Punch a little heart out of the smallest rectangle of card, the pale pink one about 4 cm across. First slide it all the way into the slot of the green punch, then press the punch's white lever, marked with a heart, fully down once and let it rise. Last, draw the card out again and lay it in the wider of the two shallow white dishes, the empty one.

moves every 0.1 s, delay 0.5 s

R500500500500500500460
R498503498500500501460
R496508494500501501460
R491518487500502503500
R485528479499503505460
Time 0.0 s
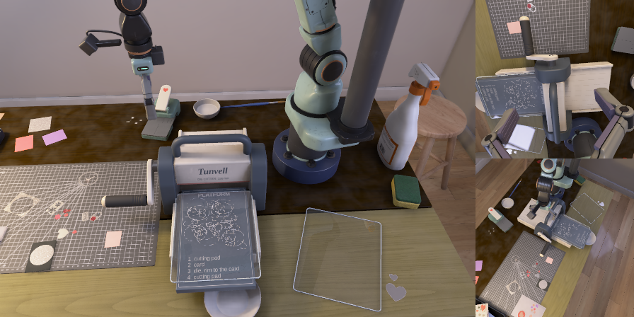C544 R458605398500600500476500597092e518533418

R480537472499504507460
R477543467498504508460
R476546465498505509460
R476548464498504509460
R475548465499505509500
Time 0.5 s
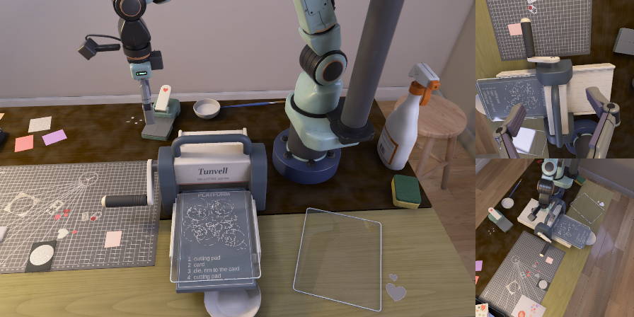C544 R456608396499600500476500597069e517534417

R474549465499505509500
R474550467499505509500
R473551470498505509500
R475551476498504509500
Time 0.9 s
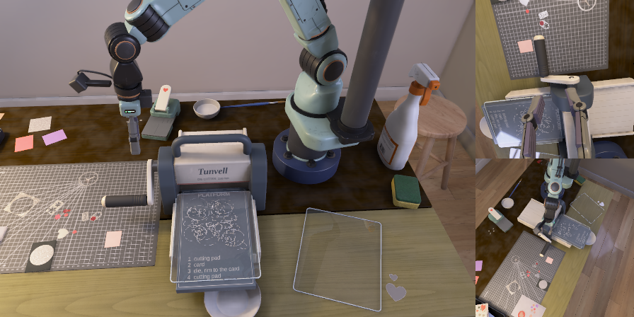C544 R449622385490600499481499598021e508539411

R475551485498504509500
R480543492499504507500
R484533497499503505500
R491519499499502503500
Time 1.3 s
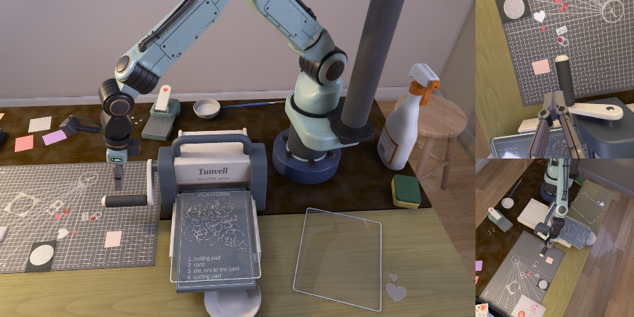C544 R440639374480598499487499599000e498550402

R495509500
hold
hold
R500500500
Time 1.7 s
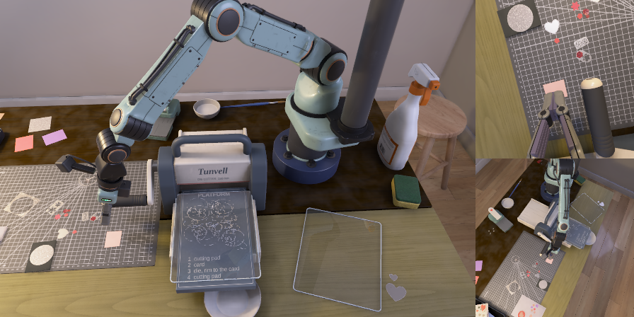C544 R432656367470595498492500600000e490563395

hold
R500503500
R500508499
R500514499
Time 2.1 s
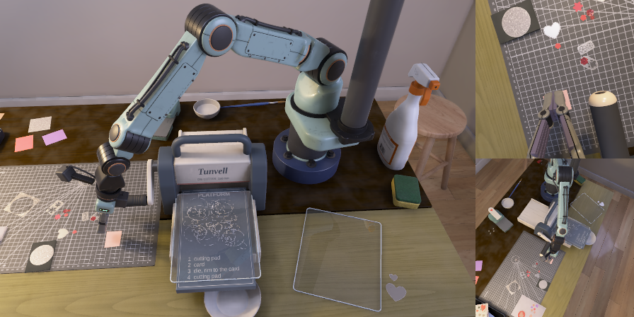C544 R429661367468595498494500600000e488567394

R500518498
R500518498
R500514499
R500508499
hold
R503501499
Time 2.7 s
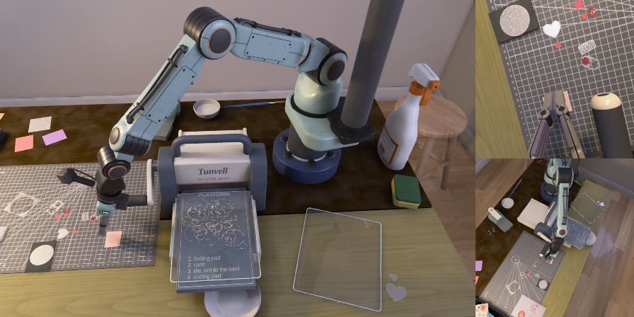C544 R429663367468595498494500600000e488569393

R509501499
R516501498
R522501497
R524501496
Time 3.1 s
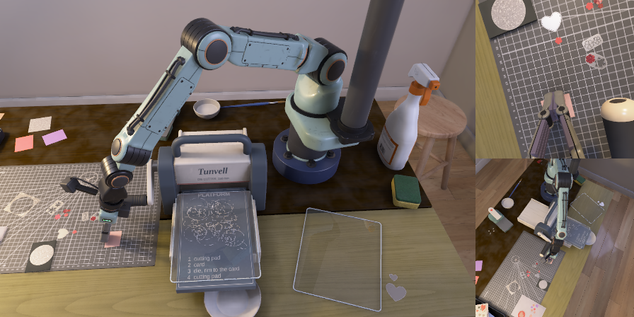C544 R429668366468595498494500600000e486573392

R525501496
R524501496
R522501497
R516501497
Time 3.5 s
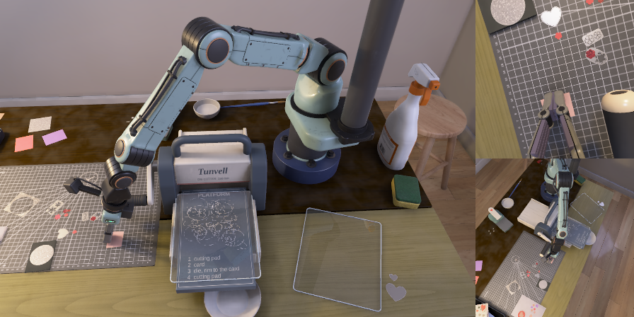C544 R432668366468595498494500600000e487571392

hold
R503501500
hold
hold
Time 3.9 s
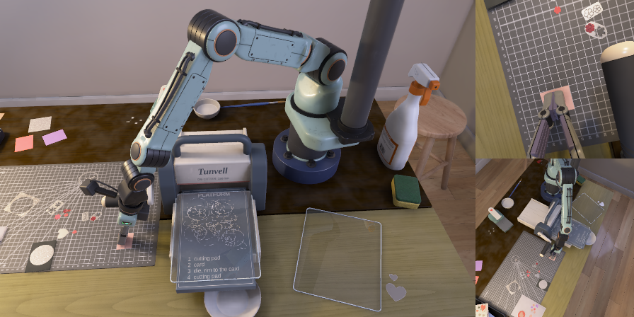C544 R440668365467595498494500600000e490568391

R499500500
R497498500
R494496500
R489496501
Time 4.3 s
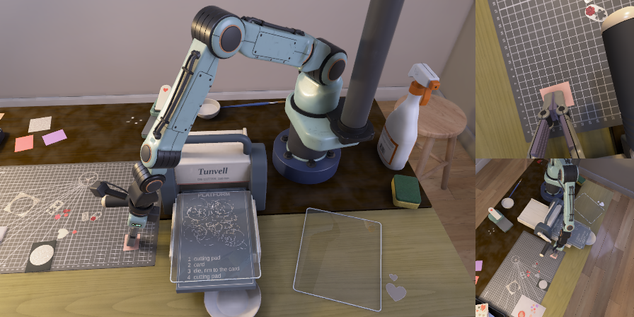C544 R444668364468595498494500600000e491566390

R486498501
R488502501
R494505501
hold
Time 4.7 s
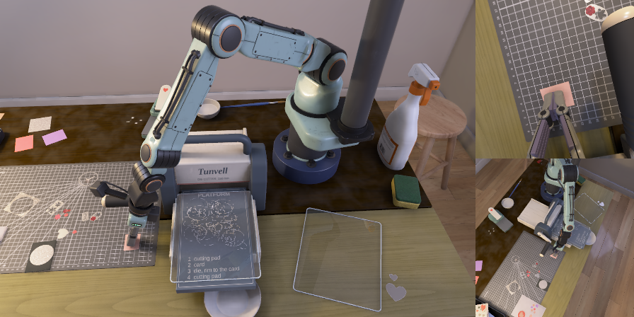C544 R444668364468595498494500600000e491566390

R501502500
R505501499
R511501498500501500500
R518501496
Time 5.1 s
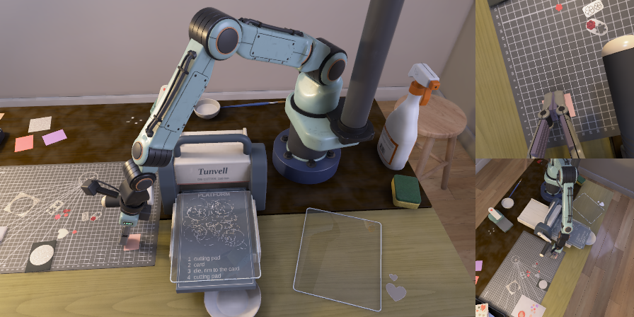C544 R440668364468595498494500600000e490567391

R521501496500502500500
R522501496
R522501496500502500500
R521501496500502500500
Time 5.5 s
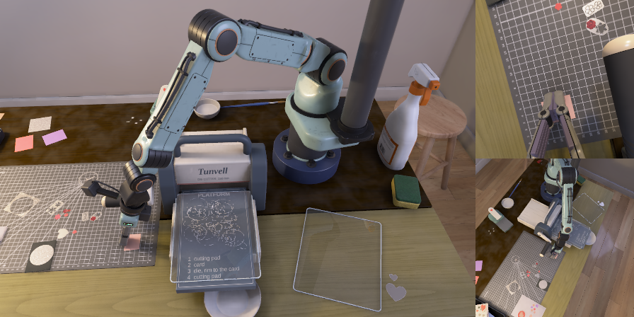C544 R440668364468595498494500600000e490568390

R520501496500502500500
R519501496500502500500
R517501497
R511501498
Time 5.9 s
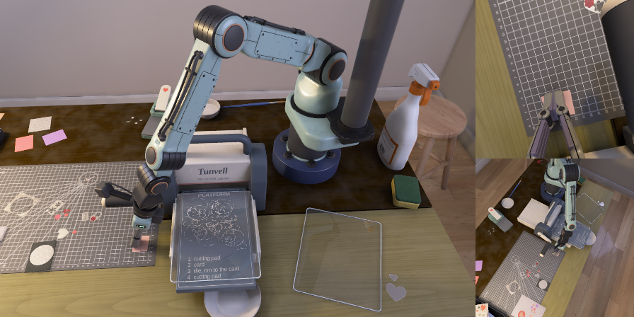C544 R447668363467594498496500600000e492566389

R506500499
R502497500500500499500
R499492500500500499540
R495489501500499497540
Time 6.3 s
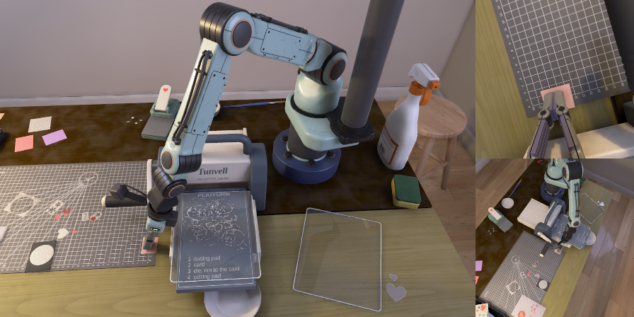C544 R454668362467594499498500600000e495564388

R492489501500497495540
R491491502500496493540
R491492502500496494533
R494495501500497496500
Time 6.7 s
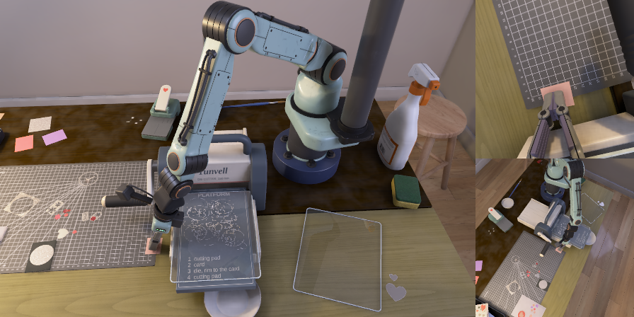C544 R456668361467595500499500600000e496563387

R496497501
hold
hold
R500500500
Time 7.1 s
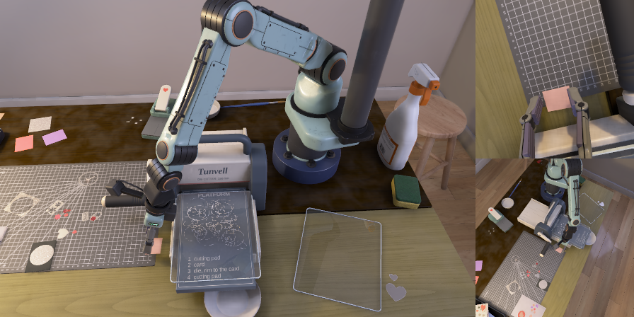C544 R454664362473596499496500600045e495561390

hold
hold
R505503500
R510507500500500501500
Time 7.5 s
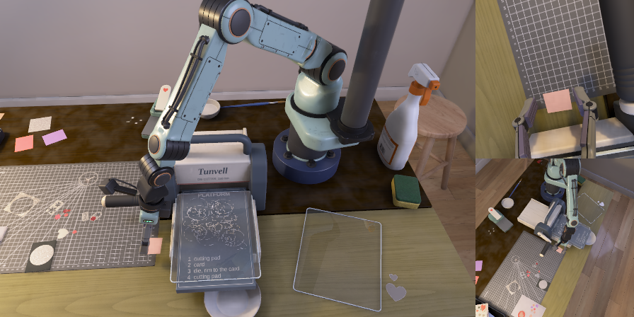C544 R452663362475597498494500600049e495561391

R516511500500500502500
R518513501500501503500
R514512501
R508511501
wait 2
R500501500
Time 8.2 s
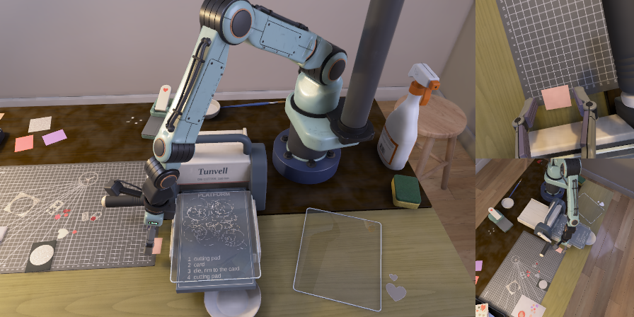C544 R455665362474597498494500600049e495561390

R500500500500500500489
hold
hold
hold
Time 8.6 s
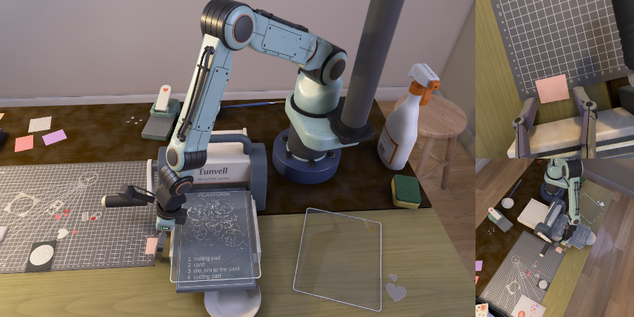C544 R459669362472596498495500600049e495563388

hold
hold
hold
R500494500
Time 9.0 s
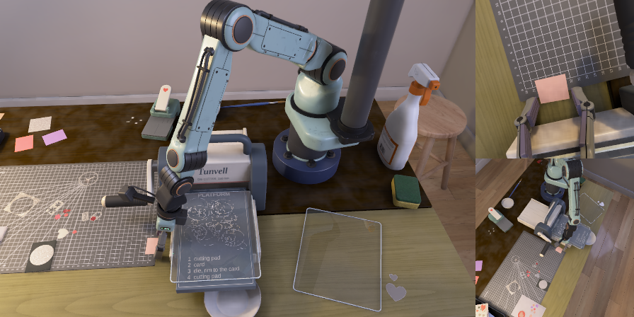C544 R459669363472596499495500600039e495563388

R500487500
R500481500
R500481500
R500487500
hold
R499498500
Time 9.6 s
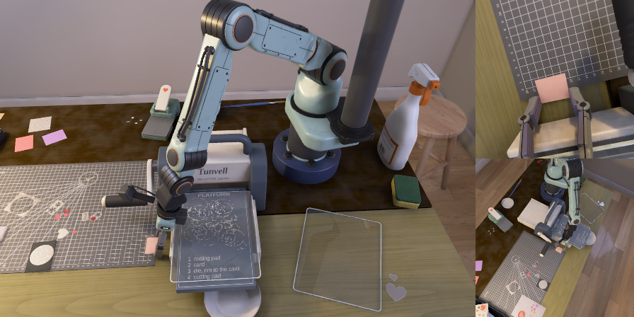C544 R459668362472596498495500600038e495562388

hold
hold
hold
R495495500
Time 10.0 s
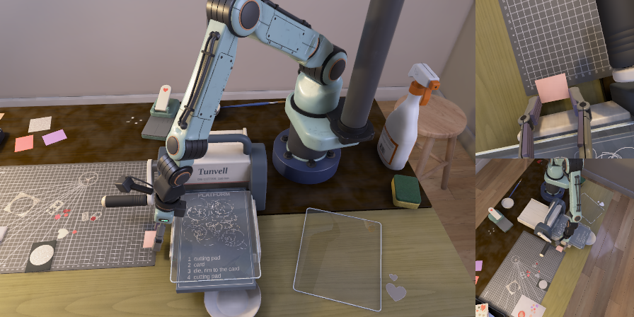C544 R459662362472596498495500600038e498558390

R489488500500502500500
R478477501500504500500
R469467502500507500500
R461458503500508500500
R457454503500509500500
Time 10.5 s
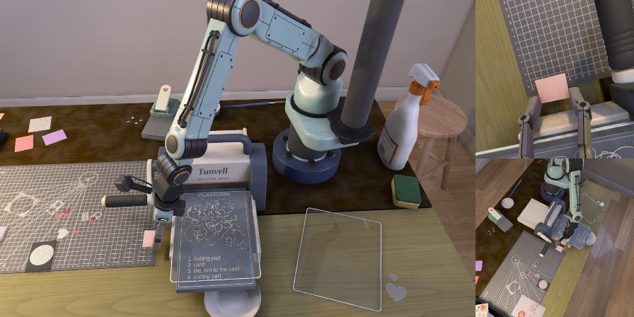C544 R458662362472596498495500600038e498558391

R455452504500509500500
R454452506500510500500
R455453512500511500500
R458457521500513500500
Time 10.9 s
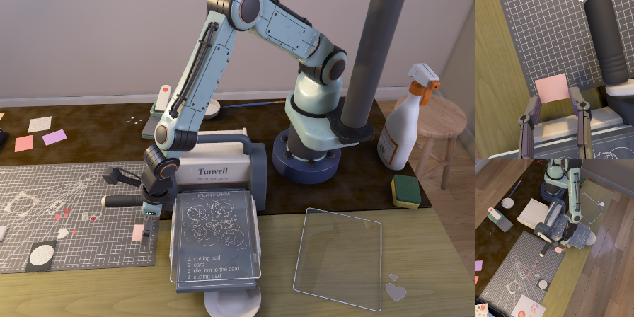C544 R452656363472596499499500600038e498556393

R466467536501515500500
R476479550501516500500
R489494559500516500500
R499505563500515501500
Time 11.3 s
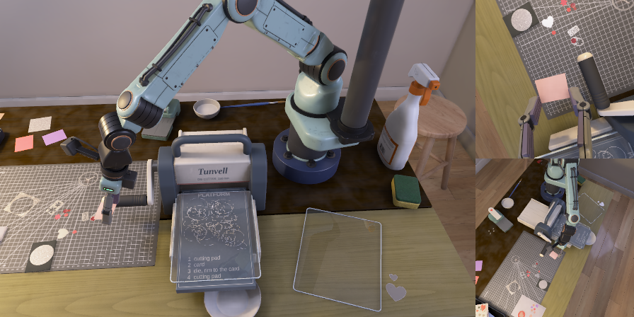C544 R437640364473596502510500600038e497555396

R508514563500513501500
R514519562500512500500
R518523560500511500500
R520526559500510500500
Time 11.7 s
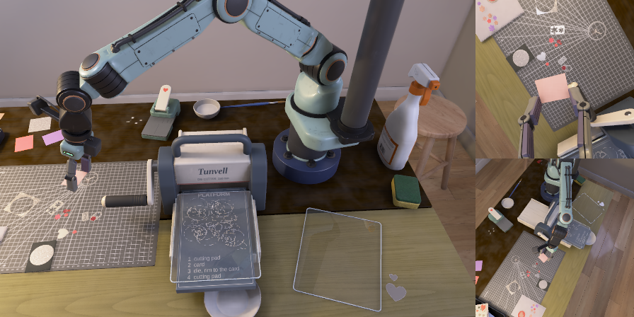C544 R425627374474596508526500597038e494555399

R521527558500510500500
R521527558500510500500
R522527557500510500500
R522528557501509500500
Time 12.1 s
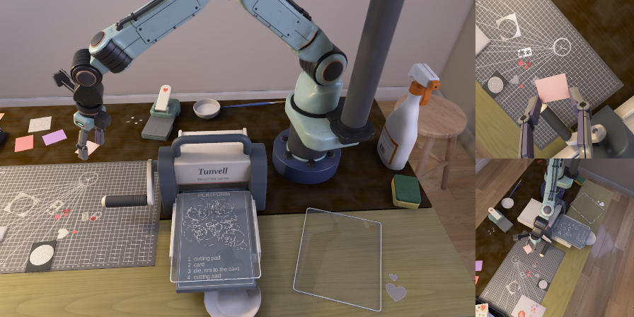C544 R426630396475596511542500591038e495550409

R522528557501509499500
R521527557500509499500
R520526555500509500500
R519524550500508500500
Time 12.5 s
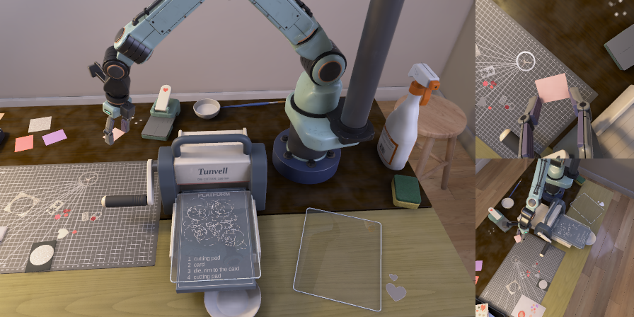C544 R433639416476596514553500585038e495547418

R515519539500506500500
R511513527500505500500
R506506515
hold
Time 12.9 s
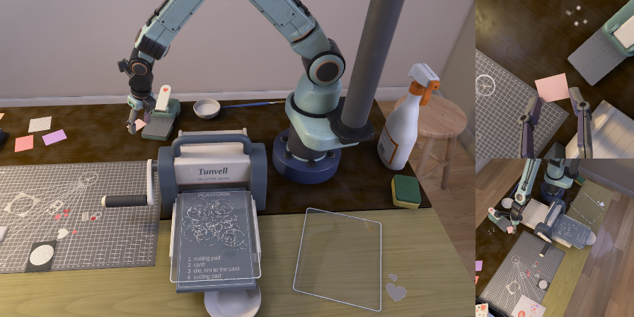C544 R440649436479596517562500579038e493548425

hold
hold
R500505501
R501511503
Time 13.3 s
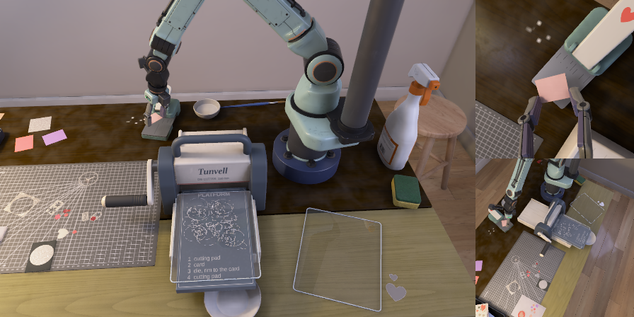C544 R446656451480596519568500573038e491551432

R502517506
R502520507
R502518505
R501513503500500500505
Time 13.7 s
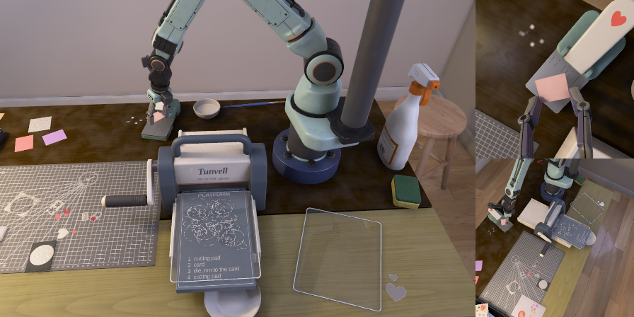C544 R446657453480596519569500572038e491551433

R500507501
hold
hold
hold
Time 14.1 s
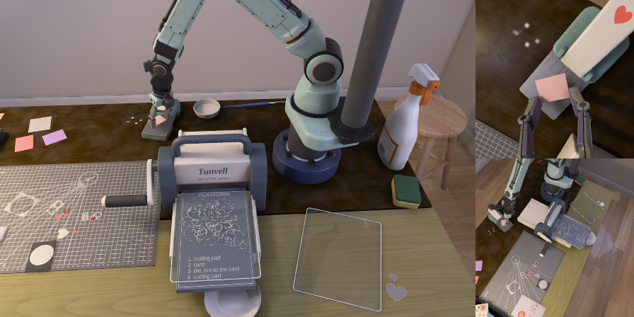C544 R447661454480596519569500572038e488554434

hold
R499493500499501500460
R499488500499504500460
R497487499496509501460
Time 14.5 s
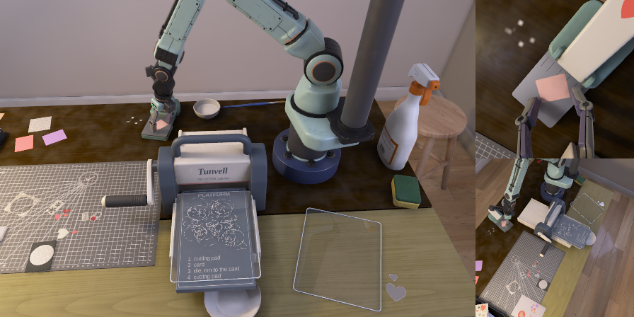C544 R447665455480596519569500572043e486556435

R495492499494514502465
R493496499492518504500
R493498498492520504500
R494498498491521504500
R493498498491522503500
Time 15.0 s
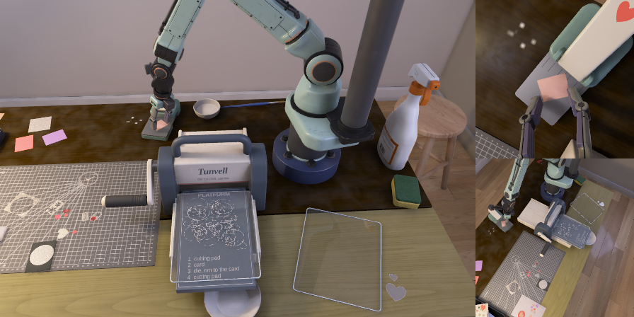C544 R447663455480596519571501571027e487555435

R493498498491522503500
R493499498491521503500
R493498498491521504500
R493498498491521504500
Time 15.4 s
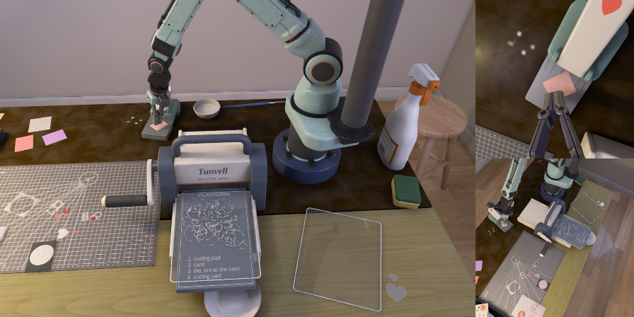C544 R445661455480597514584509554000e488554437

R493498498491521504500
R493499498491521504500
R493499499492520503500
R493498499492519503500
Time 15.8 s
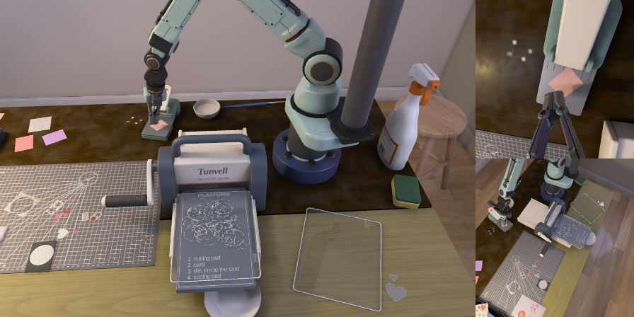C544 R442660454479597509594517529000e489555440

R495498499494515502500
R497499499496511502500
hold
R499500500499502501500
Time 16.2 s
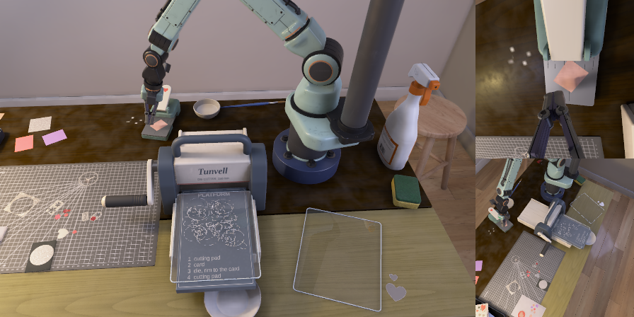C544 R440660453476597504597523502000e489555443

R500500500
hold
hold
R503503499
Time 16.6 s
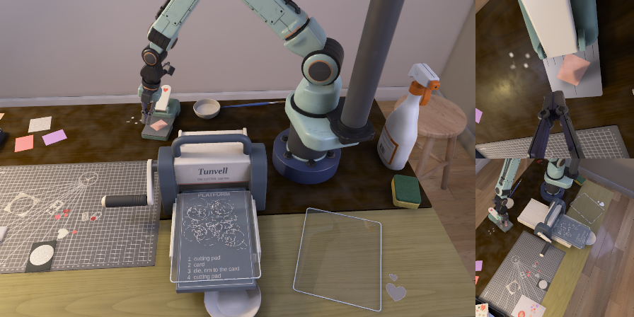C544 R438659453474597502595526484000e489555445

R507507497
R511512495
R513514495
R510513496
R506509498
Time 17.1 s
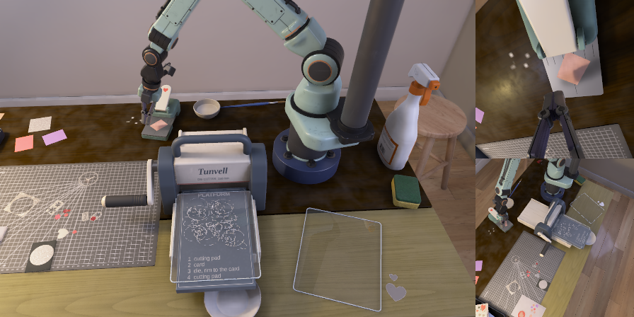C544 R438659453474597501595526483000e490555445

R502505499
R501502501
R501501507
R502501514
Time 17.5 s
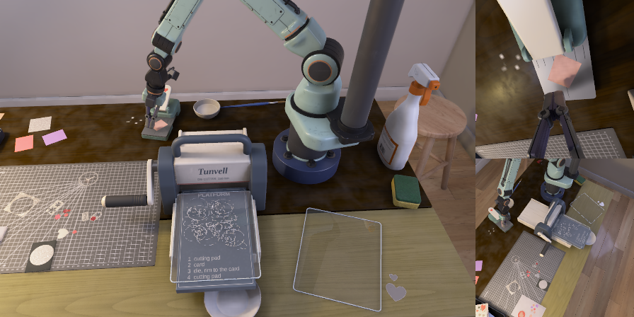C544 R441663451474597501595526483000e489556445

R504501521
R505501525
R505501525
R504501523
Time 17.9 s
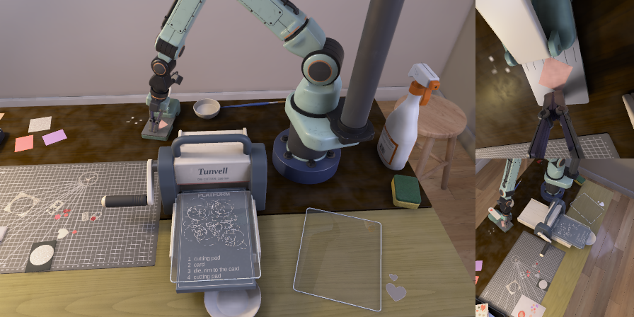C544 R443665451474597501595526483000e488557445

R502501515
R500500507
R497494502
R494487500
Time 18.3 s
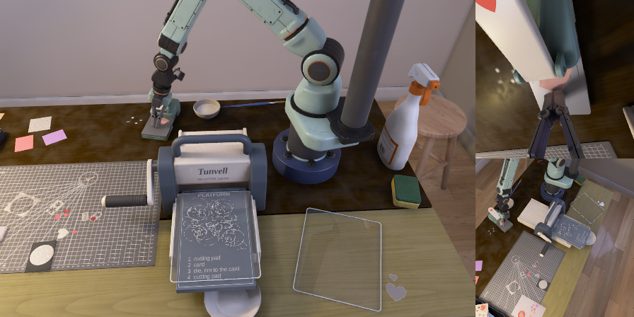C544 R444665457474596501595526483000e489557448

R489483499
R486484499
R488489500
hold
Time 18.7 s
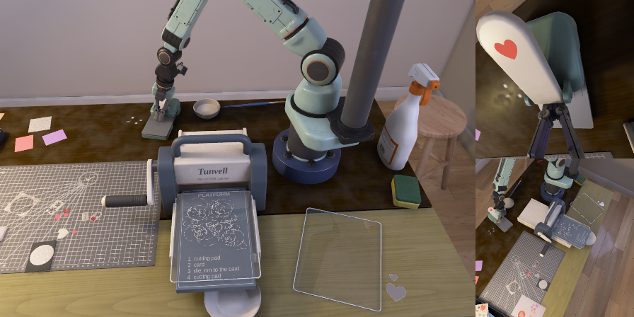C544 R445665463474597501595526483000e490558451

hold
hold
hold
R503504499
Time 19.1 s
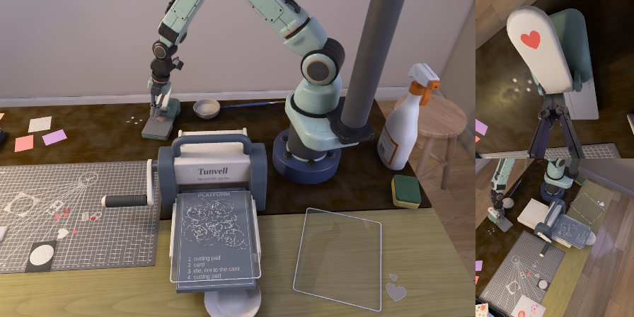C544 R442660463474597501595526483000e491556450

R506507497
R510513496
R511515495
R509514496
R505510498
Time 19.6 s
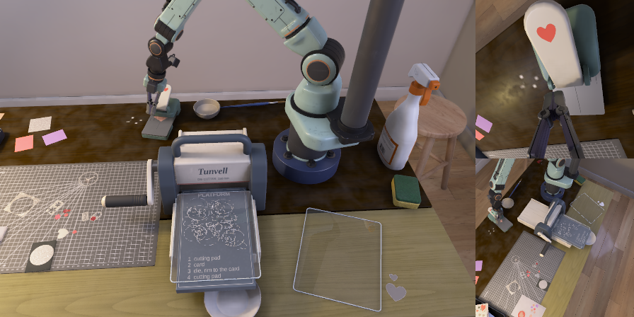C544 R440659463474597501595526483000e491555450

hold
hold
R502501503
R504501506
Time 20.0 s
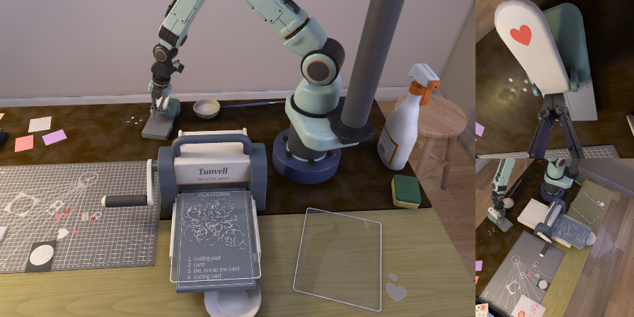C544 R443663461474597501595526483000e490557450

R504501506
R502500504
R497494501
R493488500
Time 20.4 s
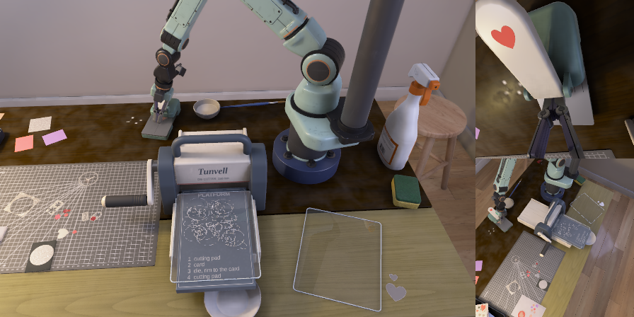C544 R444665461474596501595526483000e490558450

R487483500
R485484500
R488489501
hold
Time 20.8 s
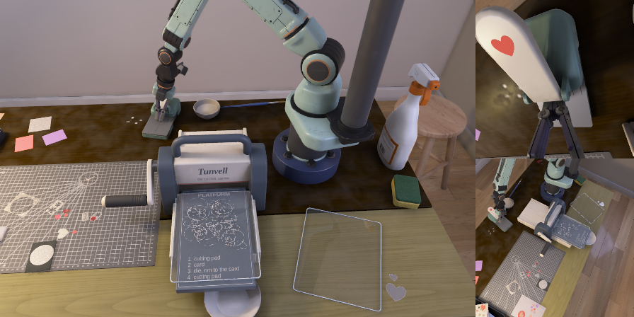C544 R445665463474597501595526483000e490557451

R498498500
hold
hold
R503493501
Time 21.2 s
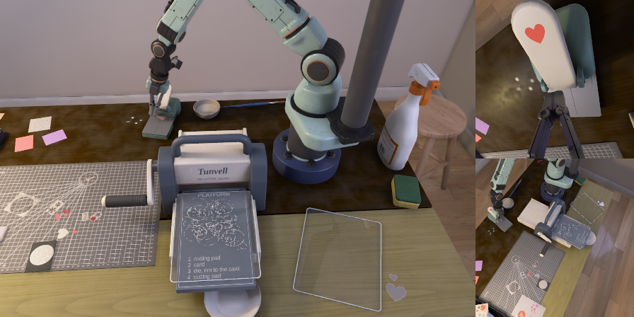C544 R441660463474597501595526483000e491556450

R506485504500499500500
R511473511
R515466520
R515471533
R513484542
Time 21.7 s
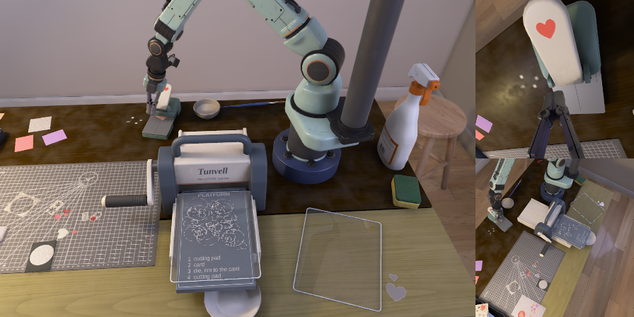C544 R440659463474597501595526483000e491555450

R508499539
R505509527
R502513514
R501514507
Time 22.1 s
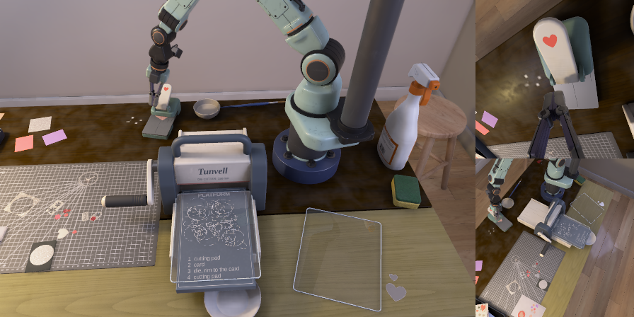C544 R443651466474596501595526484000e496550450

R501514504
R501514503
R501513502
R501512502
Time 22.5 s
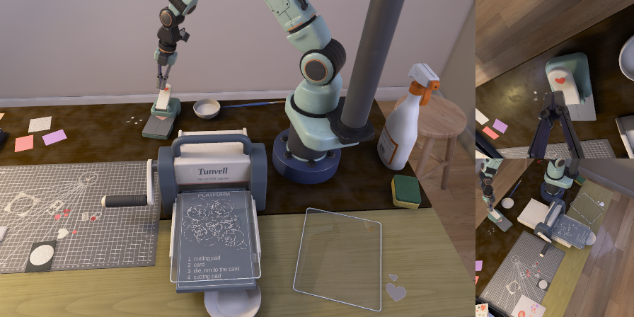C544 R446648478474597501595526484000e499550455

R500512501
R500511501499500500500
R500507500
hold
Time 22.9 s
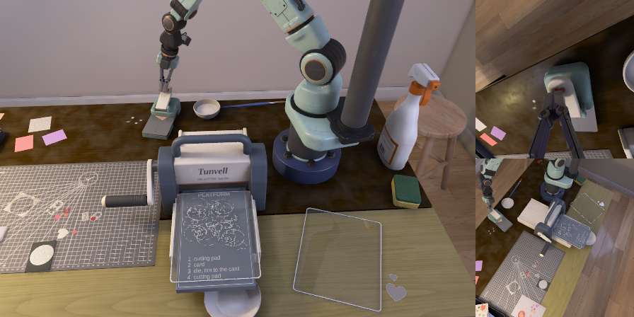C544 R447653480474596501595526484000e497553457

hold
R500499499
R500494498
R500487497
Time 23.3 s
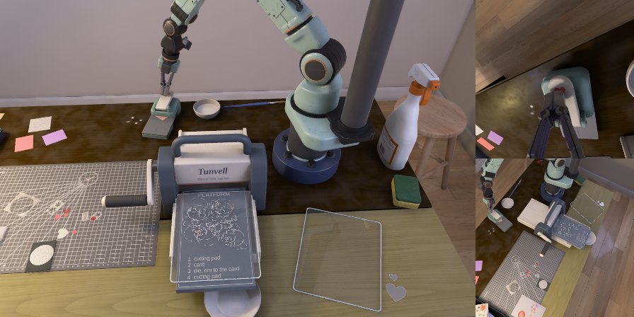C544 R447656481474596501595526484000e496555458

R499483494
R498480487
R497480479
R494488467
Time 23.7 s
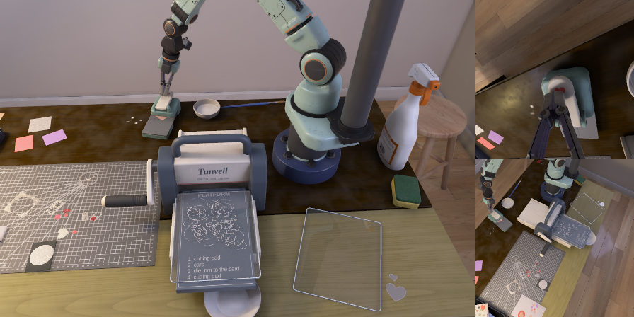C544 R447656481474596500595526484000e496555458

R491499459
R489516462
R488528471
R489531484
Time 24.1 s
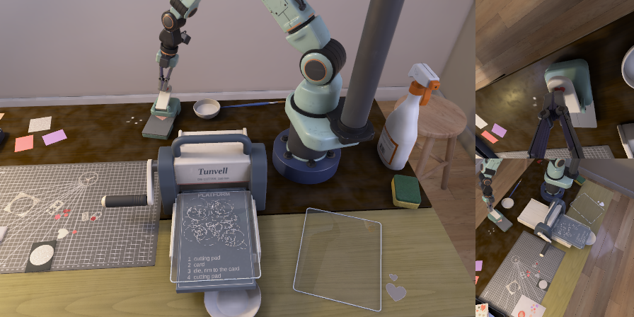C544 R447650479474596500595526484000e498552456

R491525492
R495515497
hold
hold
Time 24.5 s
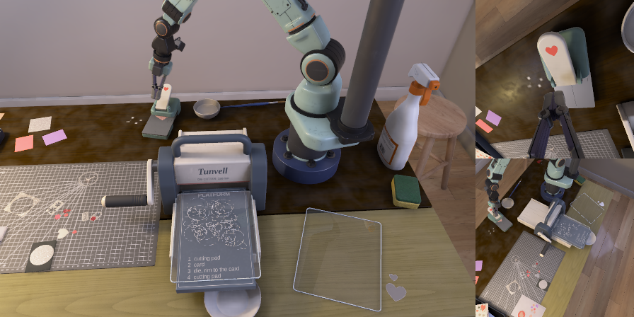C544 R444651466474596500595526484000e498549450

hold
R505507501
R509514502
R510518503
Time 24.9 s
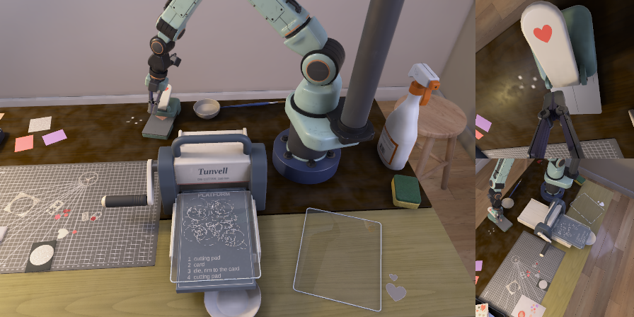C544 R441659463474597500595526484000e492555450

R507515502
R504509501
R502505500
R503501495
R504500490
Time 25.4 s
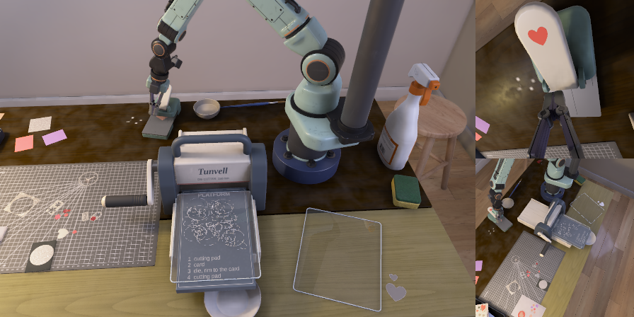C544 R442661463474596500595526484000e491556451

R506500483
R507500481
R508500481
R507499484
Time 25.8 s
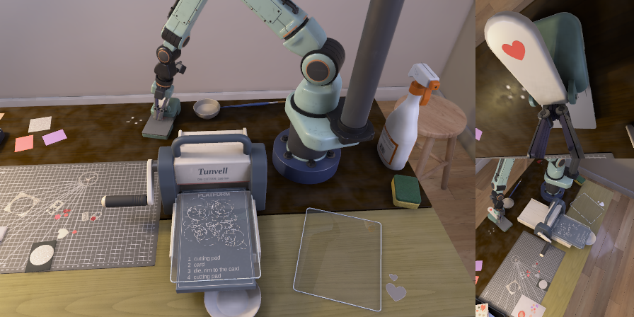C544 R444665464474596500595526484000e490558452

R504495490
R500490498
R494488510
R489487520
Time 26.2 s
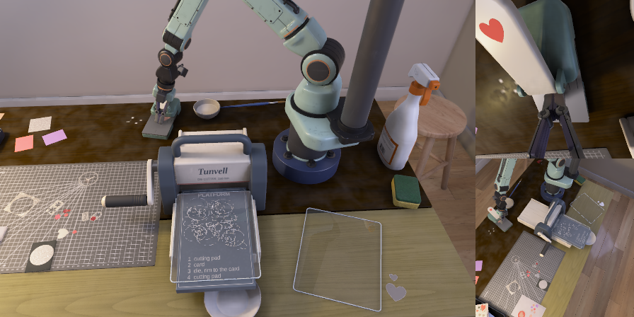C544 R446665459474596500595526484000e490557450

R488490522
R490492519
R494496511
hold
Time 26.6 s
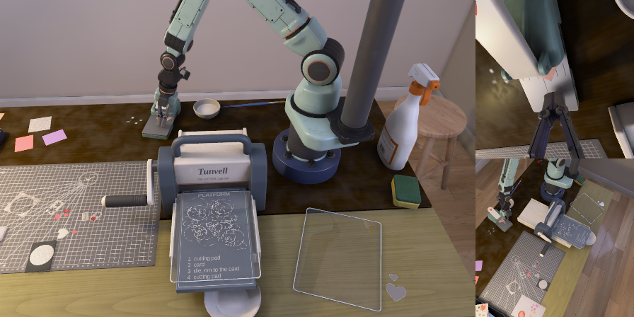C544 R447663455474596500595526484000e491555448

hold
hold
R502507501
R504514503
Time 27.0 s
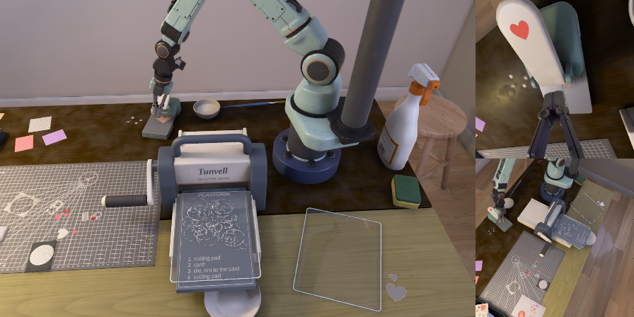C544 R444660462474596500595526484000e492554450

R504517503
R503515502
R501509501501501500500
R501504500
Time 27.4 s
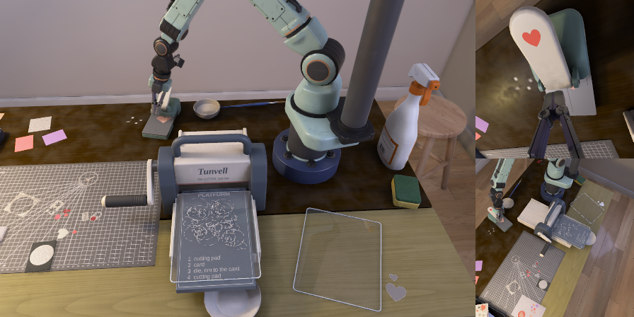C544 R443659463474596500595526484000e492554450

R502501495
R504501490
R505501484
R506501480
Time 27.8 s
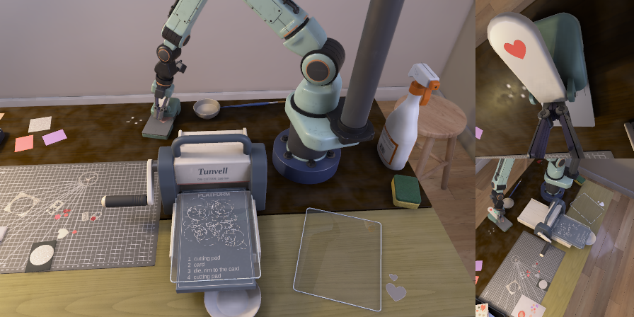C544 R444664464474596500595526484000e490557452

R507501478
R507500478
R507500480
R505500483
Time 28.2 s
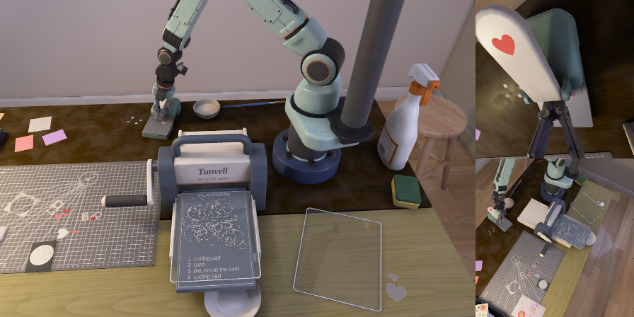C544 R445665462474596502595526483000e490557451

R503496490
R500491497
R494487510
R490487520
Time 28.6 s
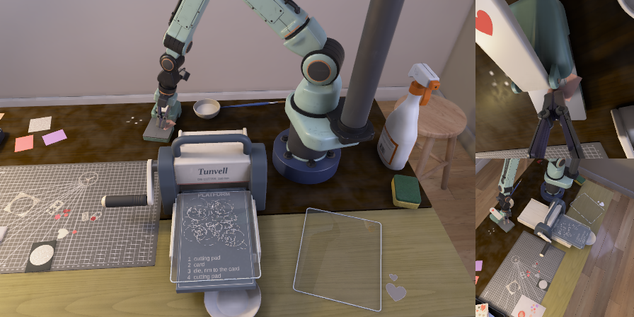C544 R447665455474596501595526483000e490556448

R489489523
R491492518
R495496511
hold
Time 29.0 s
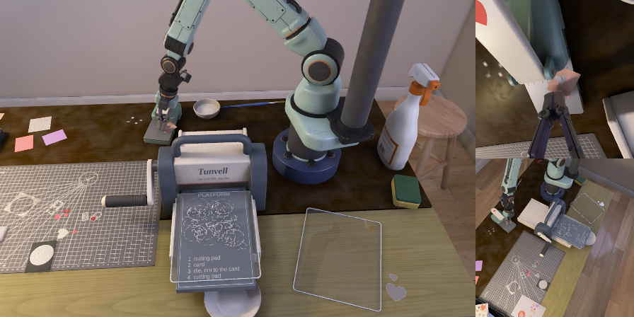C544 R448663452474596501595526483000e491554446

hold
R499500500
hold
hold
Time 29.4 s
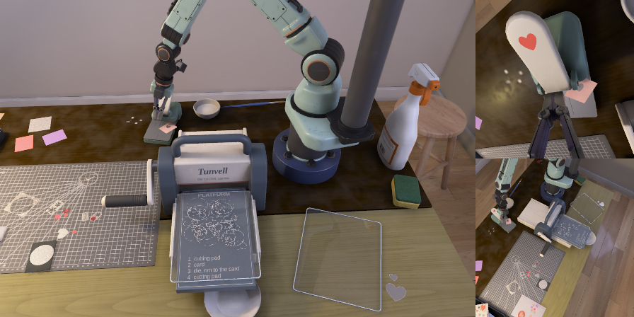C544 R445659458474596501595526483000e492553448

R500500499501498499500
R501500497502495499500
R501500495505490498500
R502500492507486498500
R502500492509482497500
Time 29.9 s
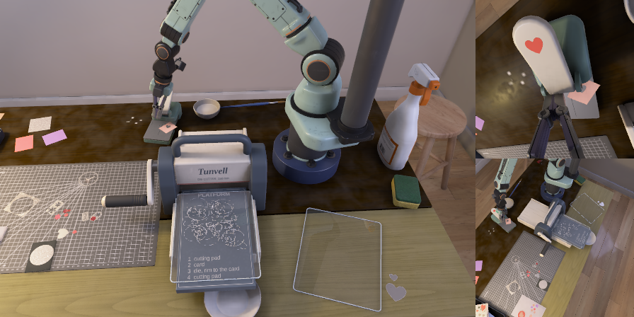C544 R444659459474596501595526483000e492553448

R502501493510480497500
R503502496511479497500
R503503498511479497500
R504504499510479497500
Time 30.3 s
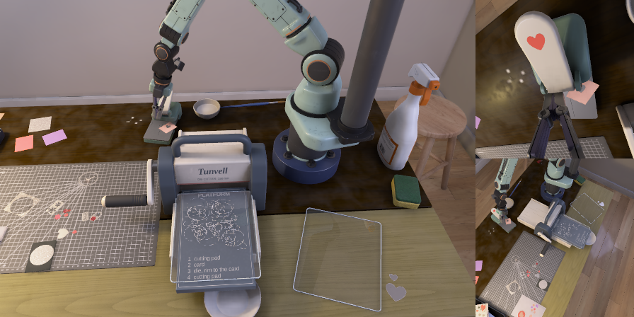C544 R444659458475597502596525489000e492553447

R504504500510480496500
R504505500510480497500
R504505500511480497500
R504505500511480497500
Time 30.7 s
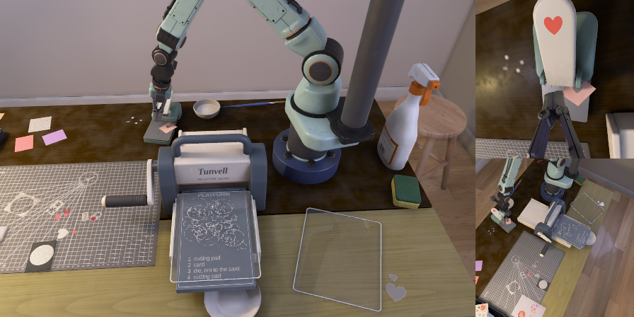C544 R445660456477597508597522513000e491553443

R503504500511480497500
R503504500510480497500
R503505500509482497500
R503506500507487498500
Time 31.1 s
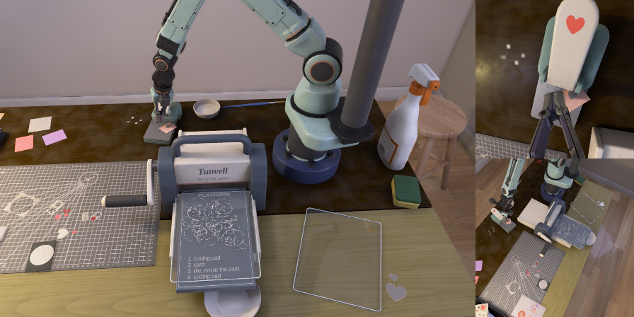C544 R446661456478596514591515539000e489553439

R501507500504493499500
R500505500
R500503499500499499500
R501501495500497500500
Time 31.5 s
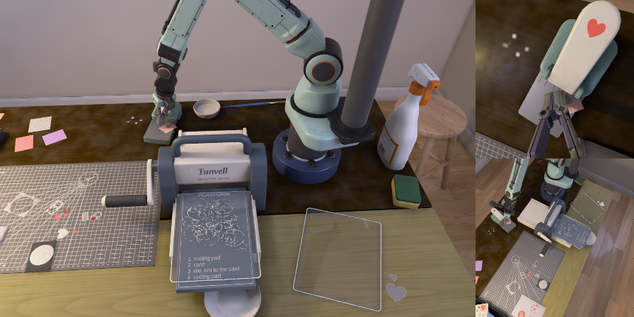C544 R448663456477595521579506561000e488554435

R501501489500495500500
R501501485500493500500
R501501485500492500500
R501501489
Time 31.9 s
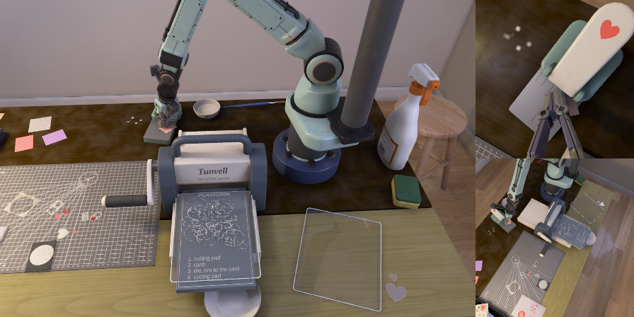C544 R448665456476594524571500570000e487556434

hold
hold
hold
hold
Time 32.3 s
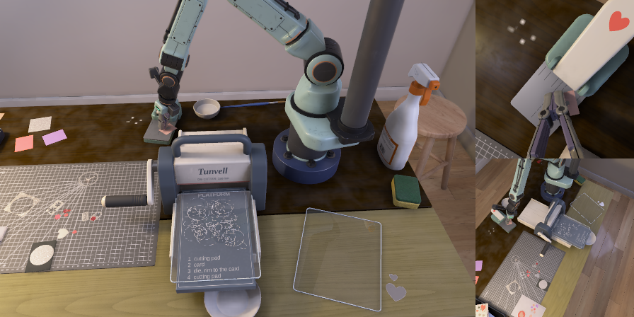C544 R448665453475594523568500574000e487555432

R500501496500498500500
R501500492500496500500
R501500487500494500500
R502500485500494500500
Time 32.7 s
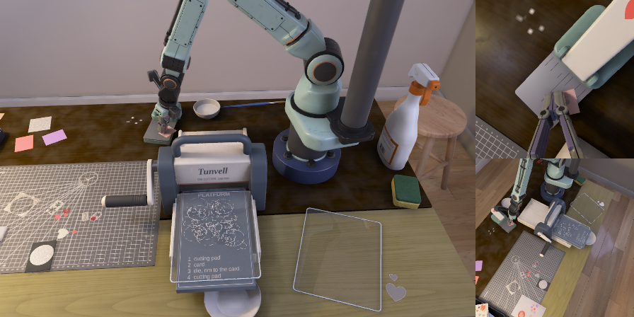C544 R449665450473594522564500577000e487555431

R502500485500494500500
R502500487500495500500
R501500491
hold
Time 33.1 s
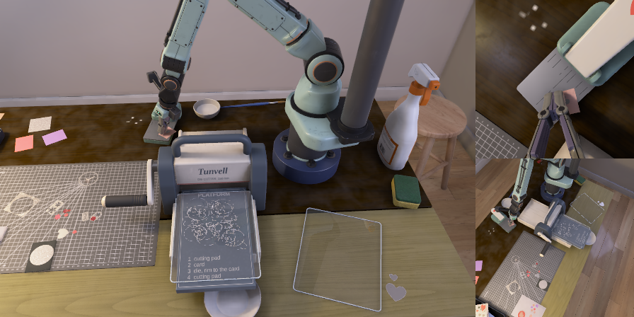C544 R449665449473594521562500579000e487555431

R500495499
R502491500501499501540
R505489501503499505540
R509490500505499508540
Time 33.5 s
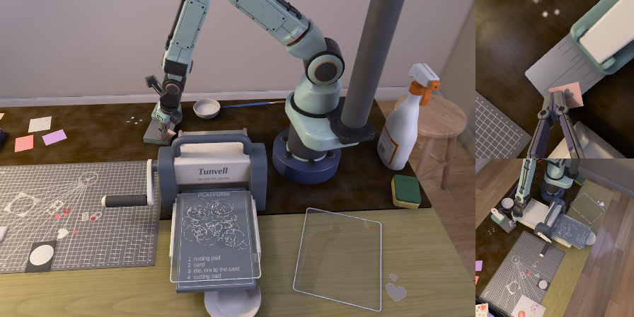C544 R450665444472594520556500583000e487554429

R512493500507499511540
R511494500507499510534
R508497500505499507500
hold
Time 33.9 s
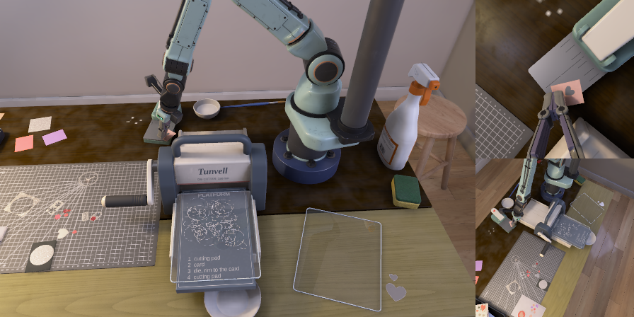C544 R450663443471594520555500583000e488553428

hold
R500500500
hold
hold
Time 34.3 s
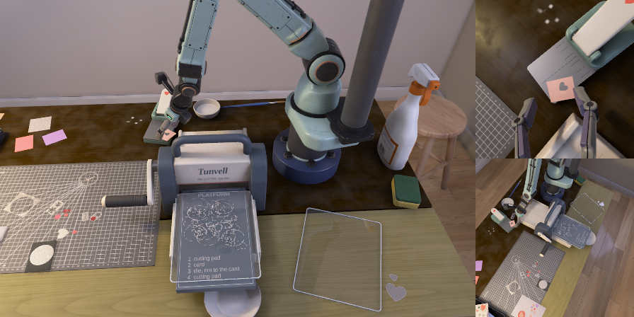C544 R454660443460588526554500584050e490551425

R497502503499500499460
R494504507499500499460
R491506511498500498460
R490506512498500497460
R490506512498500496500
R491506511498500497500
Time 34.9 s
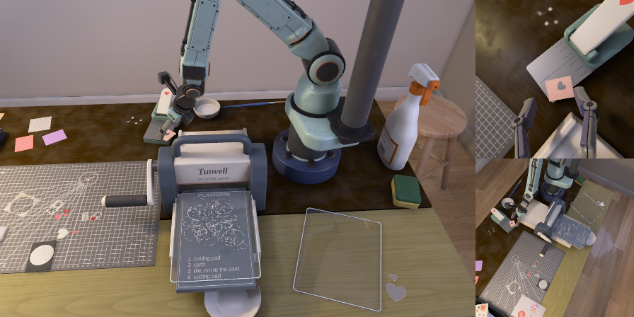C544 R454660443458587527554500584050e490551424

R493507508
R496507504499500499500
R499505501
R500503499
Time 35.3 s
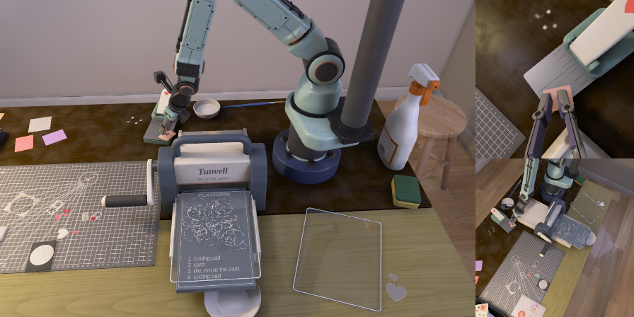C544 R451662447461588525554500584005e489552427

R501501497
R502501493
R502501491
R502501490
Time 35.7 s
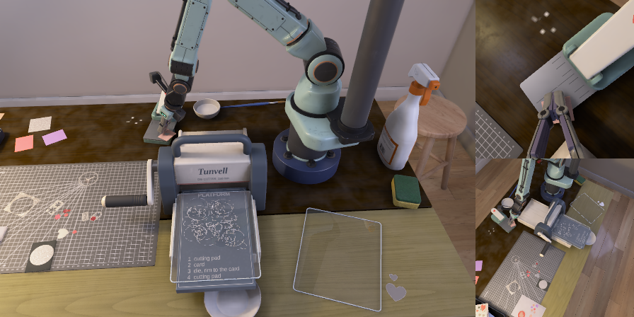C544 R449665449463590524554500584000e487555430

R502501493
R502500496500500500540
R502495498500500500540
R502489499500500501540
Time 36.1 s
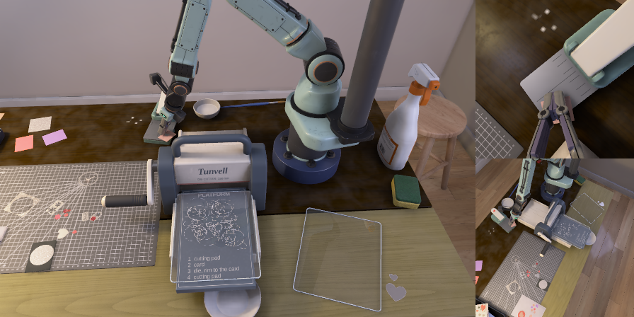C544 R449665448463590524554500584000e487555429

R505487497501500502540
R507489496502500502528
R506493497502500502500
hold
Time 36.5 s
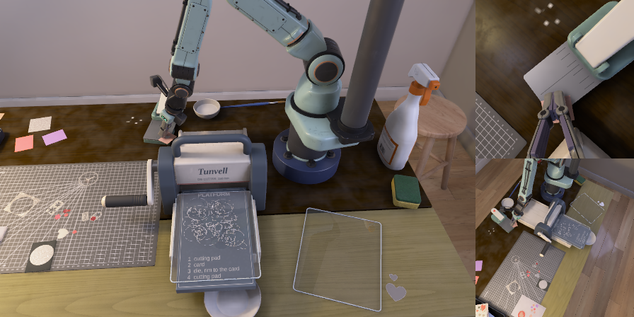C544 R450665446463590524554500584000e487555428

R501499500
hold
hold
hold
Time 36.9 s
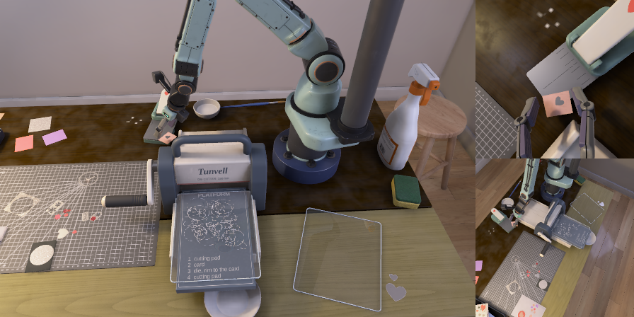C544 R452661445461589525554500584045e490552427

hold
R504505497500500501500
R507511494501501502500
R508515493501501503500
R506515494
R503510497501500501500
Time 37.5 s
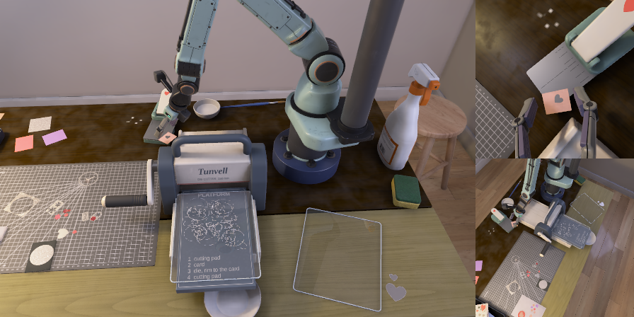C544 R452660445461588526554500584049e490551426

hold
hold
R500500500500500500489
hold
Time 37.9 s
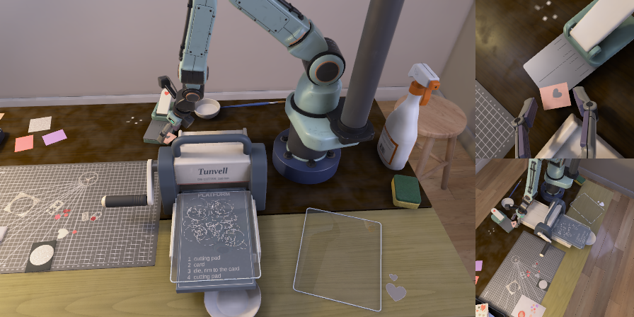C544 R454664443459587527555500584049e488553424

hold
hold
hold
hold
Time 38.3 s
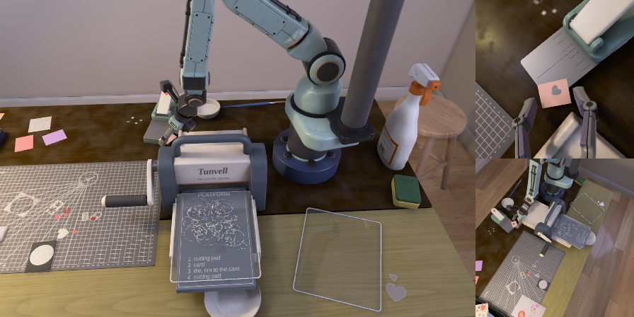C544 R455666442458587527555500584049e486556423

R500499500
R500493500
R500487500
R500482500
R500481500
R500486500
hold
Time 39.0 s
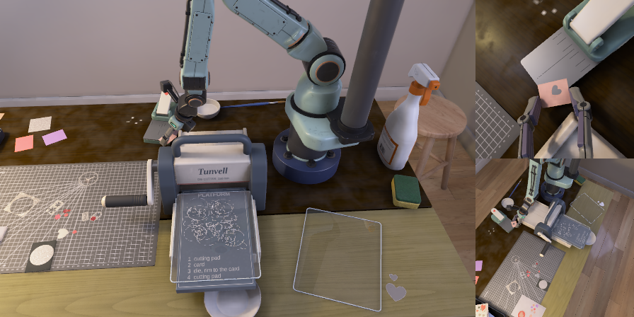C544 R455666442458587527555500584039e486556423

hold
hold
R498493498500501500500
R496484494499503499500
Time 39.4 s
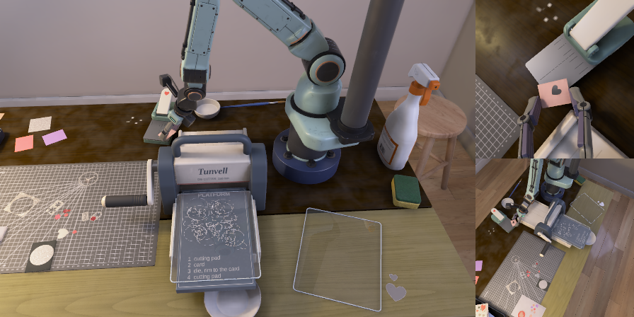C544 R455661442458587527555500584039e490551423

R493468488499505498500
R490455483498507498500
R487444479498508497500
R487439475497510497500
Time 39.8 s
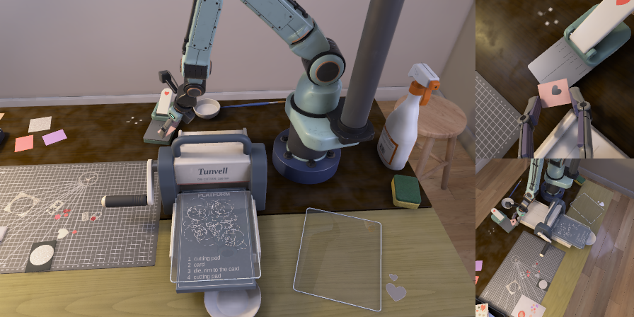C544 R455659442458587527555500584039e492550424

R489439469497511497500
R493443461497512497500
R497452452497513497500
R502460444498515497500
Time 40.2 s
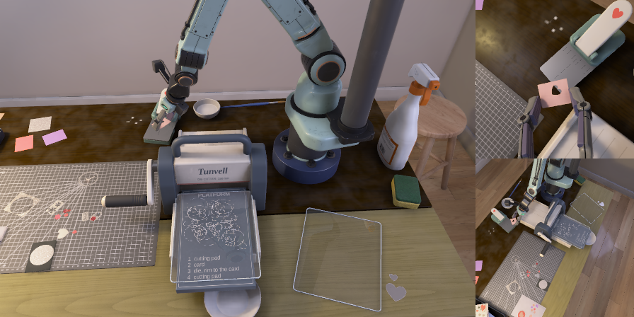C544 R452647438462588528560500580039e499544422

R506471438498515498500
R510479434498516498500
R513488432498515499500
R516494431499515499500
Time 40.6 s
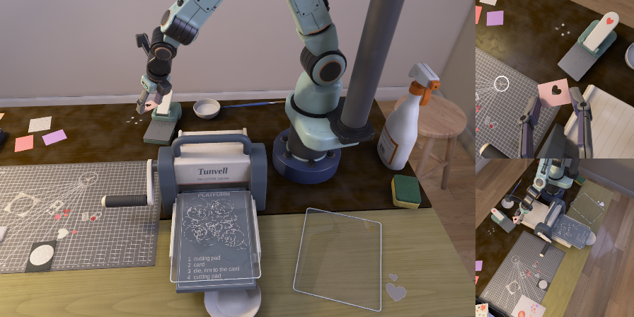C544 R449627427469590530570501572039e512536420

R519500432499514499500
R522505433499514499500
R525510435499513499500
R528515436499513499500
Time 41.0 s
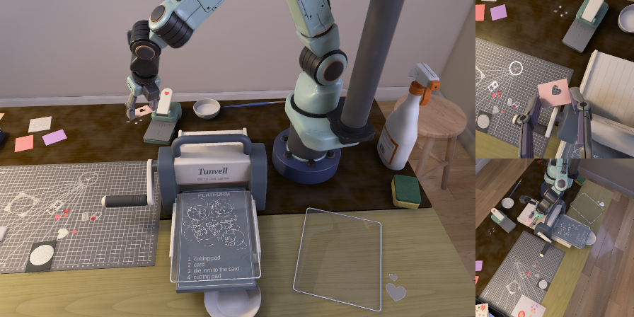C544 R451617406477592532582501558039e514536414

R530520439499512500500
R532525441499511500500
R534529445499510500500
R535532447499509499500
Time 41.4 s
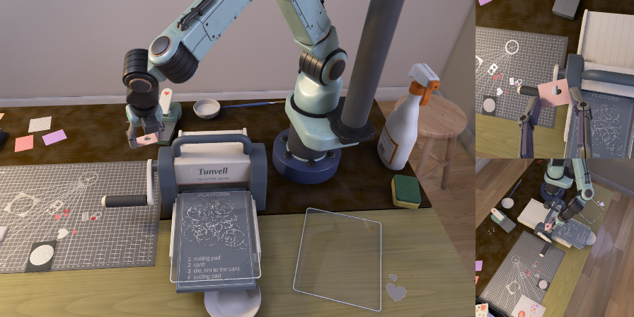C544 R458616382483592535590500543039e511541402

R536534450499509500500
R537536451499508500500
R538537453499508500500
R538537454499508500500
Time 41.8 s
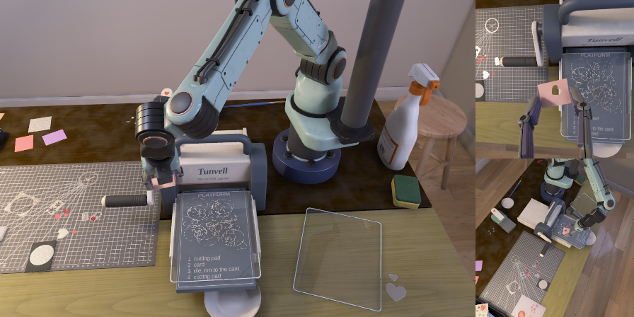C544 R468623361489593536596500529039e510549388

R536536456499508500500
R533534459499507500500
R526527467499505500500
R518519476500504500500
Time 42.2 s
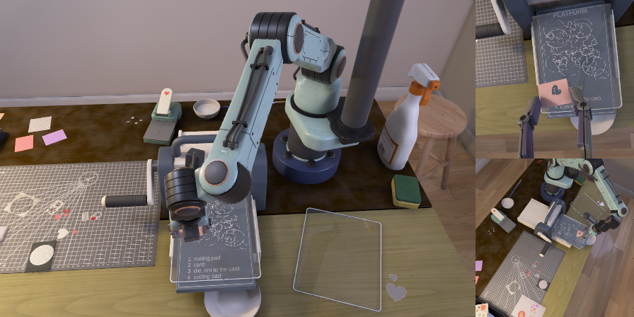C544 R481635343493593536598500519039e512561375

R509509487500502500500
R504504494
hold
R500500500
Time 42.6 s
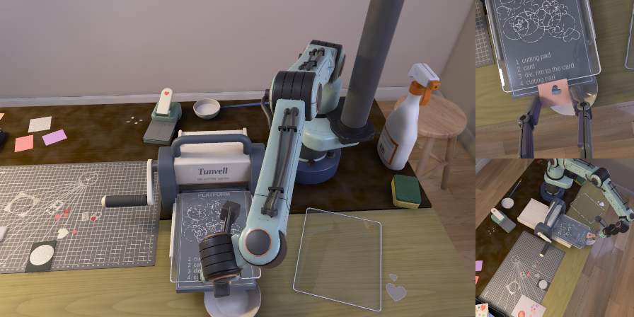C544 R493648328496593536600500510039e520577363

hold
R500500500
R501505497
R502510494501500500500
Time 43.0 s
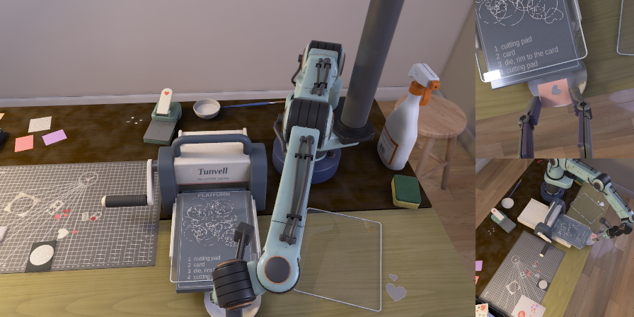C544 R497651324497593536600500507039e524586359

R502518493503500500500
R502523495504500500500
R501525500505500500500
R500523506505500500500
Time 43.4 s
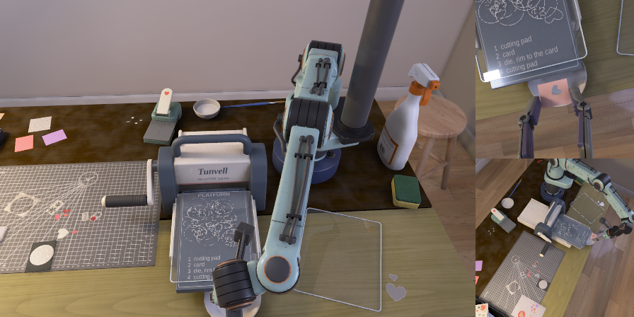C544 R497651324497593536600500507039e524586359

R500518511505500500500
R500514513504500500500
R500511512503500500500
R499508510503500501500
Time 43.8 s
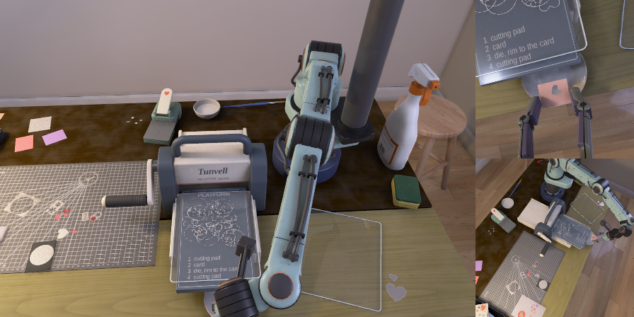C544 R497657322497592539600500507039e526593357

R499507508
R499505507502500500504
R500503504
R500501502
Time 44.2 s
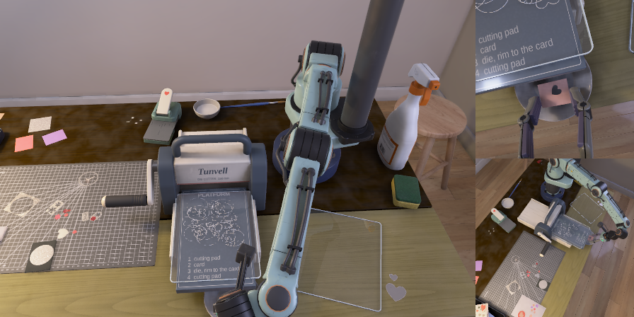C544 R497664325497590544600500507039e526598357

hold
hold
hold
hold
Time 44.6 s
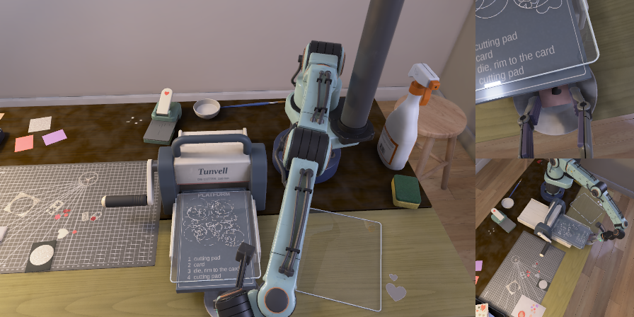C544 R497666328497588546600500507039e526598357

hold
R500494497499500500500
R500486494498500500500
R501472490495500500500
R501460490493500500540
R501448492491500499540
R500441495490500499540
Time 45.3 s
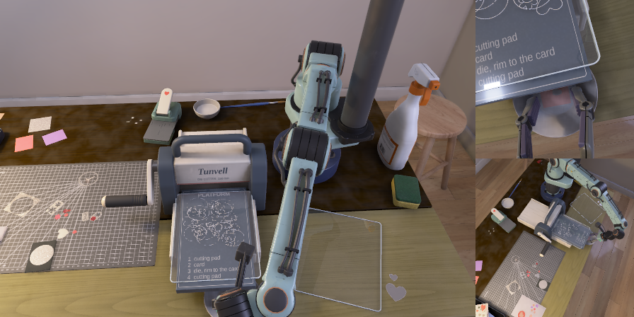C544 R497666328497588547600500507043e525598357

R500439498490500499540
R500442500491500500535
R500454501493500500500
R500467502495500500500
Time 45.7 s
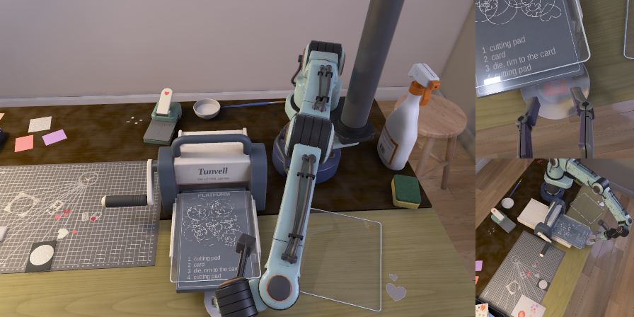C544 R497656325497591541600500507043e526592357

R500483501
hold
hold
hold
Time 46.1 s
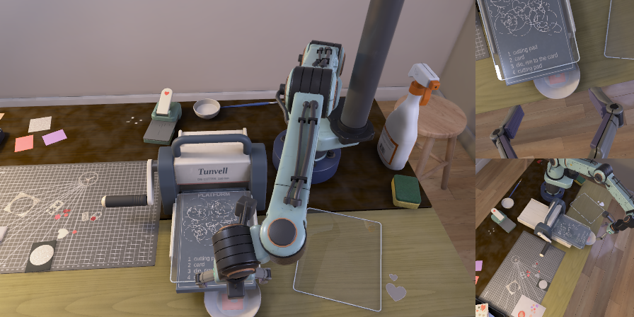C544 R497636325498595530600500507083e525575362

R500500500
hold
hold
hold
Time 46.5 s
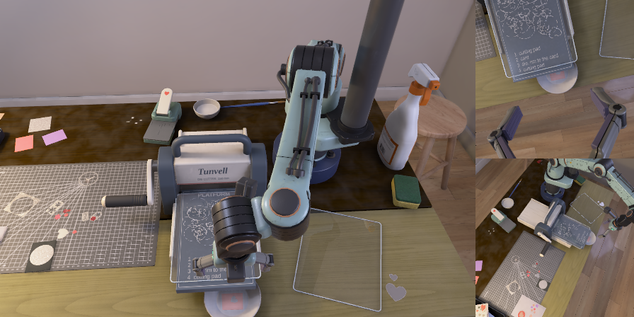C544 R497630325498596527600500508085e525568365

hold
hold
hold
hold
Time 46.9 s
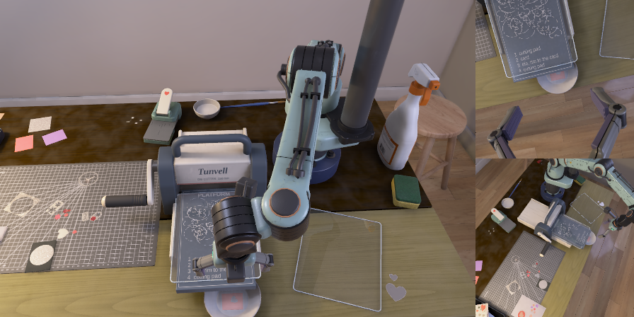C544 R497630325498596527600500508085e525568365

hold
hold
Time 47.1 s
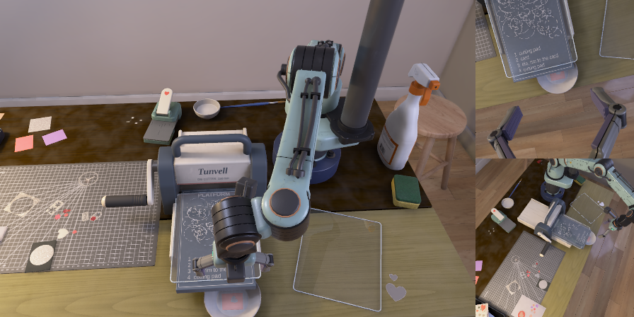C544 R497630325498596527600500508085e525568365

hold
hold
hold
hold
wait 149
done
